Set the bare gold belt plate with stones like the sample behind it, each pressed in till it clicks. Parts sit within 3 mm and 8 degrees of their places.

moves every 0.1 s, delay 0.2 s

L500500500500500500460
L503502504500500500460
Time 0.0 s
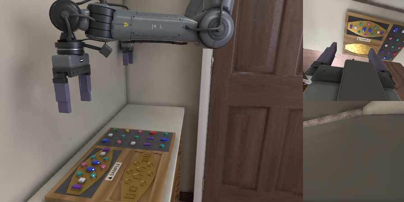C516 R463539591500600500520500598094e542486547 L449543388500600500520500598094e537494404

L507506510500500500460
L514511518
L519515525
L523518530500500500460
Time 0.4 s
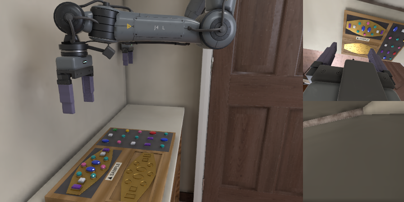C516 R463539590500600500520500598094e542486547 L451544391500600500520500598088e539495404

L525520534500500500460
L526521536
L527522536
L527521536
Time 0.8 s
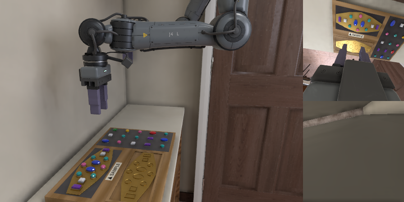C516 R463539591500600500520500598094e542486547 L461552405500600500520500598031e550496406

L527521536
L527522536
L527522536
L527521536
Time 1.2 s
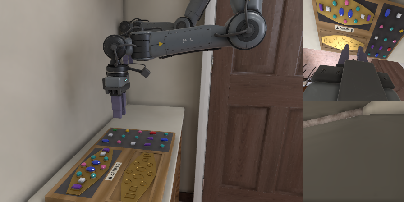C516 R463539591500600500520500598094e542486547 L473562421500600500520500598027e560495406

L527521536
L526520534
L524519532
L520516527
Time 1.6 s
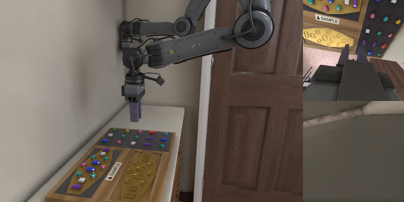C516 R463539591500600500520500598094e542486547 L485572437500600500520500598027e566494405

L515512520
L509507512
L504503507
L502502503
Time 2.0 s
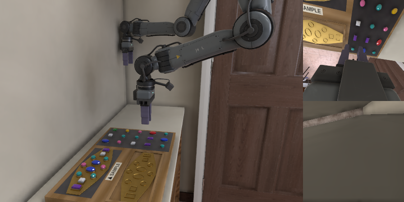C516 R463539591500600500520500598094e542486547 L493578447500600500520500598027e567494405

hold
hold
hold
hold
R500503500 L500502500
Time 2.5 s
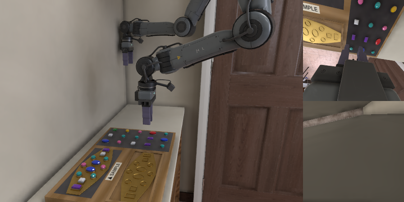C516 R463539591500600500520500598094e542486547 L494579448500600500520500598027e567494406

R500509500e500509500 L500509500e501509502
R500517500e500518500 L500517500e501518502
R500523500e500522500 L501523501e501522501
R500525500e500521500 L500524500e500521501
R500523500e500521500 L499523500e500521501
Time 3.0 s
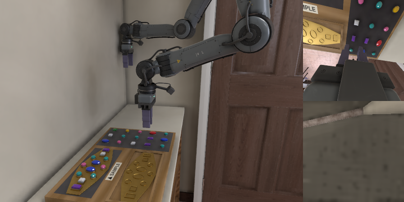C516 R463542591500600500520500598094e542490547 L494582448500600500520500598027e568498407

R500520500e500521500 L500521500e500521500
R500518500e500521500 L500518500e501521499
R500512500e500518500 L500512500e501518497
hold
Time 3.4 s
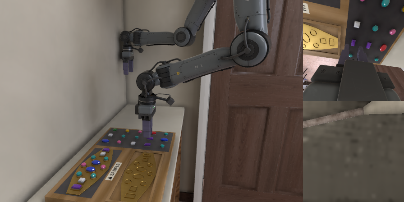C516 R463553590500600500520500598094e542500547 L494592448500600500520500598027e567507407

hold
hold
hold
hold
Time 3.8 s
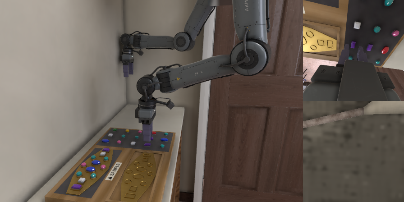C516 R463557590500600500520500598094e542504547 L494596448500600500520500598027e568512406

L499506500
L498512500
L499513500
L500511500
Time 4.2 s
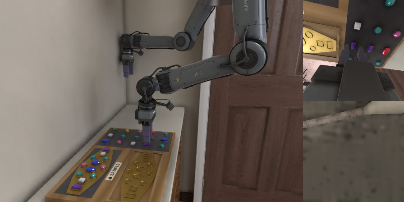C516 R463557590500600500520500598094e542504547 L494597448500600500520500598027e567512407

L500508499
L499505500
hold
hold
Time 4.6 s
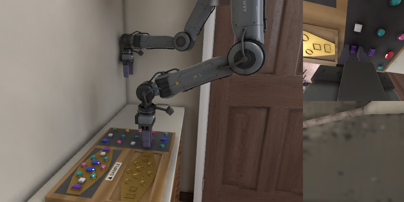C516 R463557590500600500520500598094e542504547 L494603448500600500520500598027e566512409

L500500500500500500473
hold
hold
hold
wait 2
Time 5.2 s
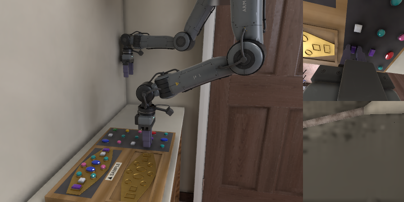C516 R463557590500600500520500598094e542504547 L494603448500600500520500598013e566512409

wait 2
L500490498
L500481494
L501481480
L501485467500500500500
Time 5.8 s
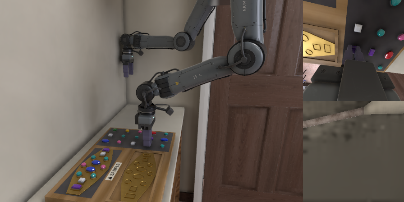C516 R463557591500600500520500598094e542504547 L494602448500600500520500598012e567512409

L500493461
L500500464
L500503476
L500504488500499500500
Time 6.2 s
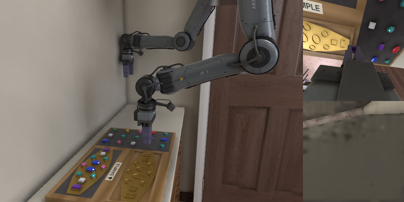C516 R463557590500600500520500598094e542504547 L494595436500600500520500598012e573511404

L500504495
hold
hold
hold
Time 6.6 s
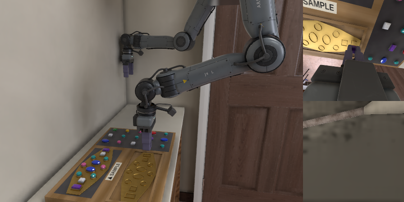C516 R463557590500600500520500598094e542504547 L494596429500600500519500598012e575510405

L500506501
L500513501
L500512501
L500509500
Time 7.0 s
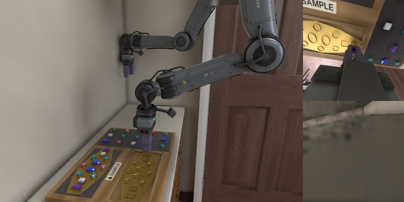C516 R463557590500600500520500598094e542504547 L494598429500600500519500598012e575510405

L500507500
L500506500
L501506500
L501508500
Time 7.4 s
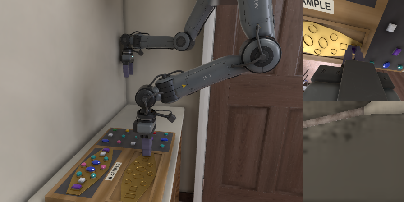C516 R463557590500600500520500598094e542504547 L494602429500600500519500598012e573510407

hold
L501507500
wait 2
L500504500
L500501500500501500510
L500500500500501500506
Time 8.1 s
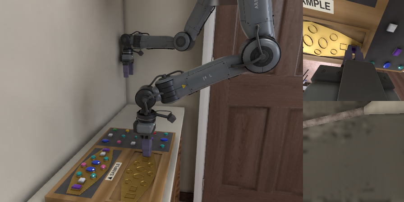C516 R463557590500600500520500598094e542504547 L494602429500600500519500598012e573510407

hold
hold
hold
hold
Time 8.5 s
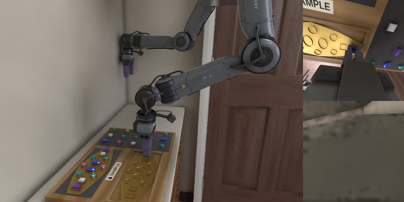C516 R463557591500600500520500598094e542504547 L494602429500600500520500598019e573511407

L499499501
L499491502
L496484506500500501512
L486485521
L475490538
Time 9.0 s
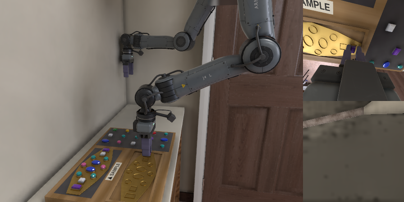C516 R463557591500600500520500598094e542504547 L494601429500600500520500598018e574510406

L469498545
L473505541
L483508527
L491508514
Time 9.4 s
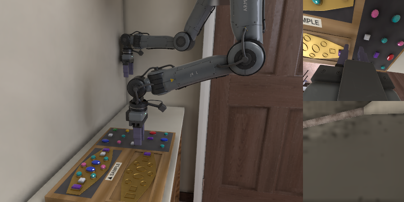C516 R463557591500600500520500598094e542504547 L484596443499600500520500598030e563513409

L497505505
hold
hold
L501505500
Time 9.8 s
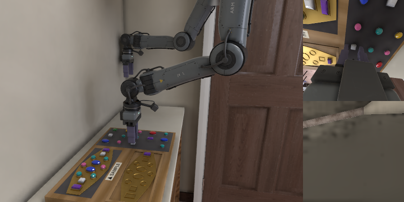C516 R463557590500600500520500598094e542504547 L479599451500600500520500598030e555513414

L501510500
L500509500500499499500
L499505500
L499502501
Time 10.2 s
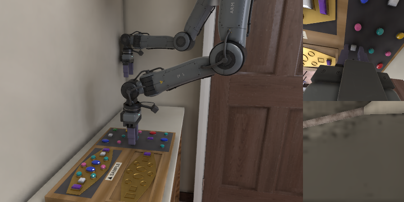C516 R463557590500600500520500598094e542504547 L479602451500600500520500598030e555513414

hold
hold
L500500500500500501470
hold
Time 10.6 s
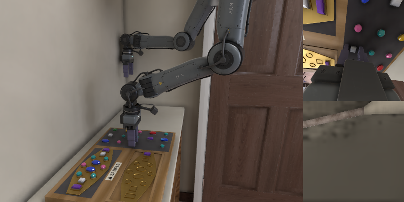C516 R463557590500600500520500598094e542504547 L479603451500600500519500598030e554513415

hold
hold
hold
hold
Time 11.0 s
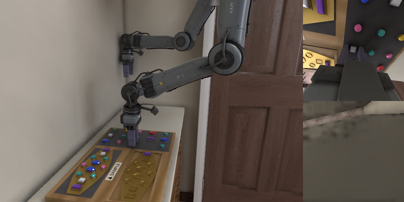C516 R463557590500600500520500598094e542504547 L479603451499600500519500598026e554513415

hold
hold
L500491499
L501482496
L505481489
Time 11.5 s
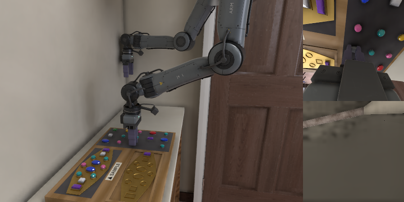C516 R463557591500600500520500598094e542504547 L479603451500600500519500598015e554513415

L510485480
L514490468
L517494460
L519497457
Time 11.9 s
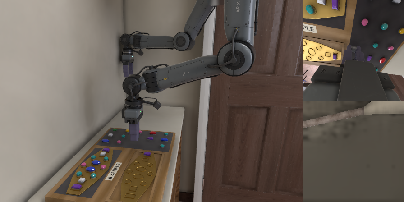C516 R463557591500600500520500598094e542504547 L482595445499600500519500598015e559513410

L519501459
L515503467
L510504477
L505505487
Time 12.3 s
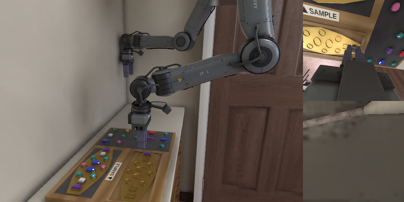C516 R463557590500600500520500598094e542504547 L490594426500600500519500598015e572511406

L503505493
L501503498
hold
hold
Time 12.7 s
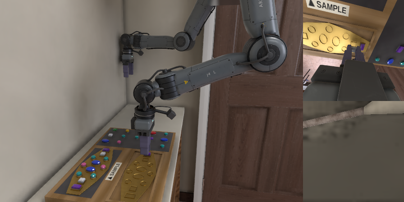C516 R463557590500600500520500598094e542504547 L493596421500600500519500598015e576510406

hold
L500507499500501499500
L500514499
L500512500
L501509501
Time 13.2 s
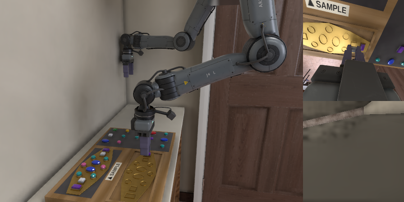C516 R463557590500600500520500598094e542504547 L493598421500600500520500598015e575510406

L501507500
L500506500
L500506500
L501508500
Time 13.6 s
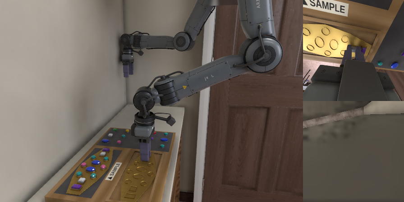C516 R463557591500600500520500598094e542504547 L493602421500600500520500598015e574510407

hold
hold
L500504500
L500501500500500500510
L499501500500500500506
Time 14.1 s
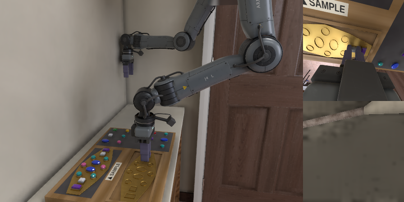C516 R463557590500600500520500598094e542504547 L493602421500600500520500598015e574510407

hold
hold
hold
hold
L501498500
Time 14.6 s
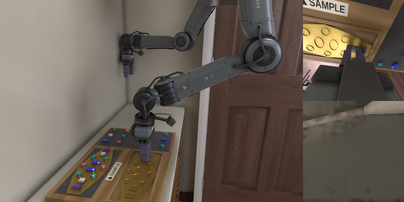C516 R463557591500600500520500598094e542504547 L493602421500600500520500598021e574510407

L501491501
L502484503500500500509
L506483508
L511487515
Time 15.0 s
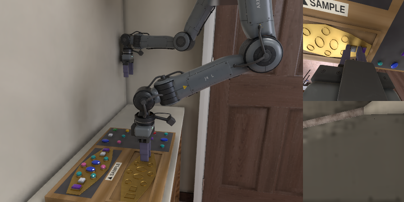C516 R463557591500600500520500598094e542504547 L493601421500600500520500598021e574510407

L516493525
L521498532
L523502534
L522504533
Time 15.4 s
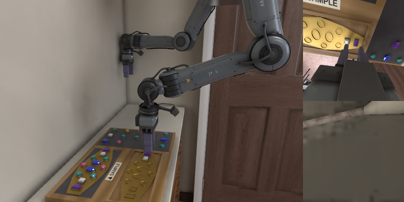C516 R463557590500600500520500598094e542504547 L497595428500600500520500598030e578509404

L517507526
L512508519
L507508511
L504507506
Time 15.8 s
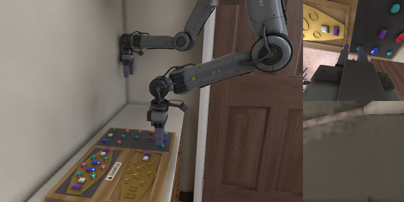C516 R463557591500600500520500598094e542504547 L506597442500600500520500598030e579509401

hold
L500501501
hold
hold
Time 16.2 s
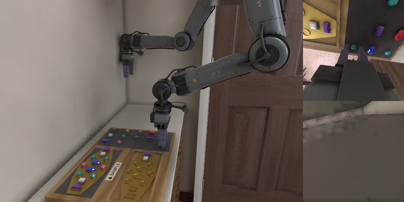C516 R463557591500600500520500598094e542504547 L509600445500600500520500598030e578509402

L500505500
L500509500
L500508501
L500505500
hold
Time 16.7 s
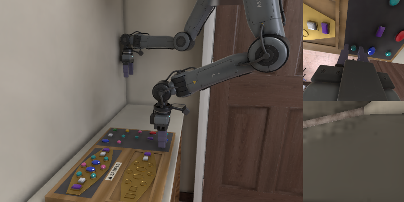C516 R463557590500600500520500598094e542504547 L509602445500600500520500598030e578509403

L500501499
L500501500500501500470
hold
hold
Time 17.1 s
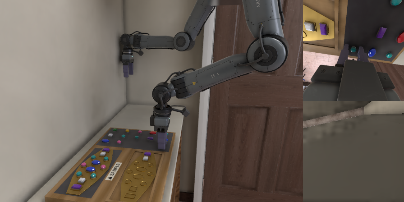C516 R463557590500600500520500598094e542504547 L509603445500600500520500598030e578509404

hold
hold
hold
hold
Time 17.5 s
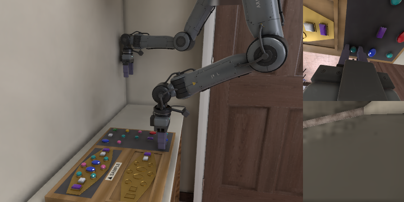C516 R463557590500600500520500598094e542504547 L509603445500600500521500598026e578509404

hold
L499490499
L498481497
L492481489
L484485480
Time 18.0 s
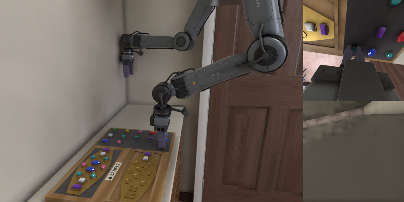C516 R463557591500600500520500598094e542504547 L508601445500600500521500598015e578509403

L475490469500499500500
L469494461
L467497458
L468500460
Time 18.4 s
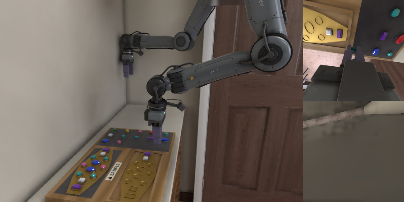C516 R463557591500600500520500598094e542504547 L502595437500600500520500598015e578509402

L475503468
L482504477
L489505486
L494505493
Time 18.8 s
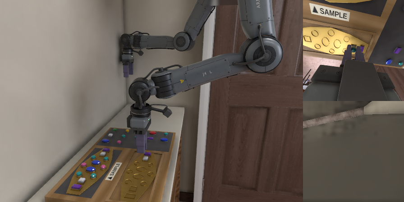C516 R463557590500600500520500598094e542504547 L488594420500600501520499598015e573511407

L498503497
hold
hold
hold
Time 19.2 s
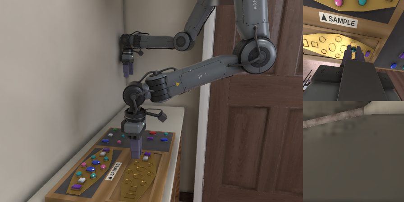C516 R463557591500600500520500598094e542504547 L485596416500600500520500598015e570511408

L500507500
L501514500
L501513500
L500508500
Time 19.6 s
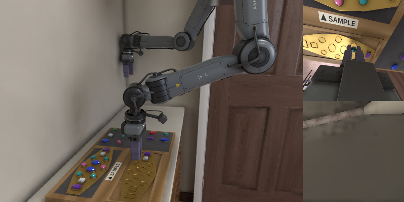C516 R463557590500600500520500598094e542504547 L485599415500600500520500598015e570511408

L500506500
L500506501
L501506500
L502508500
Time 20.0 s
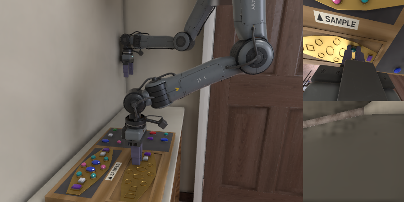C516 R463557590500600500520500598094e542504547 L485602415500600500520500598015e568512408

L502508500
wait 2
L501504500
L501501500500500500510
L500501500500500500506
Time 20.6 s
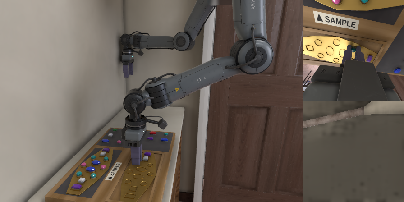C516 R463557590500600500520500598094e542504547 L485602415500600500520500598015e568512408

hold
hold
hold
L500500500
L500498500
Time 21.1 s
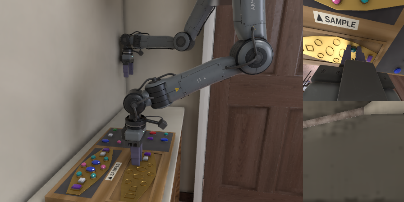C516 R463557591500600500520500598094e542504547 L485603415500600500520500598021e568512408

L500491501
L500483503500500500509
L500483510
L499487519
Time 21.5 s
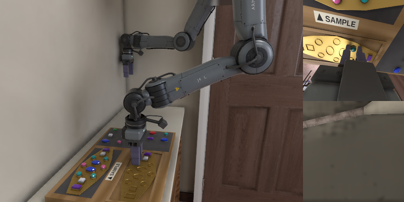C516 R463557590500600500520500598094e542504547 L485601416500600500520500598021e569512408

L498492530
L496496538
L496499544500501500500
L496501546
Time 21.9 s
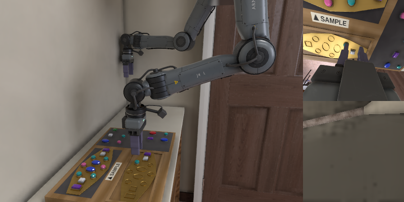C516 R463557590500600500520500598094e542504547 L485595424500600500520500598030e569512407

L497502547
L497502547
L497503545
L497504540
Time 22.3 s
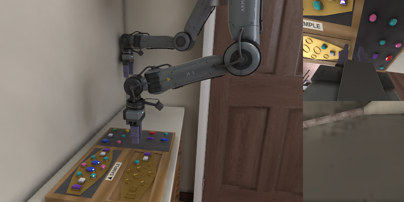C516 R463557590500600500520500598094e542504547 L483595444500600500521500598030e561513408

L498506531
L498507522
L499507513
L500506507
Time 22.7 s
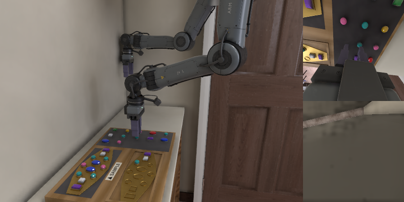C516 R463557591500600500520500598094e542504547 L482597461500600500521500598030e553513415

L500504502
hold
hold
L500505500
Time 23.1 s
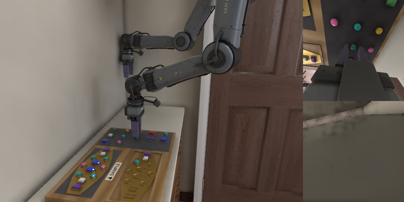C516 R463557591500600500520500598094e542504547 L482600465500600500521500598030e551513418

L500509501
L500508501
L500505500
L500503499
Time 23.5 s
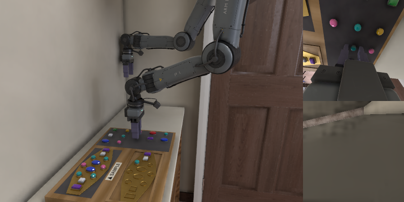C516 R463557590500600500520500598094e542504547 L482602465500600500521500598030e551513419

hold
hold
L500500500500500500470
hold
hold
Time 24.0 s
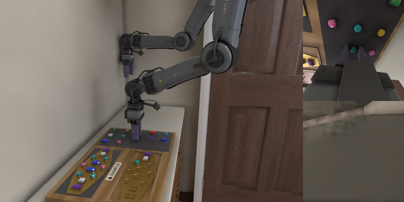C516 R463557590500600500520500598094e542504547 L482603465500600500521500598030e551513420

hold
hold
hold
hold
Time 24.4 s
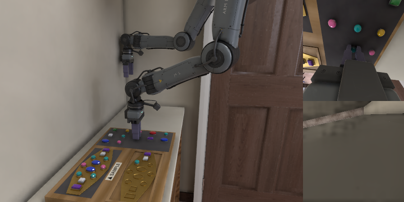C516 R463557590500600500520500598094e542504547 L482603465500600500521500598015e551513420

hold
L500491499
L501482497
L504481489
L506485480
L509490468
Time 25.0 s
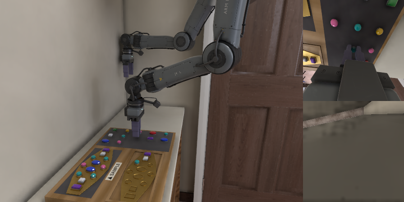C516 R463557591500600500520500598094e542504547 L482599465500600500521500598015e552513418

L512494460
L514497454
L514499451
L514500451
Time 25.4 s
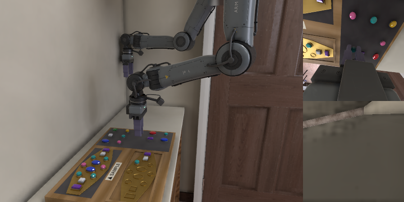C516 R463557590500600500520500598094e542504547 L486594452500600500521500598015e561513409

L514500452
L514501454e525493502
L513502458e521494506
L510504467499499500500e514495505
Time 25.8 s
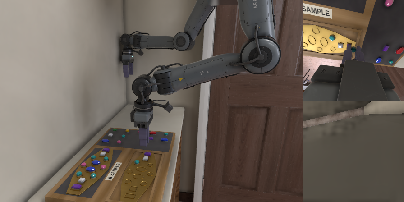C516 R463557590500600500520500598094e542504547 L492594430500600501521499598015e574510404

L506504476
L504505487
L502505494
L501503497
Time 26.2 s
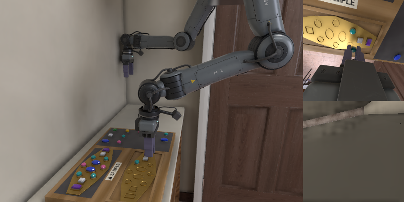C516 R463557590500600500520500598094e542504547 L497595415500600500520500598015e581508407

hold
hold
hold
L499507501
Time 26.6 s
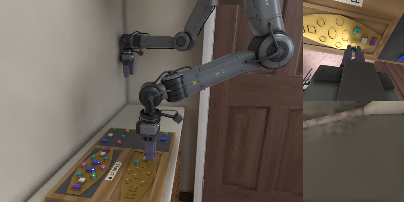C516 R463557590500600500520500598094e542504547 L497596413500600500520500598015e581508408

L499513500
L500512500
L500509500
L500507500
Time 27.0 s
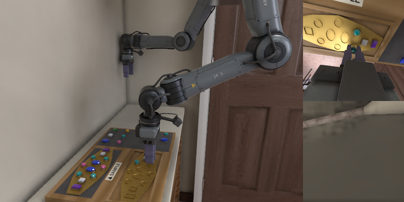C516 R463557591500600500520500598094e542504547 L497600413500600500520500598015e580508408

L500506500
L501506500
L501508500
hold
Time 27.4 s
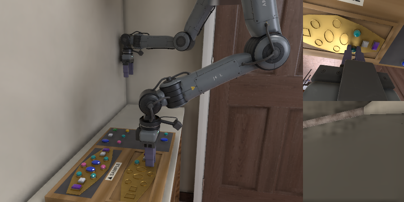C516 R463557590500600500520500598094e542504547 L497602413500600500520500598015e579509408

hold
L501504500
L500501500500500500510
L500501500500500500506
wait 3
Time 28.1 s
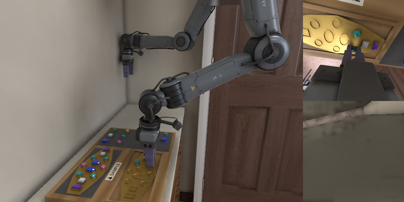C516 R463557591500600500520500598094e542504547 L497602413500600500520500598015e579509409

L500499500
L500498500
L500491501
L501483503500500500513
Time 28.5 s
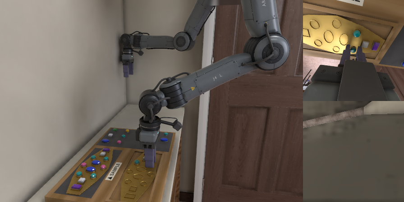C516 R463557591500600500520500598094e542504547 L497602413500600500520500598021e579509408

L503483509
L506488518
L509492528
L511495536
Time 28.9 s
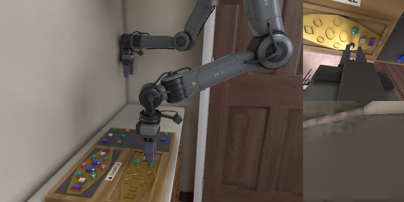C516 R463557590500600500520500598094e542504547 L497597415500600500520500598021e581508407

L513499540
L513502543
L513503544
L513502544
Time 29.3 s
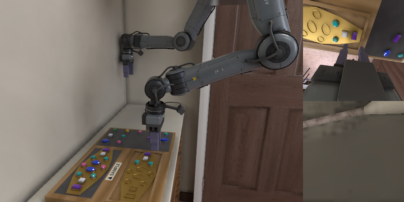C516 R463557590500600500520500598094e542504547 L502594430500600500520500598034e582508402

L513503541
L511504537
L509506529
L506507521
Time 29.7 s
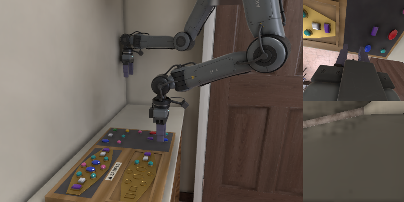C516 R463557591500600500520500598094e542504547 L508596449500600500520500598034e576509401

L504507513
L502506507
L501504502
hold
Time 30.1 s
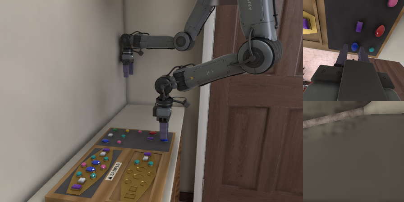C516 R463557591500600500520500598094e542504547 L511598458500600500520500598034e573510405

hold
L500500500
L500501500
L500505500
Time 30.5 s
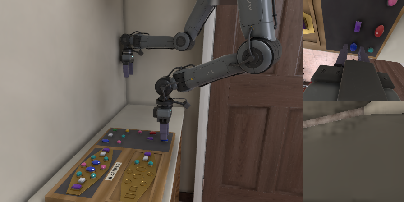C516 R463557590500600500520500598094e542504547 L511600459500600500520500598034e573510406

L500508500
L500508500
L500505500
L500502500
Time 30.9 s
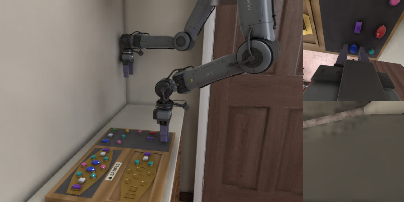C516 R463557590500600500520500598094e542504547 L511602459500600500520500598034e573510407

L499501500
L499500500500500500466
L500500500
hold
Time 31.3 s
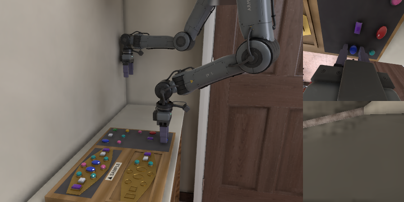C516 R463557590500600500520500598094e542504547 L511603459500600500520500598034e573510408

hold
hold
hold
hold
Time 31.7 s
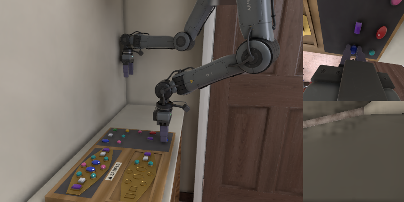C516 R463557590500600500520500598094e542504547 L511603459500600500520500598019e573510408

hold
L500491499
L499482497
L496481489
L491485480
L487490469
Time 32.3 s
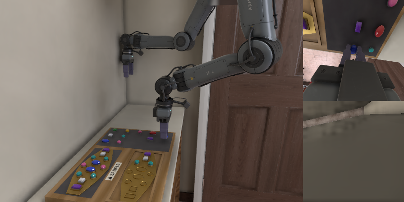C516 R463557591500600500520500598094e542504547 L511599459500600500520500598019e573510406

L483493460
L481497454
L480499451
L480500450
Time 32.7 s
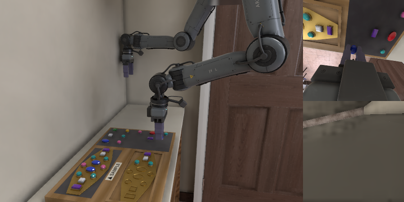C516 R463557591500600500520500598094e542504547 L506594446500600500520500598019e577509401

L480500451
L481500453
L482501458
L486503467
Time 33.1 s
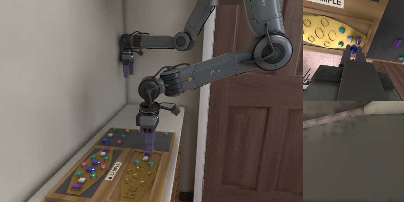C516 R463557590500600500520500598094e542504547 L496594421500600500520500598019e579509405

L490504477
L494505486
L497505493
hold
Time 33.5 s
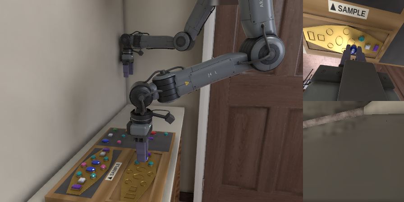C516 R463557590500600500520500598094e542504547 L491595409500600500520500598019e576510409

L500501500
hold
hold
L500506500
L500513499
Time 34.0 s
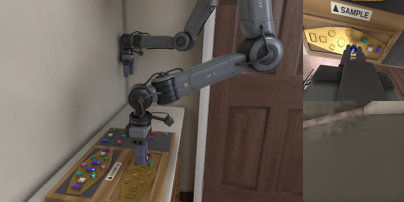C516 R463557590500600500520500598094e542504547 L490596407500600500520500598019e575510409

L499513499
L499509500
L501507500
L501506500
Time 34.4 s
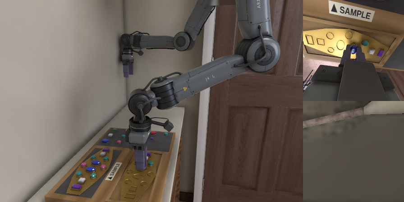C516 R463557591500600500520500598094e542504547 L489600407500600500520500598019e573511409

L501505500
L502507500
L502508500
hold
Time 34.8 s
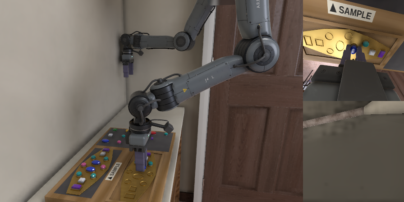C516 R463557590500600500520500598094e542504547 L489602407500600500520500598019e572511409

hold
L501504500
L501501500500500500510
L501500500500500500506
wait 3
L500500500
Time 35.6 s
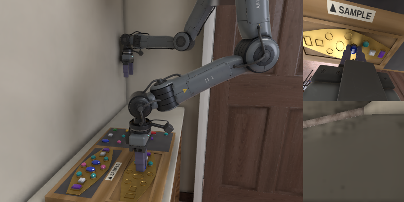C516 R463557591500600500520500598094e542504547 L489602407500600500520500598019e572511409

L499499500
L499491501
L499483503500500500505
L495483510
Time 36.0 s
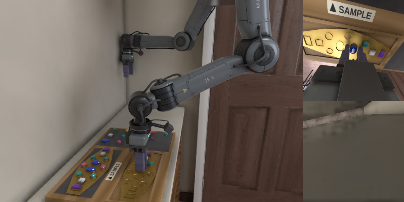C516 R463557591500600500520500598094e542504547 L489602407500600500520500598025e572511409

L490487518
L484492528
L480496536
L478499542
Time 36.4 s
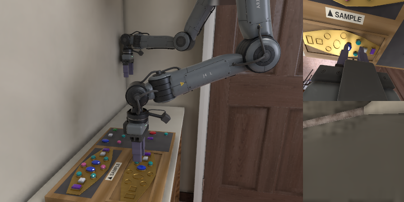C516 R463557590500600500520500598094e542504547 L486595413500600500520500598030e573511408

L476501544
L475502545
L476502545
L477502542
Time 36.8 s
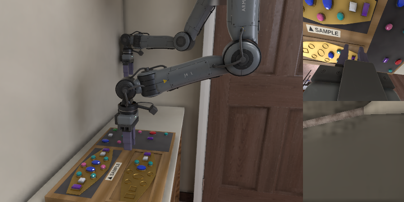C516 R463557590500600500520500598094e542504547 L477595431500600500520500598030e561513408

L479504538
L484506530
L489506522
L494507512500499501500
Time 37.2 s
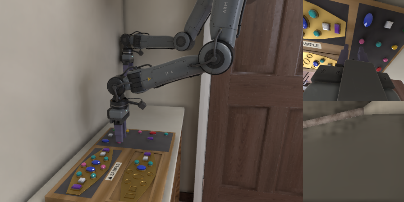C516 R463557591500600500520500598094e542504547 L467597449500600500520500598030e547513415

L497507506
hold
hold
hold
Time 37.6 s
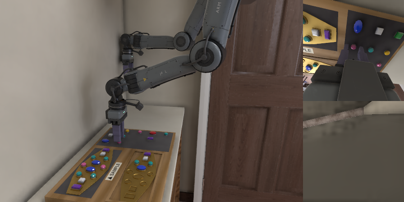C516 R463557590500600500520500598094e542504547 L465599454500600500519500598030e541512420

L500505500
L500510500
L500508500
L500505499
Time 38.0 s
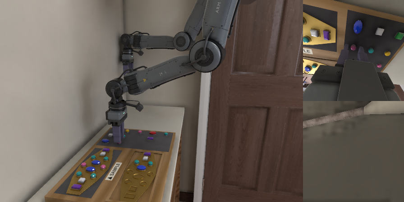C516 R463557590500600500520500598094e542504547 L465601454500600500519500598030e541512420

L500503499
hold
hold
L500500500500500500470
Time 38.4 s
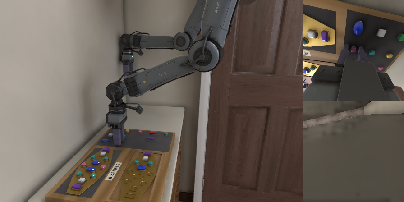C516 R463557590500600500520500598094e542504547 L464603454500600500519500598030e540512421

hold
hold
hold
hold
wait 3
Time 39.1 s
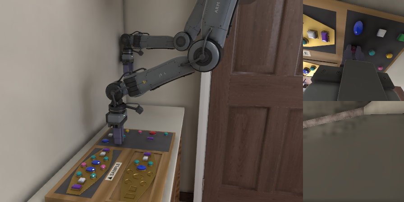C516 R463557590500600500520500598094e542504547 L464603454500600500519500598015e540512421

L500491499
L501482497
L504481489
L506485481
L510490470
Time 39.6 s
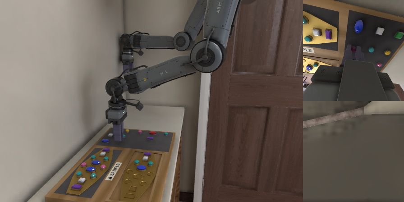C516 R463557591500600500520500598094e542504547 L465599454499600500519500598015e542512419

L512494462
L514497456500501499500
L515499453
L515500452500500500500
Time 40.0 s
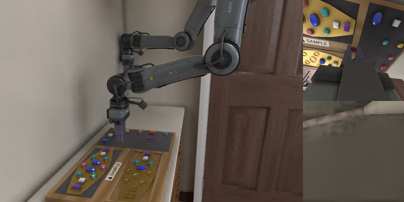C516 R463557590500600500520500598094e542504547 L469594439500600500520500598015e550513413

L515500453
L514501456
L512502460
L510503468
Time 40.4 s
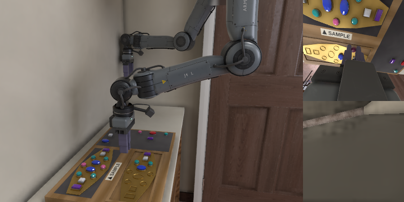C516 R463557590500600500520500598094e542504547 L476594418500600500520500598015e561513409

L507505477
L504505487
L502505494500501500500
hold
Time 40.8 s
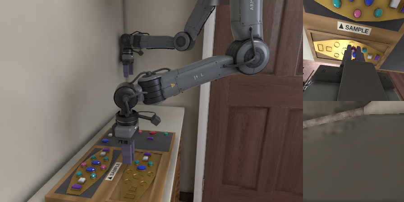C516 R463557590500600500520500598094e542504547 L480595405500600500520500598015e566512409

hold
hold
hold
L500507499
L499513499
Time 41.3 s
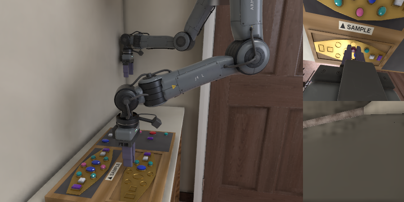C516 R463557590500600500520500598094e542504547 L480596404500600500521500598015e566512409

L499512500
L500509500
L501507500e498501504
L501506500
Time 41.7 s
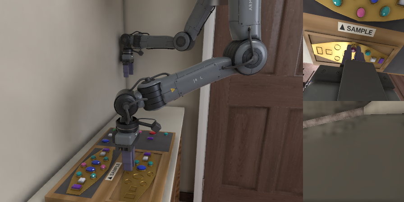C516 R463557590500600500520500598094e542504547 L480600404500600500521500598015e564512409

L501506500
L501508500
hold
hold
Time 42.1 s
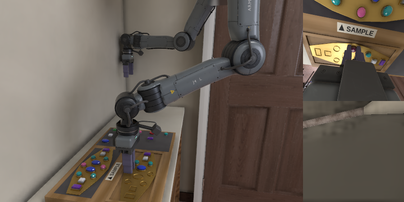C516 R463557590500600500520500598094e542504547 L480602404500600500521500598015e563513410

hold
L501504500
L500501500500499500510
L500501500500499500506
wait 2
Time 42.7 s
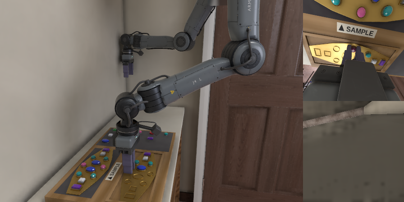C516 R463557590500600500520500598094e542504547 L480602404500600500520500598015e563513410

hold
L500500500
L500498500
L500491501
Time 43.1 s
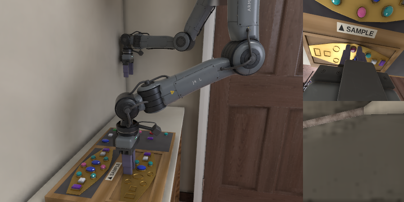C516 R463557590500600500520500598094e542504547 L480602404500600500520500598021e563513410

L500484503500500500509
L501483511
L502487521
L502492532
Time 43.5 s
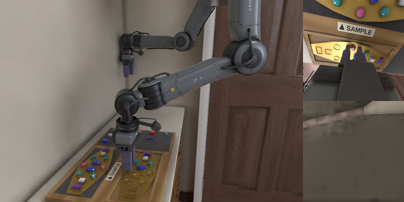C516 R463557590500600500520500598094e542504547 L480599404500600500520500598021e565512410

L502495540
L503498546
L503501549
L503502550
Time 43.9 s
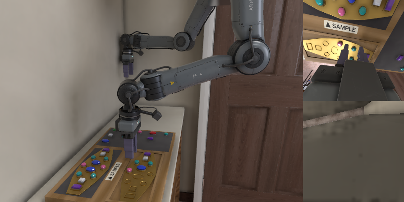C516 R463557590500600500520500598094e542504547 L481595415500600500520500598030e567512409

L502501551
L503501551
L503501550
L503501550
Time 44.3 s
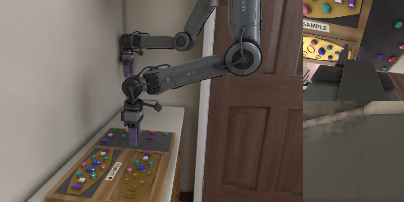C516 R463557590500600500520500598094e542504547 L482595437500600500520500598030e562513409

L503501550
L503502547
L503504543
L502506534
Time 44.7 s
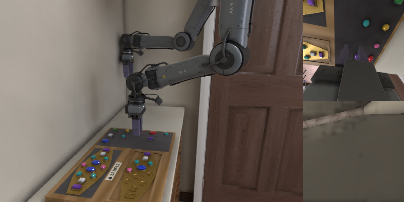C516 R463557590500600500520500598094e542504547 L484595462500600500520500598030e555513415

L501506524
L501507513
L501507506
L500504502
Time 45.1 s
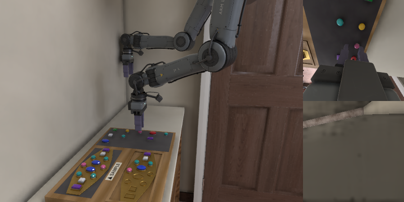C516 R463557591500600500520500598094e542504547 L485598477500600500520500598030e549512424

hold
hold
hold
L501505501
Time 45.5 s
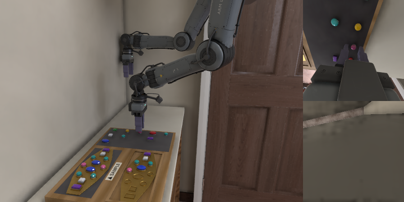C516 R463557591500600500520500598094e542504547 L485600479500600500520500598030e548511426

L500509501
L500508501
L500505499e496500497
L500503499e497500496
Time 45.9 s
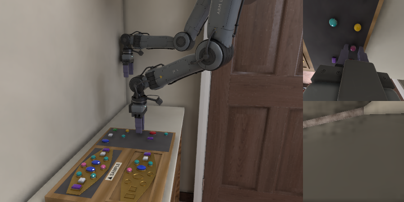C516 R463557591500600500520500598094e542504547 L485602479500600500520500598030e548511427

hold
hold
L501499501500501500470
L500500500
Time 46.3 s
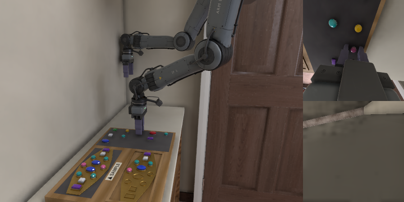C516 R463557590500600500520500598094e542504547 L485603479500600500520500598030e547511426

hold
L500500500
hold
hold
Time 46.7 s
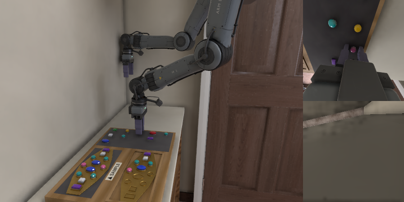C516 R463557590500600500520500598094e542504547 L485603479500600500521500598029e547511426

hold
hold
L500491499
L501482497
L502481488
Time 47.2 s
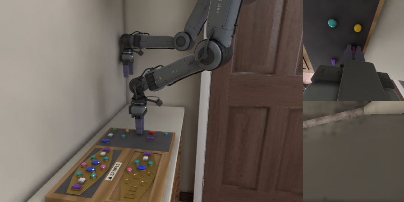C516 R463557590500600500520500598094e542504547 L485603479500600500521500598015e547511426

L503485478
L505490467
L507494458
L508498450
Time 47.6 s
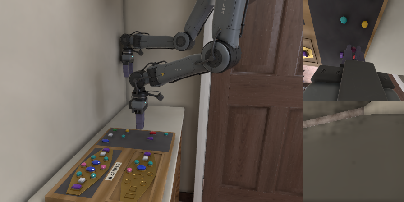C516 R463557591500600500520500598094e542504547 L486595472500600500521500598015e551512420

L508500448
L508500448
L508500448
L508500447
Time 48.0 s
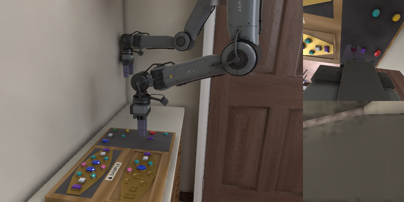C516 R463557590500600500520500598094e542504547 L489594450500600500521500598015e562513408

L509500447
L509500447
L508500448
L507501451
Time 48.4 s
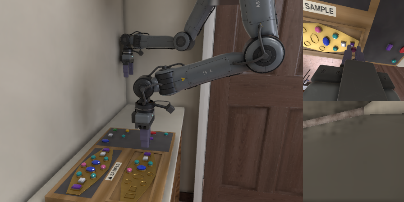C516 R463557590500600500520500598094e542504547 L493594427500600501521499598015e574510404

L507502456
L506503465
L504504475
L502505486
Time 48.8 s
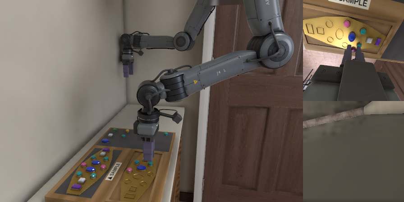C516 R463557590500600500520500598094e542504547 L496594408500600501521500598015e581508408

L501505493
hold
hold
hold
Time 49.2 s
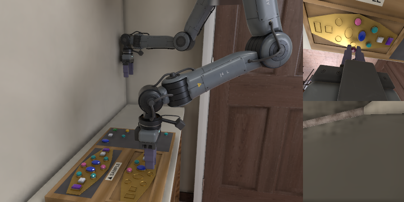C516 R463557591500600500520500598094e542504547 L497596400500600500521500598015e581508410

L500507500
L500514500500499500500
L500513500
L499509500
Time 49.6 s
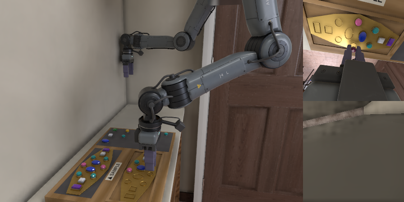C516 R463557590500600500520500598094e542504547 L497598400500600500521500598015e580508410

L500507500
L500506500
L501506500
L501508500
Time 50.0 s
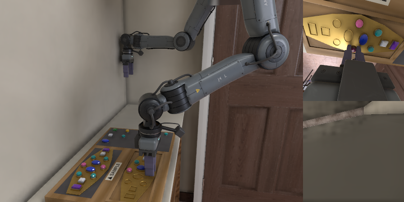C516 R463557590500600500520500598094e542504547 L497602400500600500520500598015e579509409

hold
hold
L501504500
L500501500499500500510
L500501500499500500506
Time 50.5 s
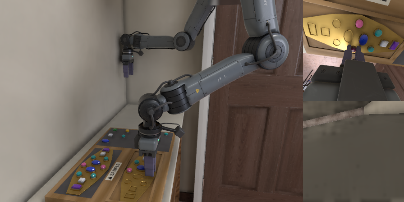C516 R463557590500600500520500598094e542504547 L497602400500600500520500598015e578509409

L500501500500500500500
hold
hold
hold
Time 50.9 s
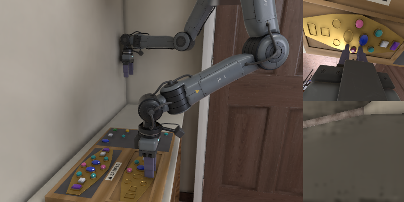C516 R463557591500600500520500598094e542504547 L497603400500600500520500598025e578509409

L500498500
L500491501
L498484502500500500513
L493483508
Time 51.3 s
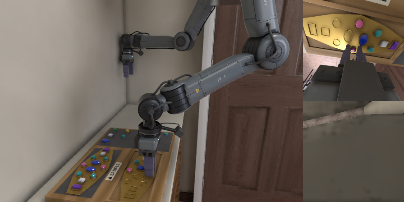C516 R463557590500600500520500598094e542504547 L497602400500600500520500598021e578509409

L487486516
L479491525
L474496531
L470499535
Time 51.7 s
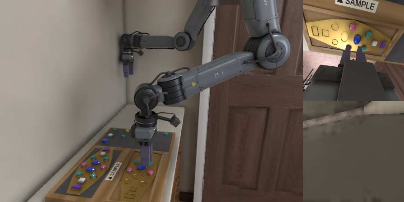C516 R463557590500600500520500598094e542504547 L493595405500600500520500598025e579509409

L468500537
L468501538
L468501538
L468501538
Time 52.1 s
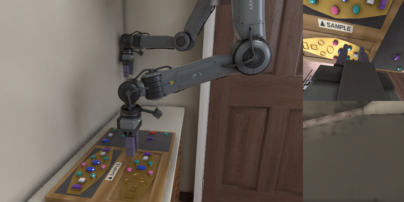C516 R463557590500600500520500598094e542504547 L480595421500600500520500598034e567512407

L468501538
L468501539
L469501538
L470502536
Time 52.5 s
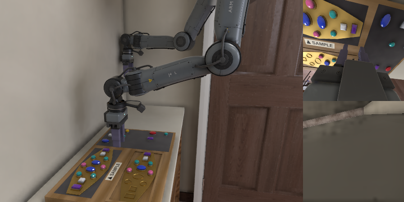C516 R463557590500600500520500598094e542504547 L465595438500600500520500598034e550513411

L473504532
L479505525
L486506518
L492507511
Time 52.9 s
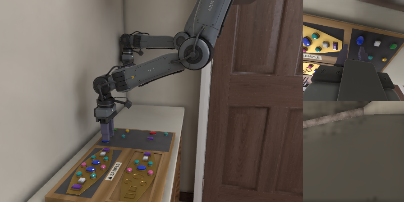C516 R463557591500600500520500598094e542504547 L453597453500600500520500598034e533510420

L496507505500499500500
hold
L500501500
hold
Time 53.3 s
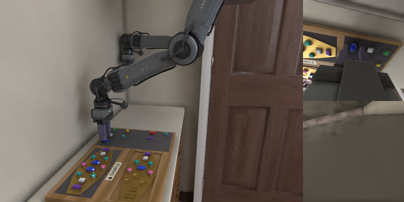C516 R463557591500600500520500598094e542504547 L450600457500600500519500598034e525507425

hold
L500505500
L500509499
L500508499
L500505500
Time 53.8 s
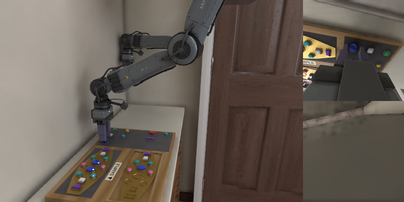C516 R463557590500600500520500598094e542504547 L450601457500600500519500598034e525507425

hold
hold
L500500499500500500466
hold
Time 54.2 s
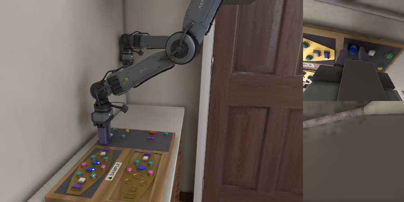C516 R463557591500600500520500598094e542504547 L450603457500600500519500598034e523506426

hold
hold
hold
hold
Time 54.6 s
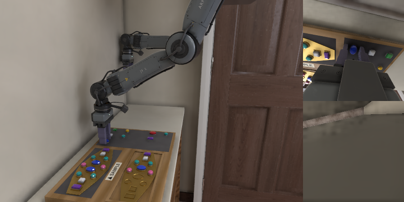C516 R463557590500600500520500598094e542504547 L450603457500600500519500598032e523506426

hold
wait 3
L501491500
L502482498
L506482491
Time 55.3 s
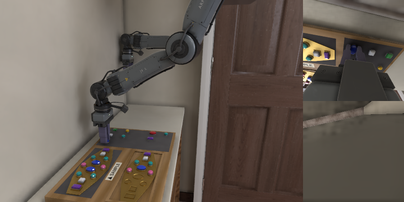C516 R463557590500600500520500598094e542504547 L450603457500600500519500598019e523506426

L510486484
L516490475
L520493467
L524497463
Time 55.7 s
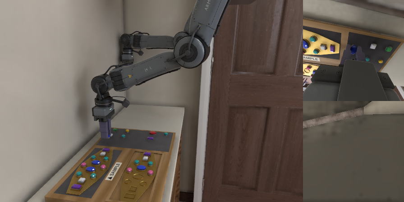C516 R463557591500600500520500598094e542504547 L452596453500600500519500598019e531510422

L525500461
L525501460500501500500
L525500460
L526500460
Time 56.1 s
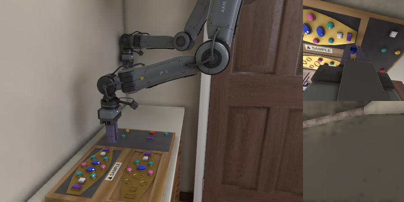C516 R463557590500600500520500598094e542504547 L462594438500600500519500598019e545513413

L526500461
L525500460
L525500461
L524501463
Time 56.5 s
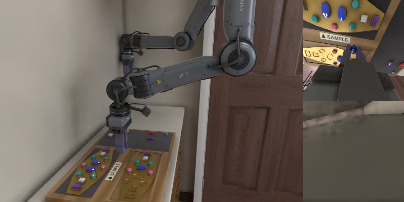C516 R463557590500600500520500598094e542504547 L473594420500600500520500598019e559513408

L522502466
L516503474
L511505482
L507505489
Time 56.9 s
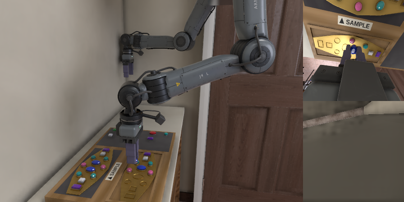C516 R463557590500600500520500598094e542504547 L484594403500600500520500598019e570511408

L504505494
hold
hold
hold
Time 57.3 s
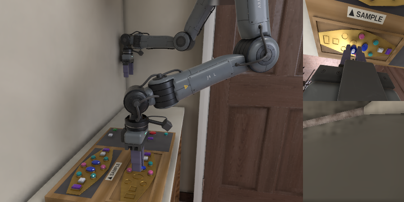C516 R463557590500600500520500598094e542504547 L487596398500600500520500598019e572511409

hold
L499507500
L499513500
L500512500
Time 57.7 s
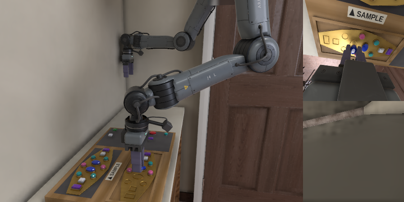C516 R463557590500600500520500598094e542504547 L487597397500600500520500598019e572511409

L500509500
L501507500
L500506500
L501506500
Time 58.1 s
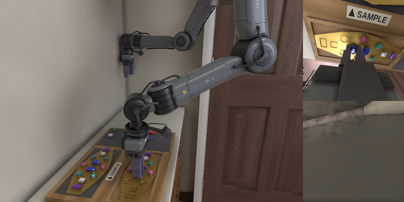C516 R463557590500600500520500598094e542504547 L487602397500600500520500598019e570511408

L502508500
L502508500
hold
hold
L501504500
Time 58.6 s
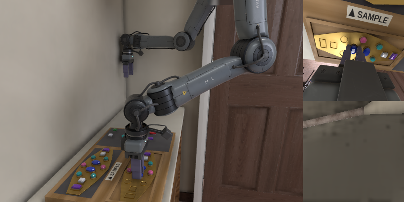C516 R463557590500600500520500598094e542504547 L487602397500600500520500598019e570511408

L500502500500500500510
L500501500500500500506
hold
hold
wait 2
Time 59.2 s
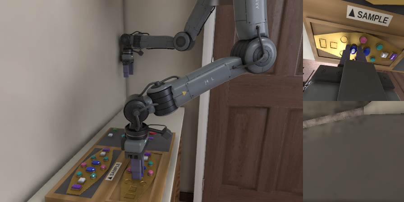C516 R463557590500600500520500598094e542504547 L487602397500600500520500598021e570511408

L500498500
L500491501
L500484503500500500505
L497484511
L494487520
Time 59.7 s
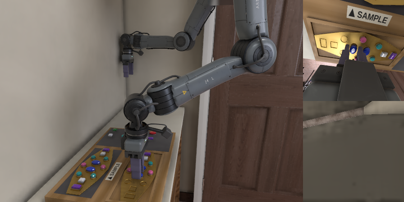C516 R463557590500600500520500598094e542504547 L487601397500600500520500598025e570511408

L491491530
L489495538
L487499543
L487501546
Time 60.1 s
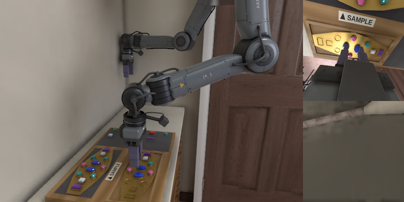C516 R463557590500600500520500598094e542504547 L485595404500600500520500598030e571511408

L486501547
L487501548
L486501548
L486501548
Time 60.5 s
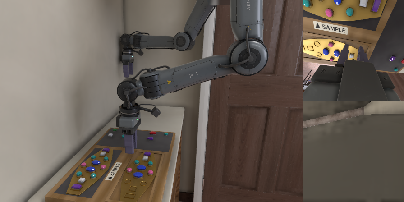C516 R463557590500600500520500598094e542504547 L479595426500600500520500598030e563512407

L486501547
L486501547
L487502545
L489504540
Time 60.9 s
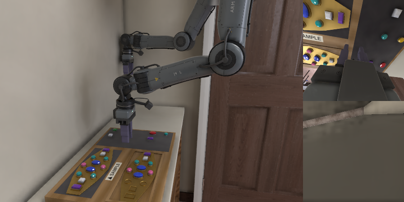C516 R463557590500600500520500598094e542504547 L473595447500600499520500598030e552513412

L492506531
L494506522
L496506513
L498507507
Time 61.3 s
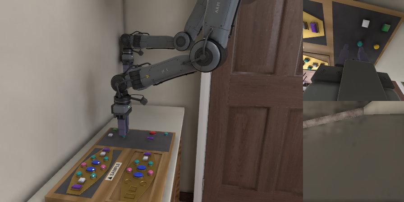C516 R463557591500600500520500598094e542504547 L469597463500600500520500598030e541512421

hold
hold
L500500499500499500500
hold
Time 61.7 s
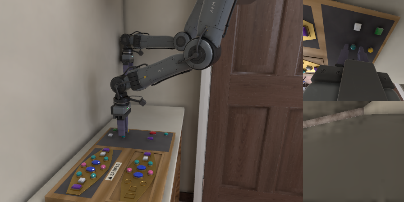C516 R463557590500600500520500598094e542504547 L467600468500600500520500598030e538510425

L500501500
L500505500
L500509500
L500508500
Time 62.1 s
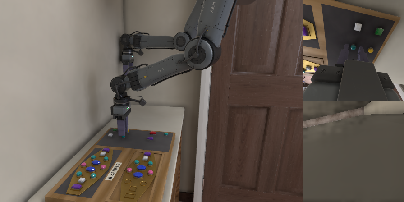C516 R463557590500600500520500598094e542504547 L467600468500600500519500598030e538510425

L500505500
hold
hold
L500500500500500500470
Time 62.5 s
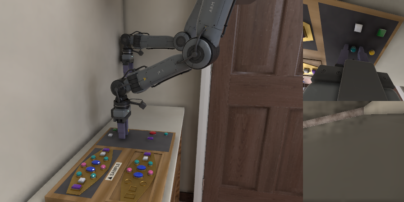C516 R463557591500600500520500598094e542504547 L467603468500600500519500598030e537510426

hold
hold
hold
hold
hold
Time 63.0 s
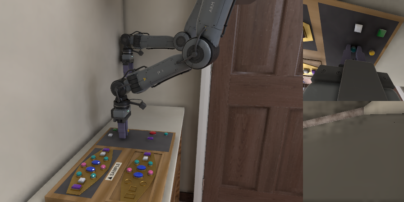C516 R463557590500600500520500598094e542504547 L467603468500600500519500598019e537510426

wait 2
L500491499
L501482497
L502482488
L504486478
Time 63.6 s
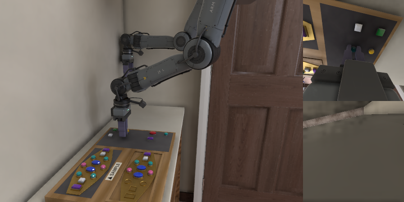C516 R463557591500600500520500598094e542504547 L467600468500600500519500598015e538510425

L505490468
L507494459
L509497452
L509499449500501500500
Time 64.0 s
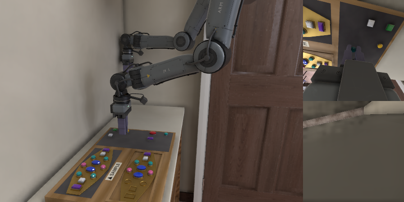C516 R463557591500600500520500598094e542504547 L469594457500600500519500598015e544512418

L508500448
L508500449
L509500449
L509500449
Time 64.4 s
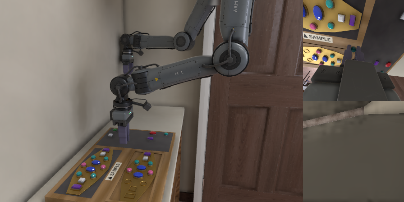C516 R463557590500600500520500598094e542504547 L473594434500600500520500598015e555513410

L509500449
L509500450
L508501453
L507502457
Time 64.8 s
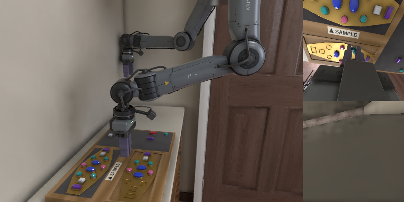C516 R463557590500600500520500598094e542504547 L477594411500600500520500598015e563513408

L506503466
L504505476e499501504
L502505486e498501503
L501504493
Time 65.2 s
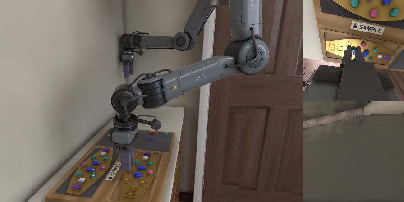C516 R463557590500600500520500598094e542504547 L480595394500600500520500598015e565512408

L500503497
hold
hold
hold
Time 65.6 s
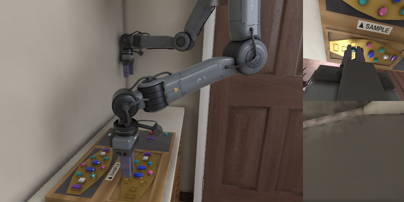C516 R463557590500600500520500598094e542504547 L480597391500600500520500598015e564513409

L500506500
L500512500
L500512500
L500509500
L500507500
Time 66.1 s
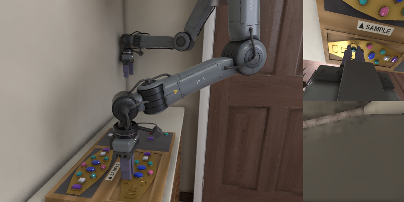C516 R463557590500600500520500598094e542504547 L480599391500600500520500598015e563513409

L501506500
L501506500
L502508500
hold
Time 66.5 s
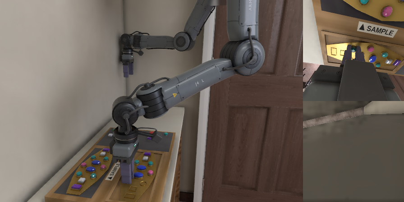C516 R463557590500600500520500598094e542504547 L480602391500600500520500598015e562513408

hold
L501504500
L501501500500500500510
L500501500500500500505
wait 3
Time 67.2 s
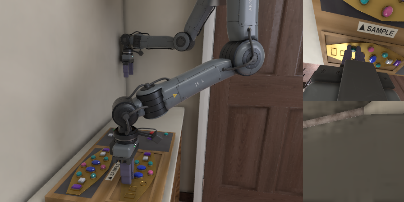C516 R463557591500600500520500598094e542504547 L480602391500600500520500598015e562513408

hold
L500498500
L501490501
L502483503500500500510
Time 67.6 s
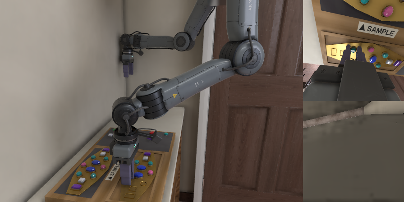C516 R463557591500600500520500598094e542504547 L480603391500600500520500598020e562513408

L505484511
L508487520
L512492530
L516495538
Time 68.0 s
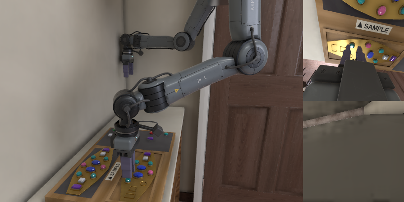C516 R463557590500600500520500598094e542504547 L481597393500600500520500598021e565512409

L519498544
L519501547
L519502548
L520501548
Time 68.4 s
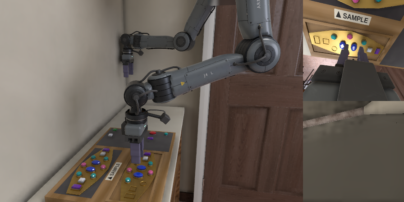C516 R463557590500600500520500598094e542504547 L488594409500600500520500598030e574511408

L520501548
L520502548
L519502547
L519501547
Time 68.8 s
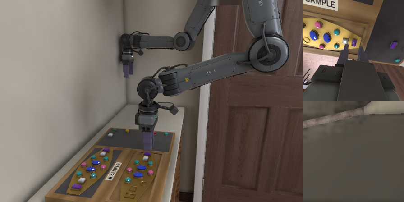C516 R463557590500600500520500598094e542504547 L497595431500600500520500598030e577509403

L519501548
L519501548
L518502545
L517504541
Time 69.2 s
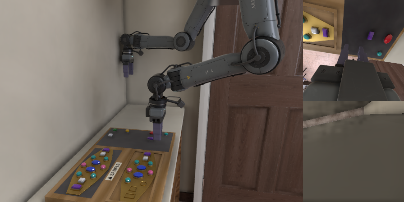C516 R463557590500600500520500598094e542504547 L505595452500600500520500598030e573511402

L513505532
L509506523
L506507513
L503506507
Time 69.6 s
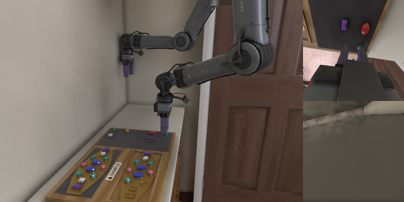C516 R463557591500600500520500598094e542504547 L513597469500600500520500598030e568512408

L501504503
L500501500500499500500
L500500499
hold
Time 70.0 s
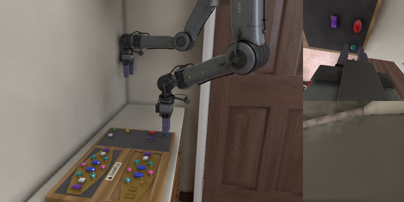C516 R463557591500600500520500598094e542504547 L514600473500600500520500598030e567512411

L500501500
L500505500
L500509500
L500508500
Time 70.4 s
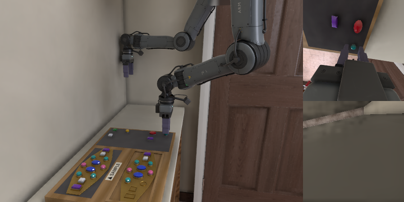C516 R463557590500600500520500598094e542504547 L514600473500600500519500598030e567512411

L500505500
hold
L500501500
L500501500500500500470
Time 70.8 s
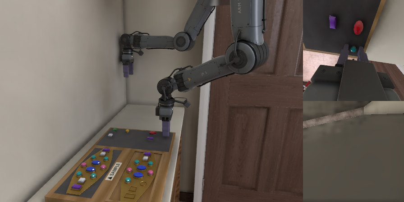C516 R463557590500600500520500598094e542504547 L514603473500600500519500598030e568512413

hold
hold
hold
hold
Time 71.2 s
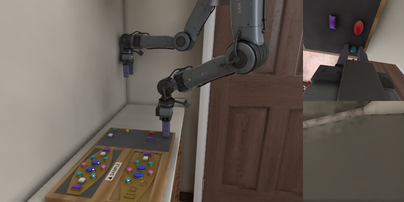C516 R463557591500600500520500598094e542504547 L514603473500600500519500598030e568512413

hold
hold
hold
L500490499
L499482497
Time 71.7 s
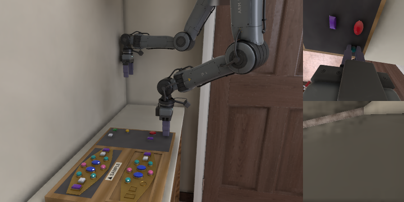C516 R463557590500600500520500598094e542504547 L514603473500600500519500598015e568512413

L497482489
L495485480
L492490469
L489494460
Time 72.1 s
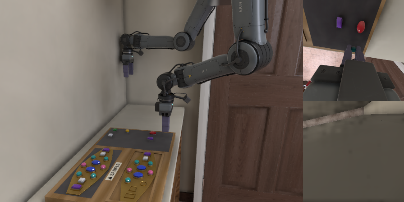C516 R463557591500600500520500598094e542504547 L513596470500600500519500598015e568512409

L488497454
L488499452500501500500
L488500451
L487500451
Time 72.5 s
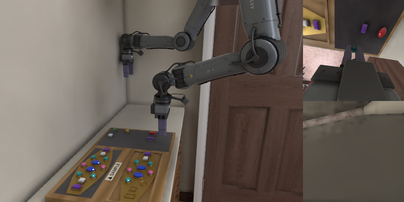C516 R463557590500600500520500598094e542504547 L509594452500600500520500598015e573510401

L487500451
L487500451
L487500451
L487500451
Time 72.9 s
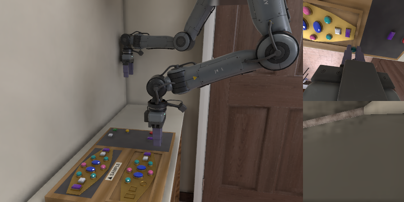C516 R463557590500600500520500598094e542504547 L503594430500600500520500598015e582508401

L487500451
L487500451
L488501453
L489501458
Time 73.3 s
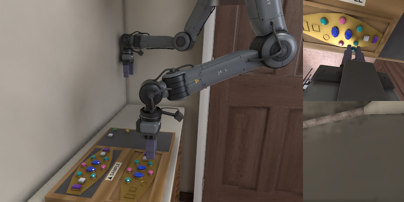C516 R463557591500600500520500598094e542504547 L497594408500600500520500598015e582508407

L491503467
L493504477
L496505486
L498505493
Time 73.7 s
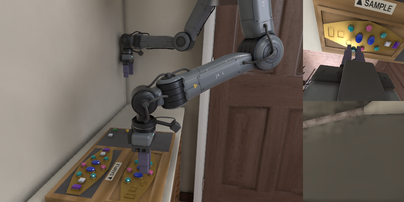C516 R463557590500600500520500598094e542504547 L493595393500600500520500598015e576510411

hold
hold
hold
L501507500
L501513499
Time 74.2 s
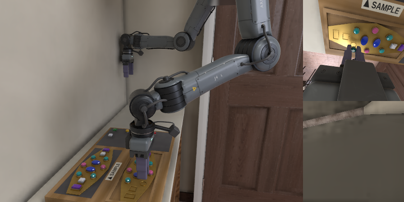C516 R463557590500600500520500598094e542504547 L492596389500600500520500598015e574510411

L500512500
L500509500
L500507500
L500506500
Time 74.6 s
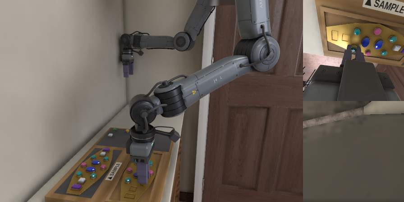C516 R463557590500600500520500598094e542504547 L492600388500600500520500598015e573511410

L501506500
L501508501
hold
hold
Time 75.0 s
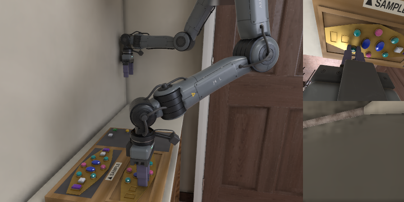C516 R463557590500600500520500598094e542504547 L492602389500600500520500598015e572511409

hold
L501504500
L501501500500500500510
L500501500500500500505
hold
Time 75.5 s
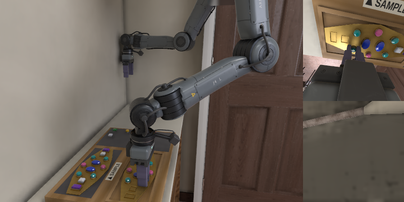C516 R463557590500600500520500598094e542504547 L492602389500600500520500598015e572511409

hold
hold
hold
L500498500
L500490501
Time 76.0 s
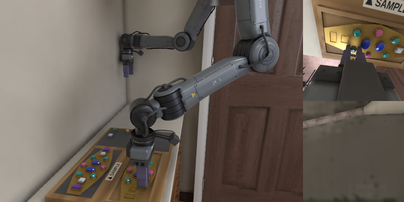C516 R463557591500600500520500598094e542504547 L492603389500600500520500598020e572511409

L500484502
L499489501
Le502499492
L500500500e502499485
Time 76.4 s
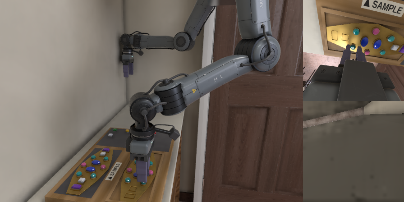C516 R463557590500600500520500598094e542504547 L492598389500600500520500598020e573511410

L500499500500500500510e502500486
L496495509e500500493
L491491519e498500499
L486491530e494501499
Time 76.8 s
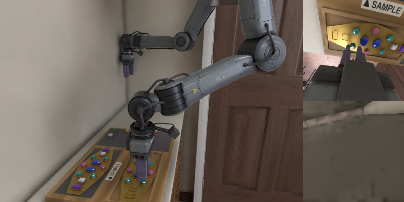C516 R463557590500600500520500598094e542504547 L492598389500600500520500598020e574510405

L482494538
L478497543
L477500546
L477501548
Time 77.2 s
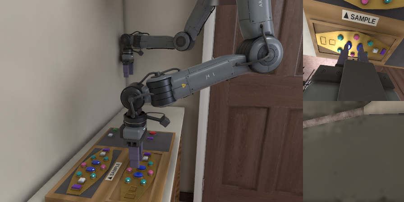C516 R463557590500600500520500598094e542504547 L485594404500600500520500598030e571511404

L477501548
L477501548
L477501548
L477501548
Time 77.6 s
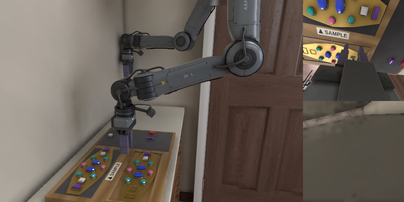C516 R463557590500600500520500598094e542504547 L475595425500600500520500598030e560513404

L477501548
L477501548
L477501548
L478501545
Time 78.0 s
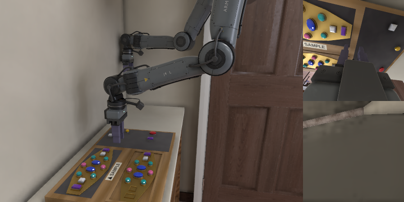C516 R463557591500600500520500598094e542504547 L466595444500600499520500598030e545513410

L480503542
L484505533
L489506523
L494507513
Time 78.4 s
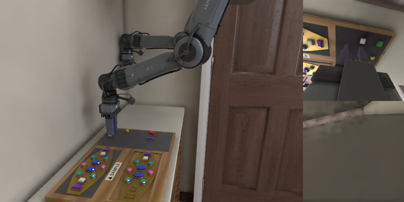C516 R463557591500600500520500598094e542504547 L455597466500600500520500598030e530509422

L497506507
L499504503
hold
L500500500500499500500
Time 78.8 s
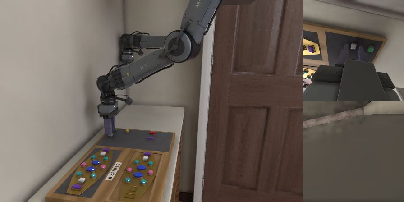C516 R463557591500600500520500598094e542504547 L453599471500600500520500598030e523506428

hold
hold
L500505499
L500509499
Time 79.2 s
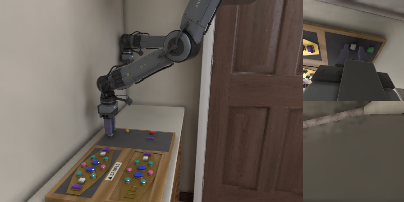C516 R463557591500600500520500598094e542504547 L453599471500600500519500598030e522506428

L500508500
L500506501
hold
hold
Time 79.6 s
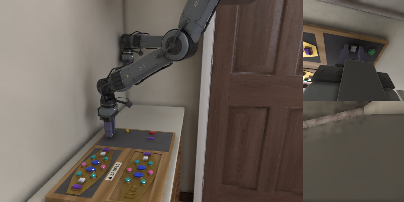C516 R463557590500600500520500598094e542504547 L453602471500600500519500598030e521505429

L500500500500500500470
hold
hold
hold
hold
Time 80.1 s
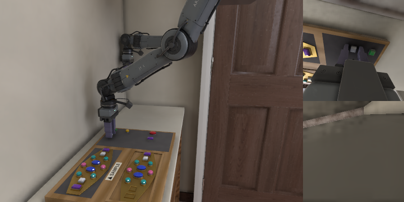C516 R463557590500600500520500598094e542504547 L453603471500600500519500598026e520504430

hold
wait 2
L500490499
L501482496
L504482488
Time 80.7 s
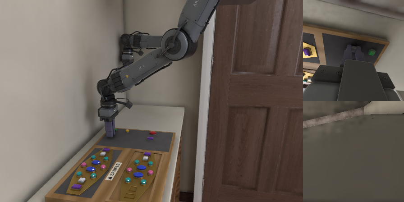C516 R463557591500600500520500598094e542504547 L453603471500600500519500598015e520504430

L508486479
L512491467
L515494458
L518497452
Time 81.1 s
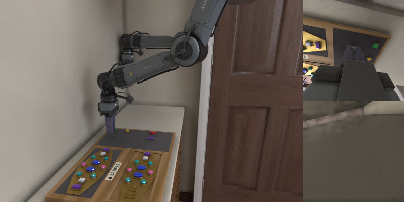C516 R463557591500600500520500598094e542504547 L454595466500600500519500598015e528508424

L519500450500501500500
L519501449
L519500449
L519500449
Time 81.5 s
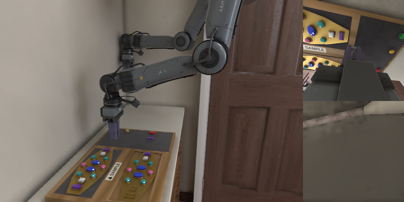C516 R463557590500600500520500598094e542504547 L463594443500600500520500598015e542513412

L519500449
L519500449
L518500449
L518501449
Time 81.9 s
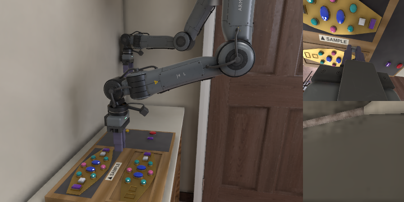C516 R463557590500600500520500598094e542504547 L471594420500600500520500598015e555513405

L518501450
L518501452
L516502457e508499498
L512503467e504500497
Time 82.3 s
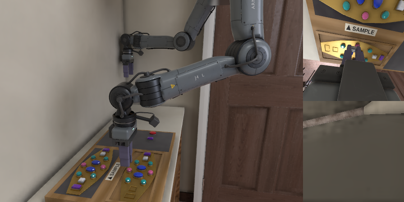C516 R463557590500600500520500598094e542504547 L479594398500600500520500598015e564512405

L508504475e501500497
L505505486
L502505493
L501503498
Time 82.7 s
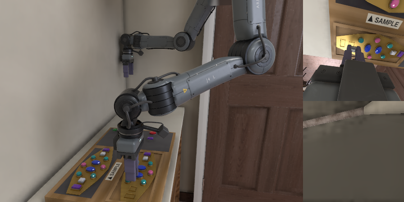C516 R463557590500600500520500598094e542504547 L484595384500600500520500598015e567512404

hold
hold
L500507500
L501513500
L500512500
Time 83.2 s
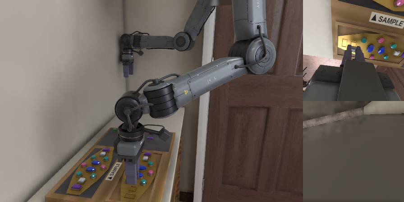C516 R463557590500600500520500598094e542504547 L485596383500600500520500598015e567512403

L500509500
L500507500
L500506500
L501506501
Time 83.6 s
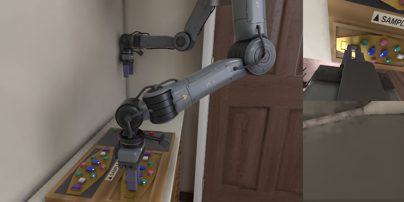C516 R463557591500600500520500598094e542504547 L485601383500600500520500598015e565512401

L502508501
L502508501
hold
hold
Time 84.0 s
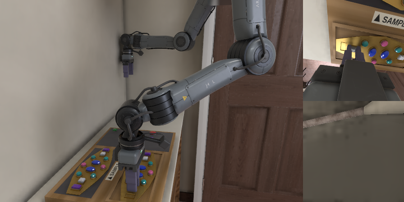C516 R463557590500600500520500598094e542504547 L485602383500600500520500598015e565512401

L501504501
L500502500500500500510
L500501500500500500506
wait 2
L500499500
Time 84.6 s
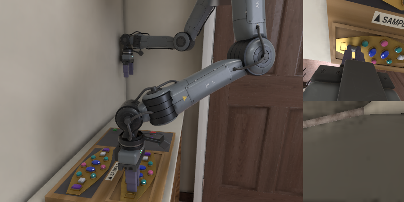C516 R463557591500600500520500598094e542504547 L485602383500600500520500598019e565512401

L500491501
L501483504500500500506
L502483512
L503487521
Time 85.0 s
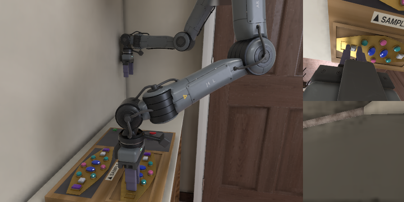C516 R463557590500600500520500598094e542504547 L485600383500600500520500598021e566512402

L505492533
L506495543
L508499549
L508501552
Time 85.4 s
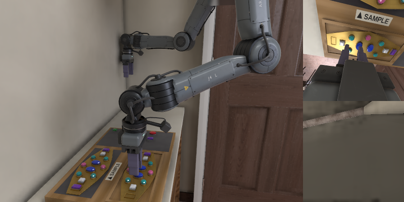C516 R463557590500600500520500598094e542504547 L486595395500600500520500598027e570511404

L508501553
L508501553
L508502553
L507502553
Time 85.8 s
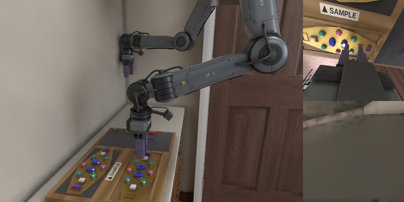C516 R463557590500600500520500598094e542504547 L490595418500600500520500598027e574510401

L507501553
L507501552501500500500
L507502549
L507504545
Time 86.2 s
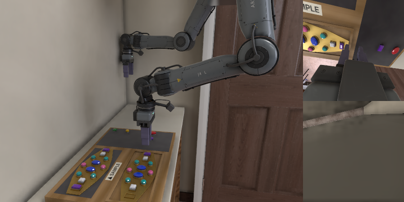C516 R463557590500600500520500598094e542504547 L494595441500600500520500598027e569511399

L505506535
L504506525
L502506515
L501507508
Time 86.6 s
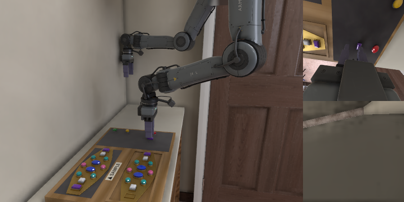C516 R463557591500600500520500598094e542504547 L496597458500600500520500598027e562513403

hold
hold
hold
L500505500
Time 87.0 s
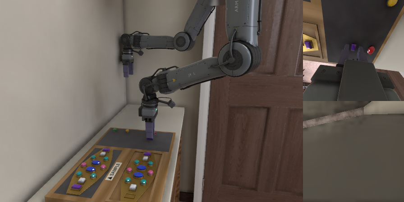C516 R463557591500600500520500598094e542504547 L497599462500600500520500598027e560513406

L500509501
L500508501
L500506500
hold
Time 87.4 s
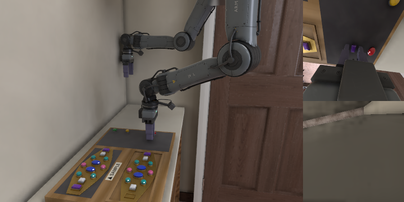C516 R463557591500600500520500598094e542504547 L497602462500600500520500598027e560513407

hold
L500500500500499500473
L500500500
L500500500500500500500
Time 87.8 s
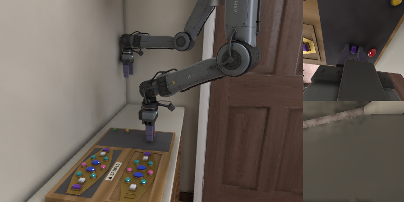C516 R463557590500600500520500598094e542504547 L497603462500600500520500598027e559513407

hold
hold
hold
hold
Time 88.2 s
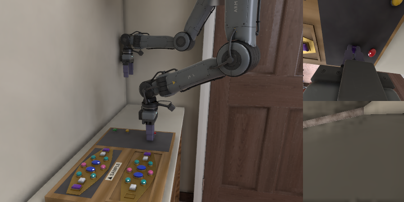C516 R463557590500600500520500598094e542504547 L497603462500600500519500598012e559513407

hold
L500490499
L500482497
L499482489
L497486479
L495490468
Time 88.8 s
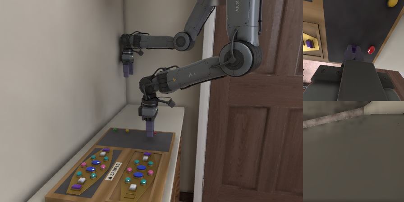C516 R463557591500600500520500598094e542504547 L497598461500600500519500598012e560513405

L494494459
L493497453
L492499451
L492500450
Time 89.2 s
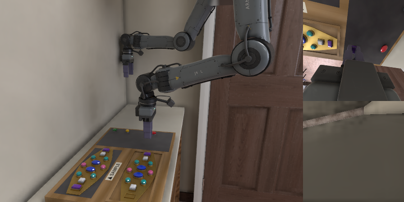C516 R463557590500600500520500598094e542504547 L494594446500600500519500598012e566512400

L492500450
L493500449
L492500449
L492500450
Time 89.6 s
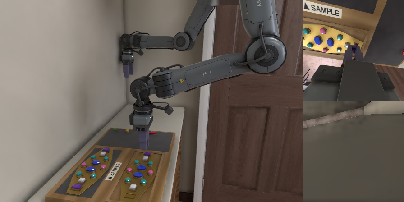C516 R463557591500600500520500598094e542504547 L491594423500600501519499598012e573510401

L492499450
L492499449499501500500
L492500450
L493501453
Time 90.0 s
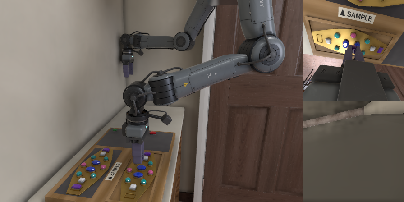C516 R463557591500600500520500598094e542504547 L487594401500600501520499598012e573511405

L493502458
L495503467
L496504476500500500500
L498505485
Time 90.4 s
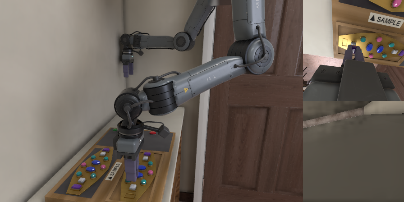C516 R463557590500600500520500598094e542504547 L484594381500600500520500598012e567512405

L499504492
L499502498
hold
hold
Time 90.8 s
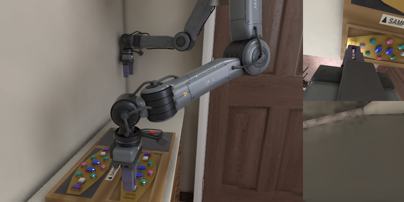C516 R463557590500600500520500598094e542504547 L483596376500600500520500598012e563513403

hold
L501508500
L501514500
L500513500
L499508500
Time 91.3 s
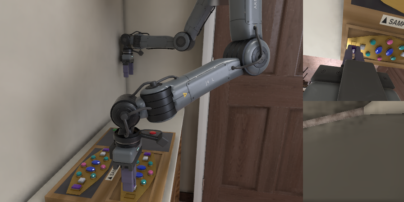C516 R463557591500600500520500598094e542504547 L483598376500600500520500598012e563513403

L500506500
L501507501
L501506501
L502508501
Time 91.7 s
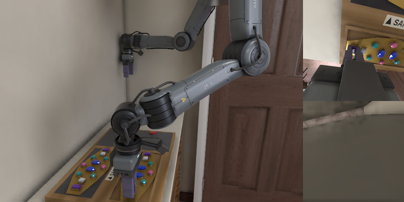C516 R463557590500600500520500598094e542504547 L483602376500600500520500598012e562513401

hold
L502508501
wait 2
L501504501
L501502500500500500510
L501501500500500500506
hold
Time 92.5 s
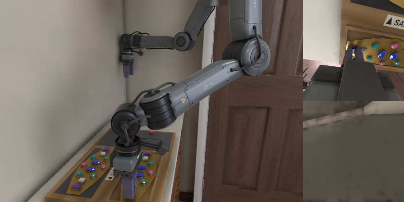C516 R463557590500600500520500598094e542504547 L483602376500600500520500598012e562513401

hold
hold
hold
L500498500
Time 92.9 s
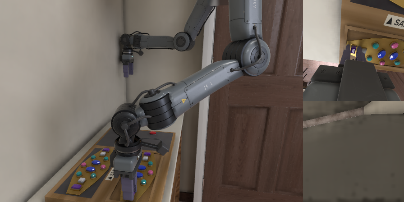C516 R463557591500600500520500598094e542504547 L483603376500600500520500598022e562513401

L500491500
L500481500500500500540
L499470501500500500540
L498461500500500500540
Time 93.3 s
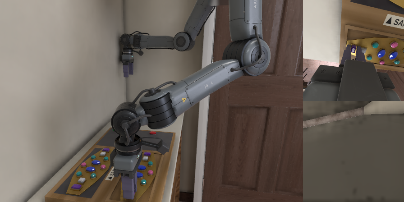C516 R463557590500600500520500598094e542504547 L483602376500600500520500598018e562513401

L497455501500500500540
L496455501500500500540
L496464501500500500540
L497475500500500500540
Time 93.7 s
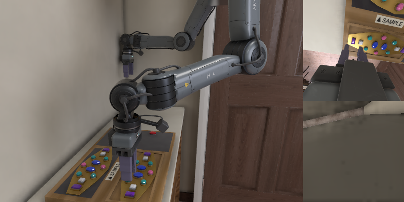C516 R463557590500600500520500598094e542504547 L482584376500600500520500598035e563513409

L498487500500500499530
L499496500
hold
hold
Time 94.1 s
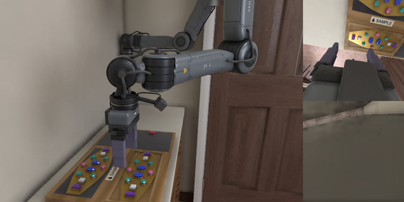C516 R463557591500600500520500598094e542504547 L481573376499600500520500598085e561513415

hold
hold
hold
hold
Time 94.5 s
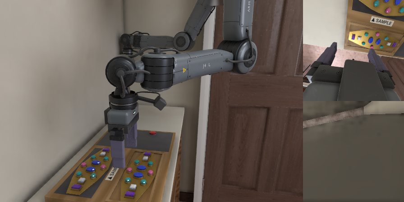C516 R463557590500600500520500598094e542504547 L481573376500600500520500598093e560513415

hold
hold
hold
hold
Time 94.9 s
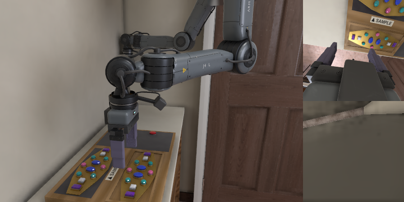C516 R463557590500600500520500598094e542504547 L481573376500600500520500598093e560513415

done
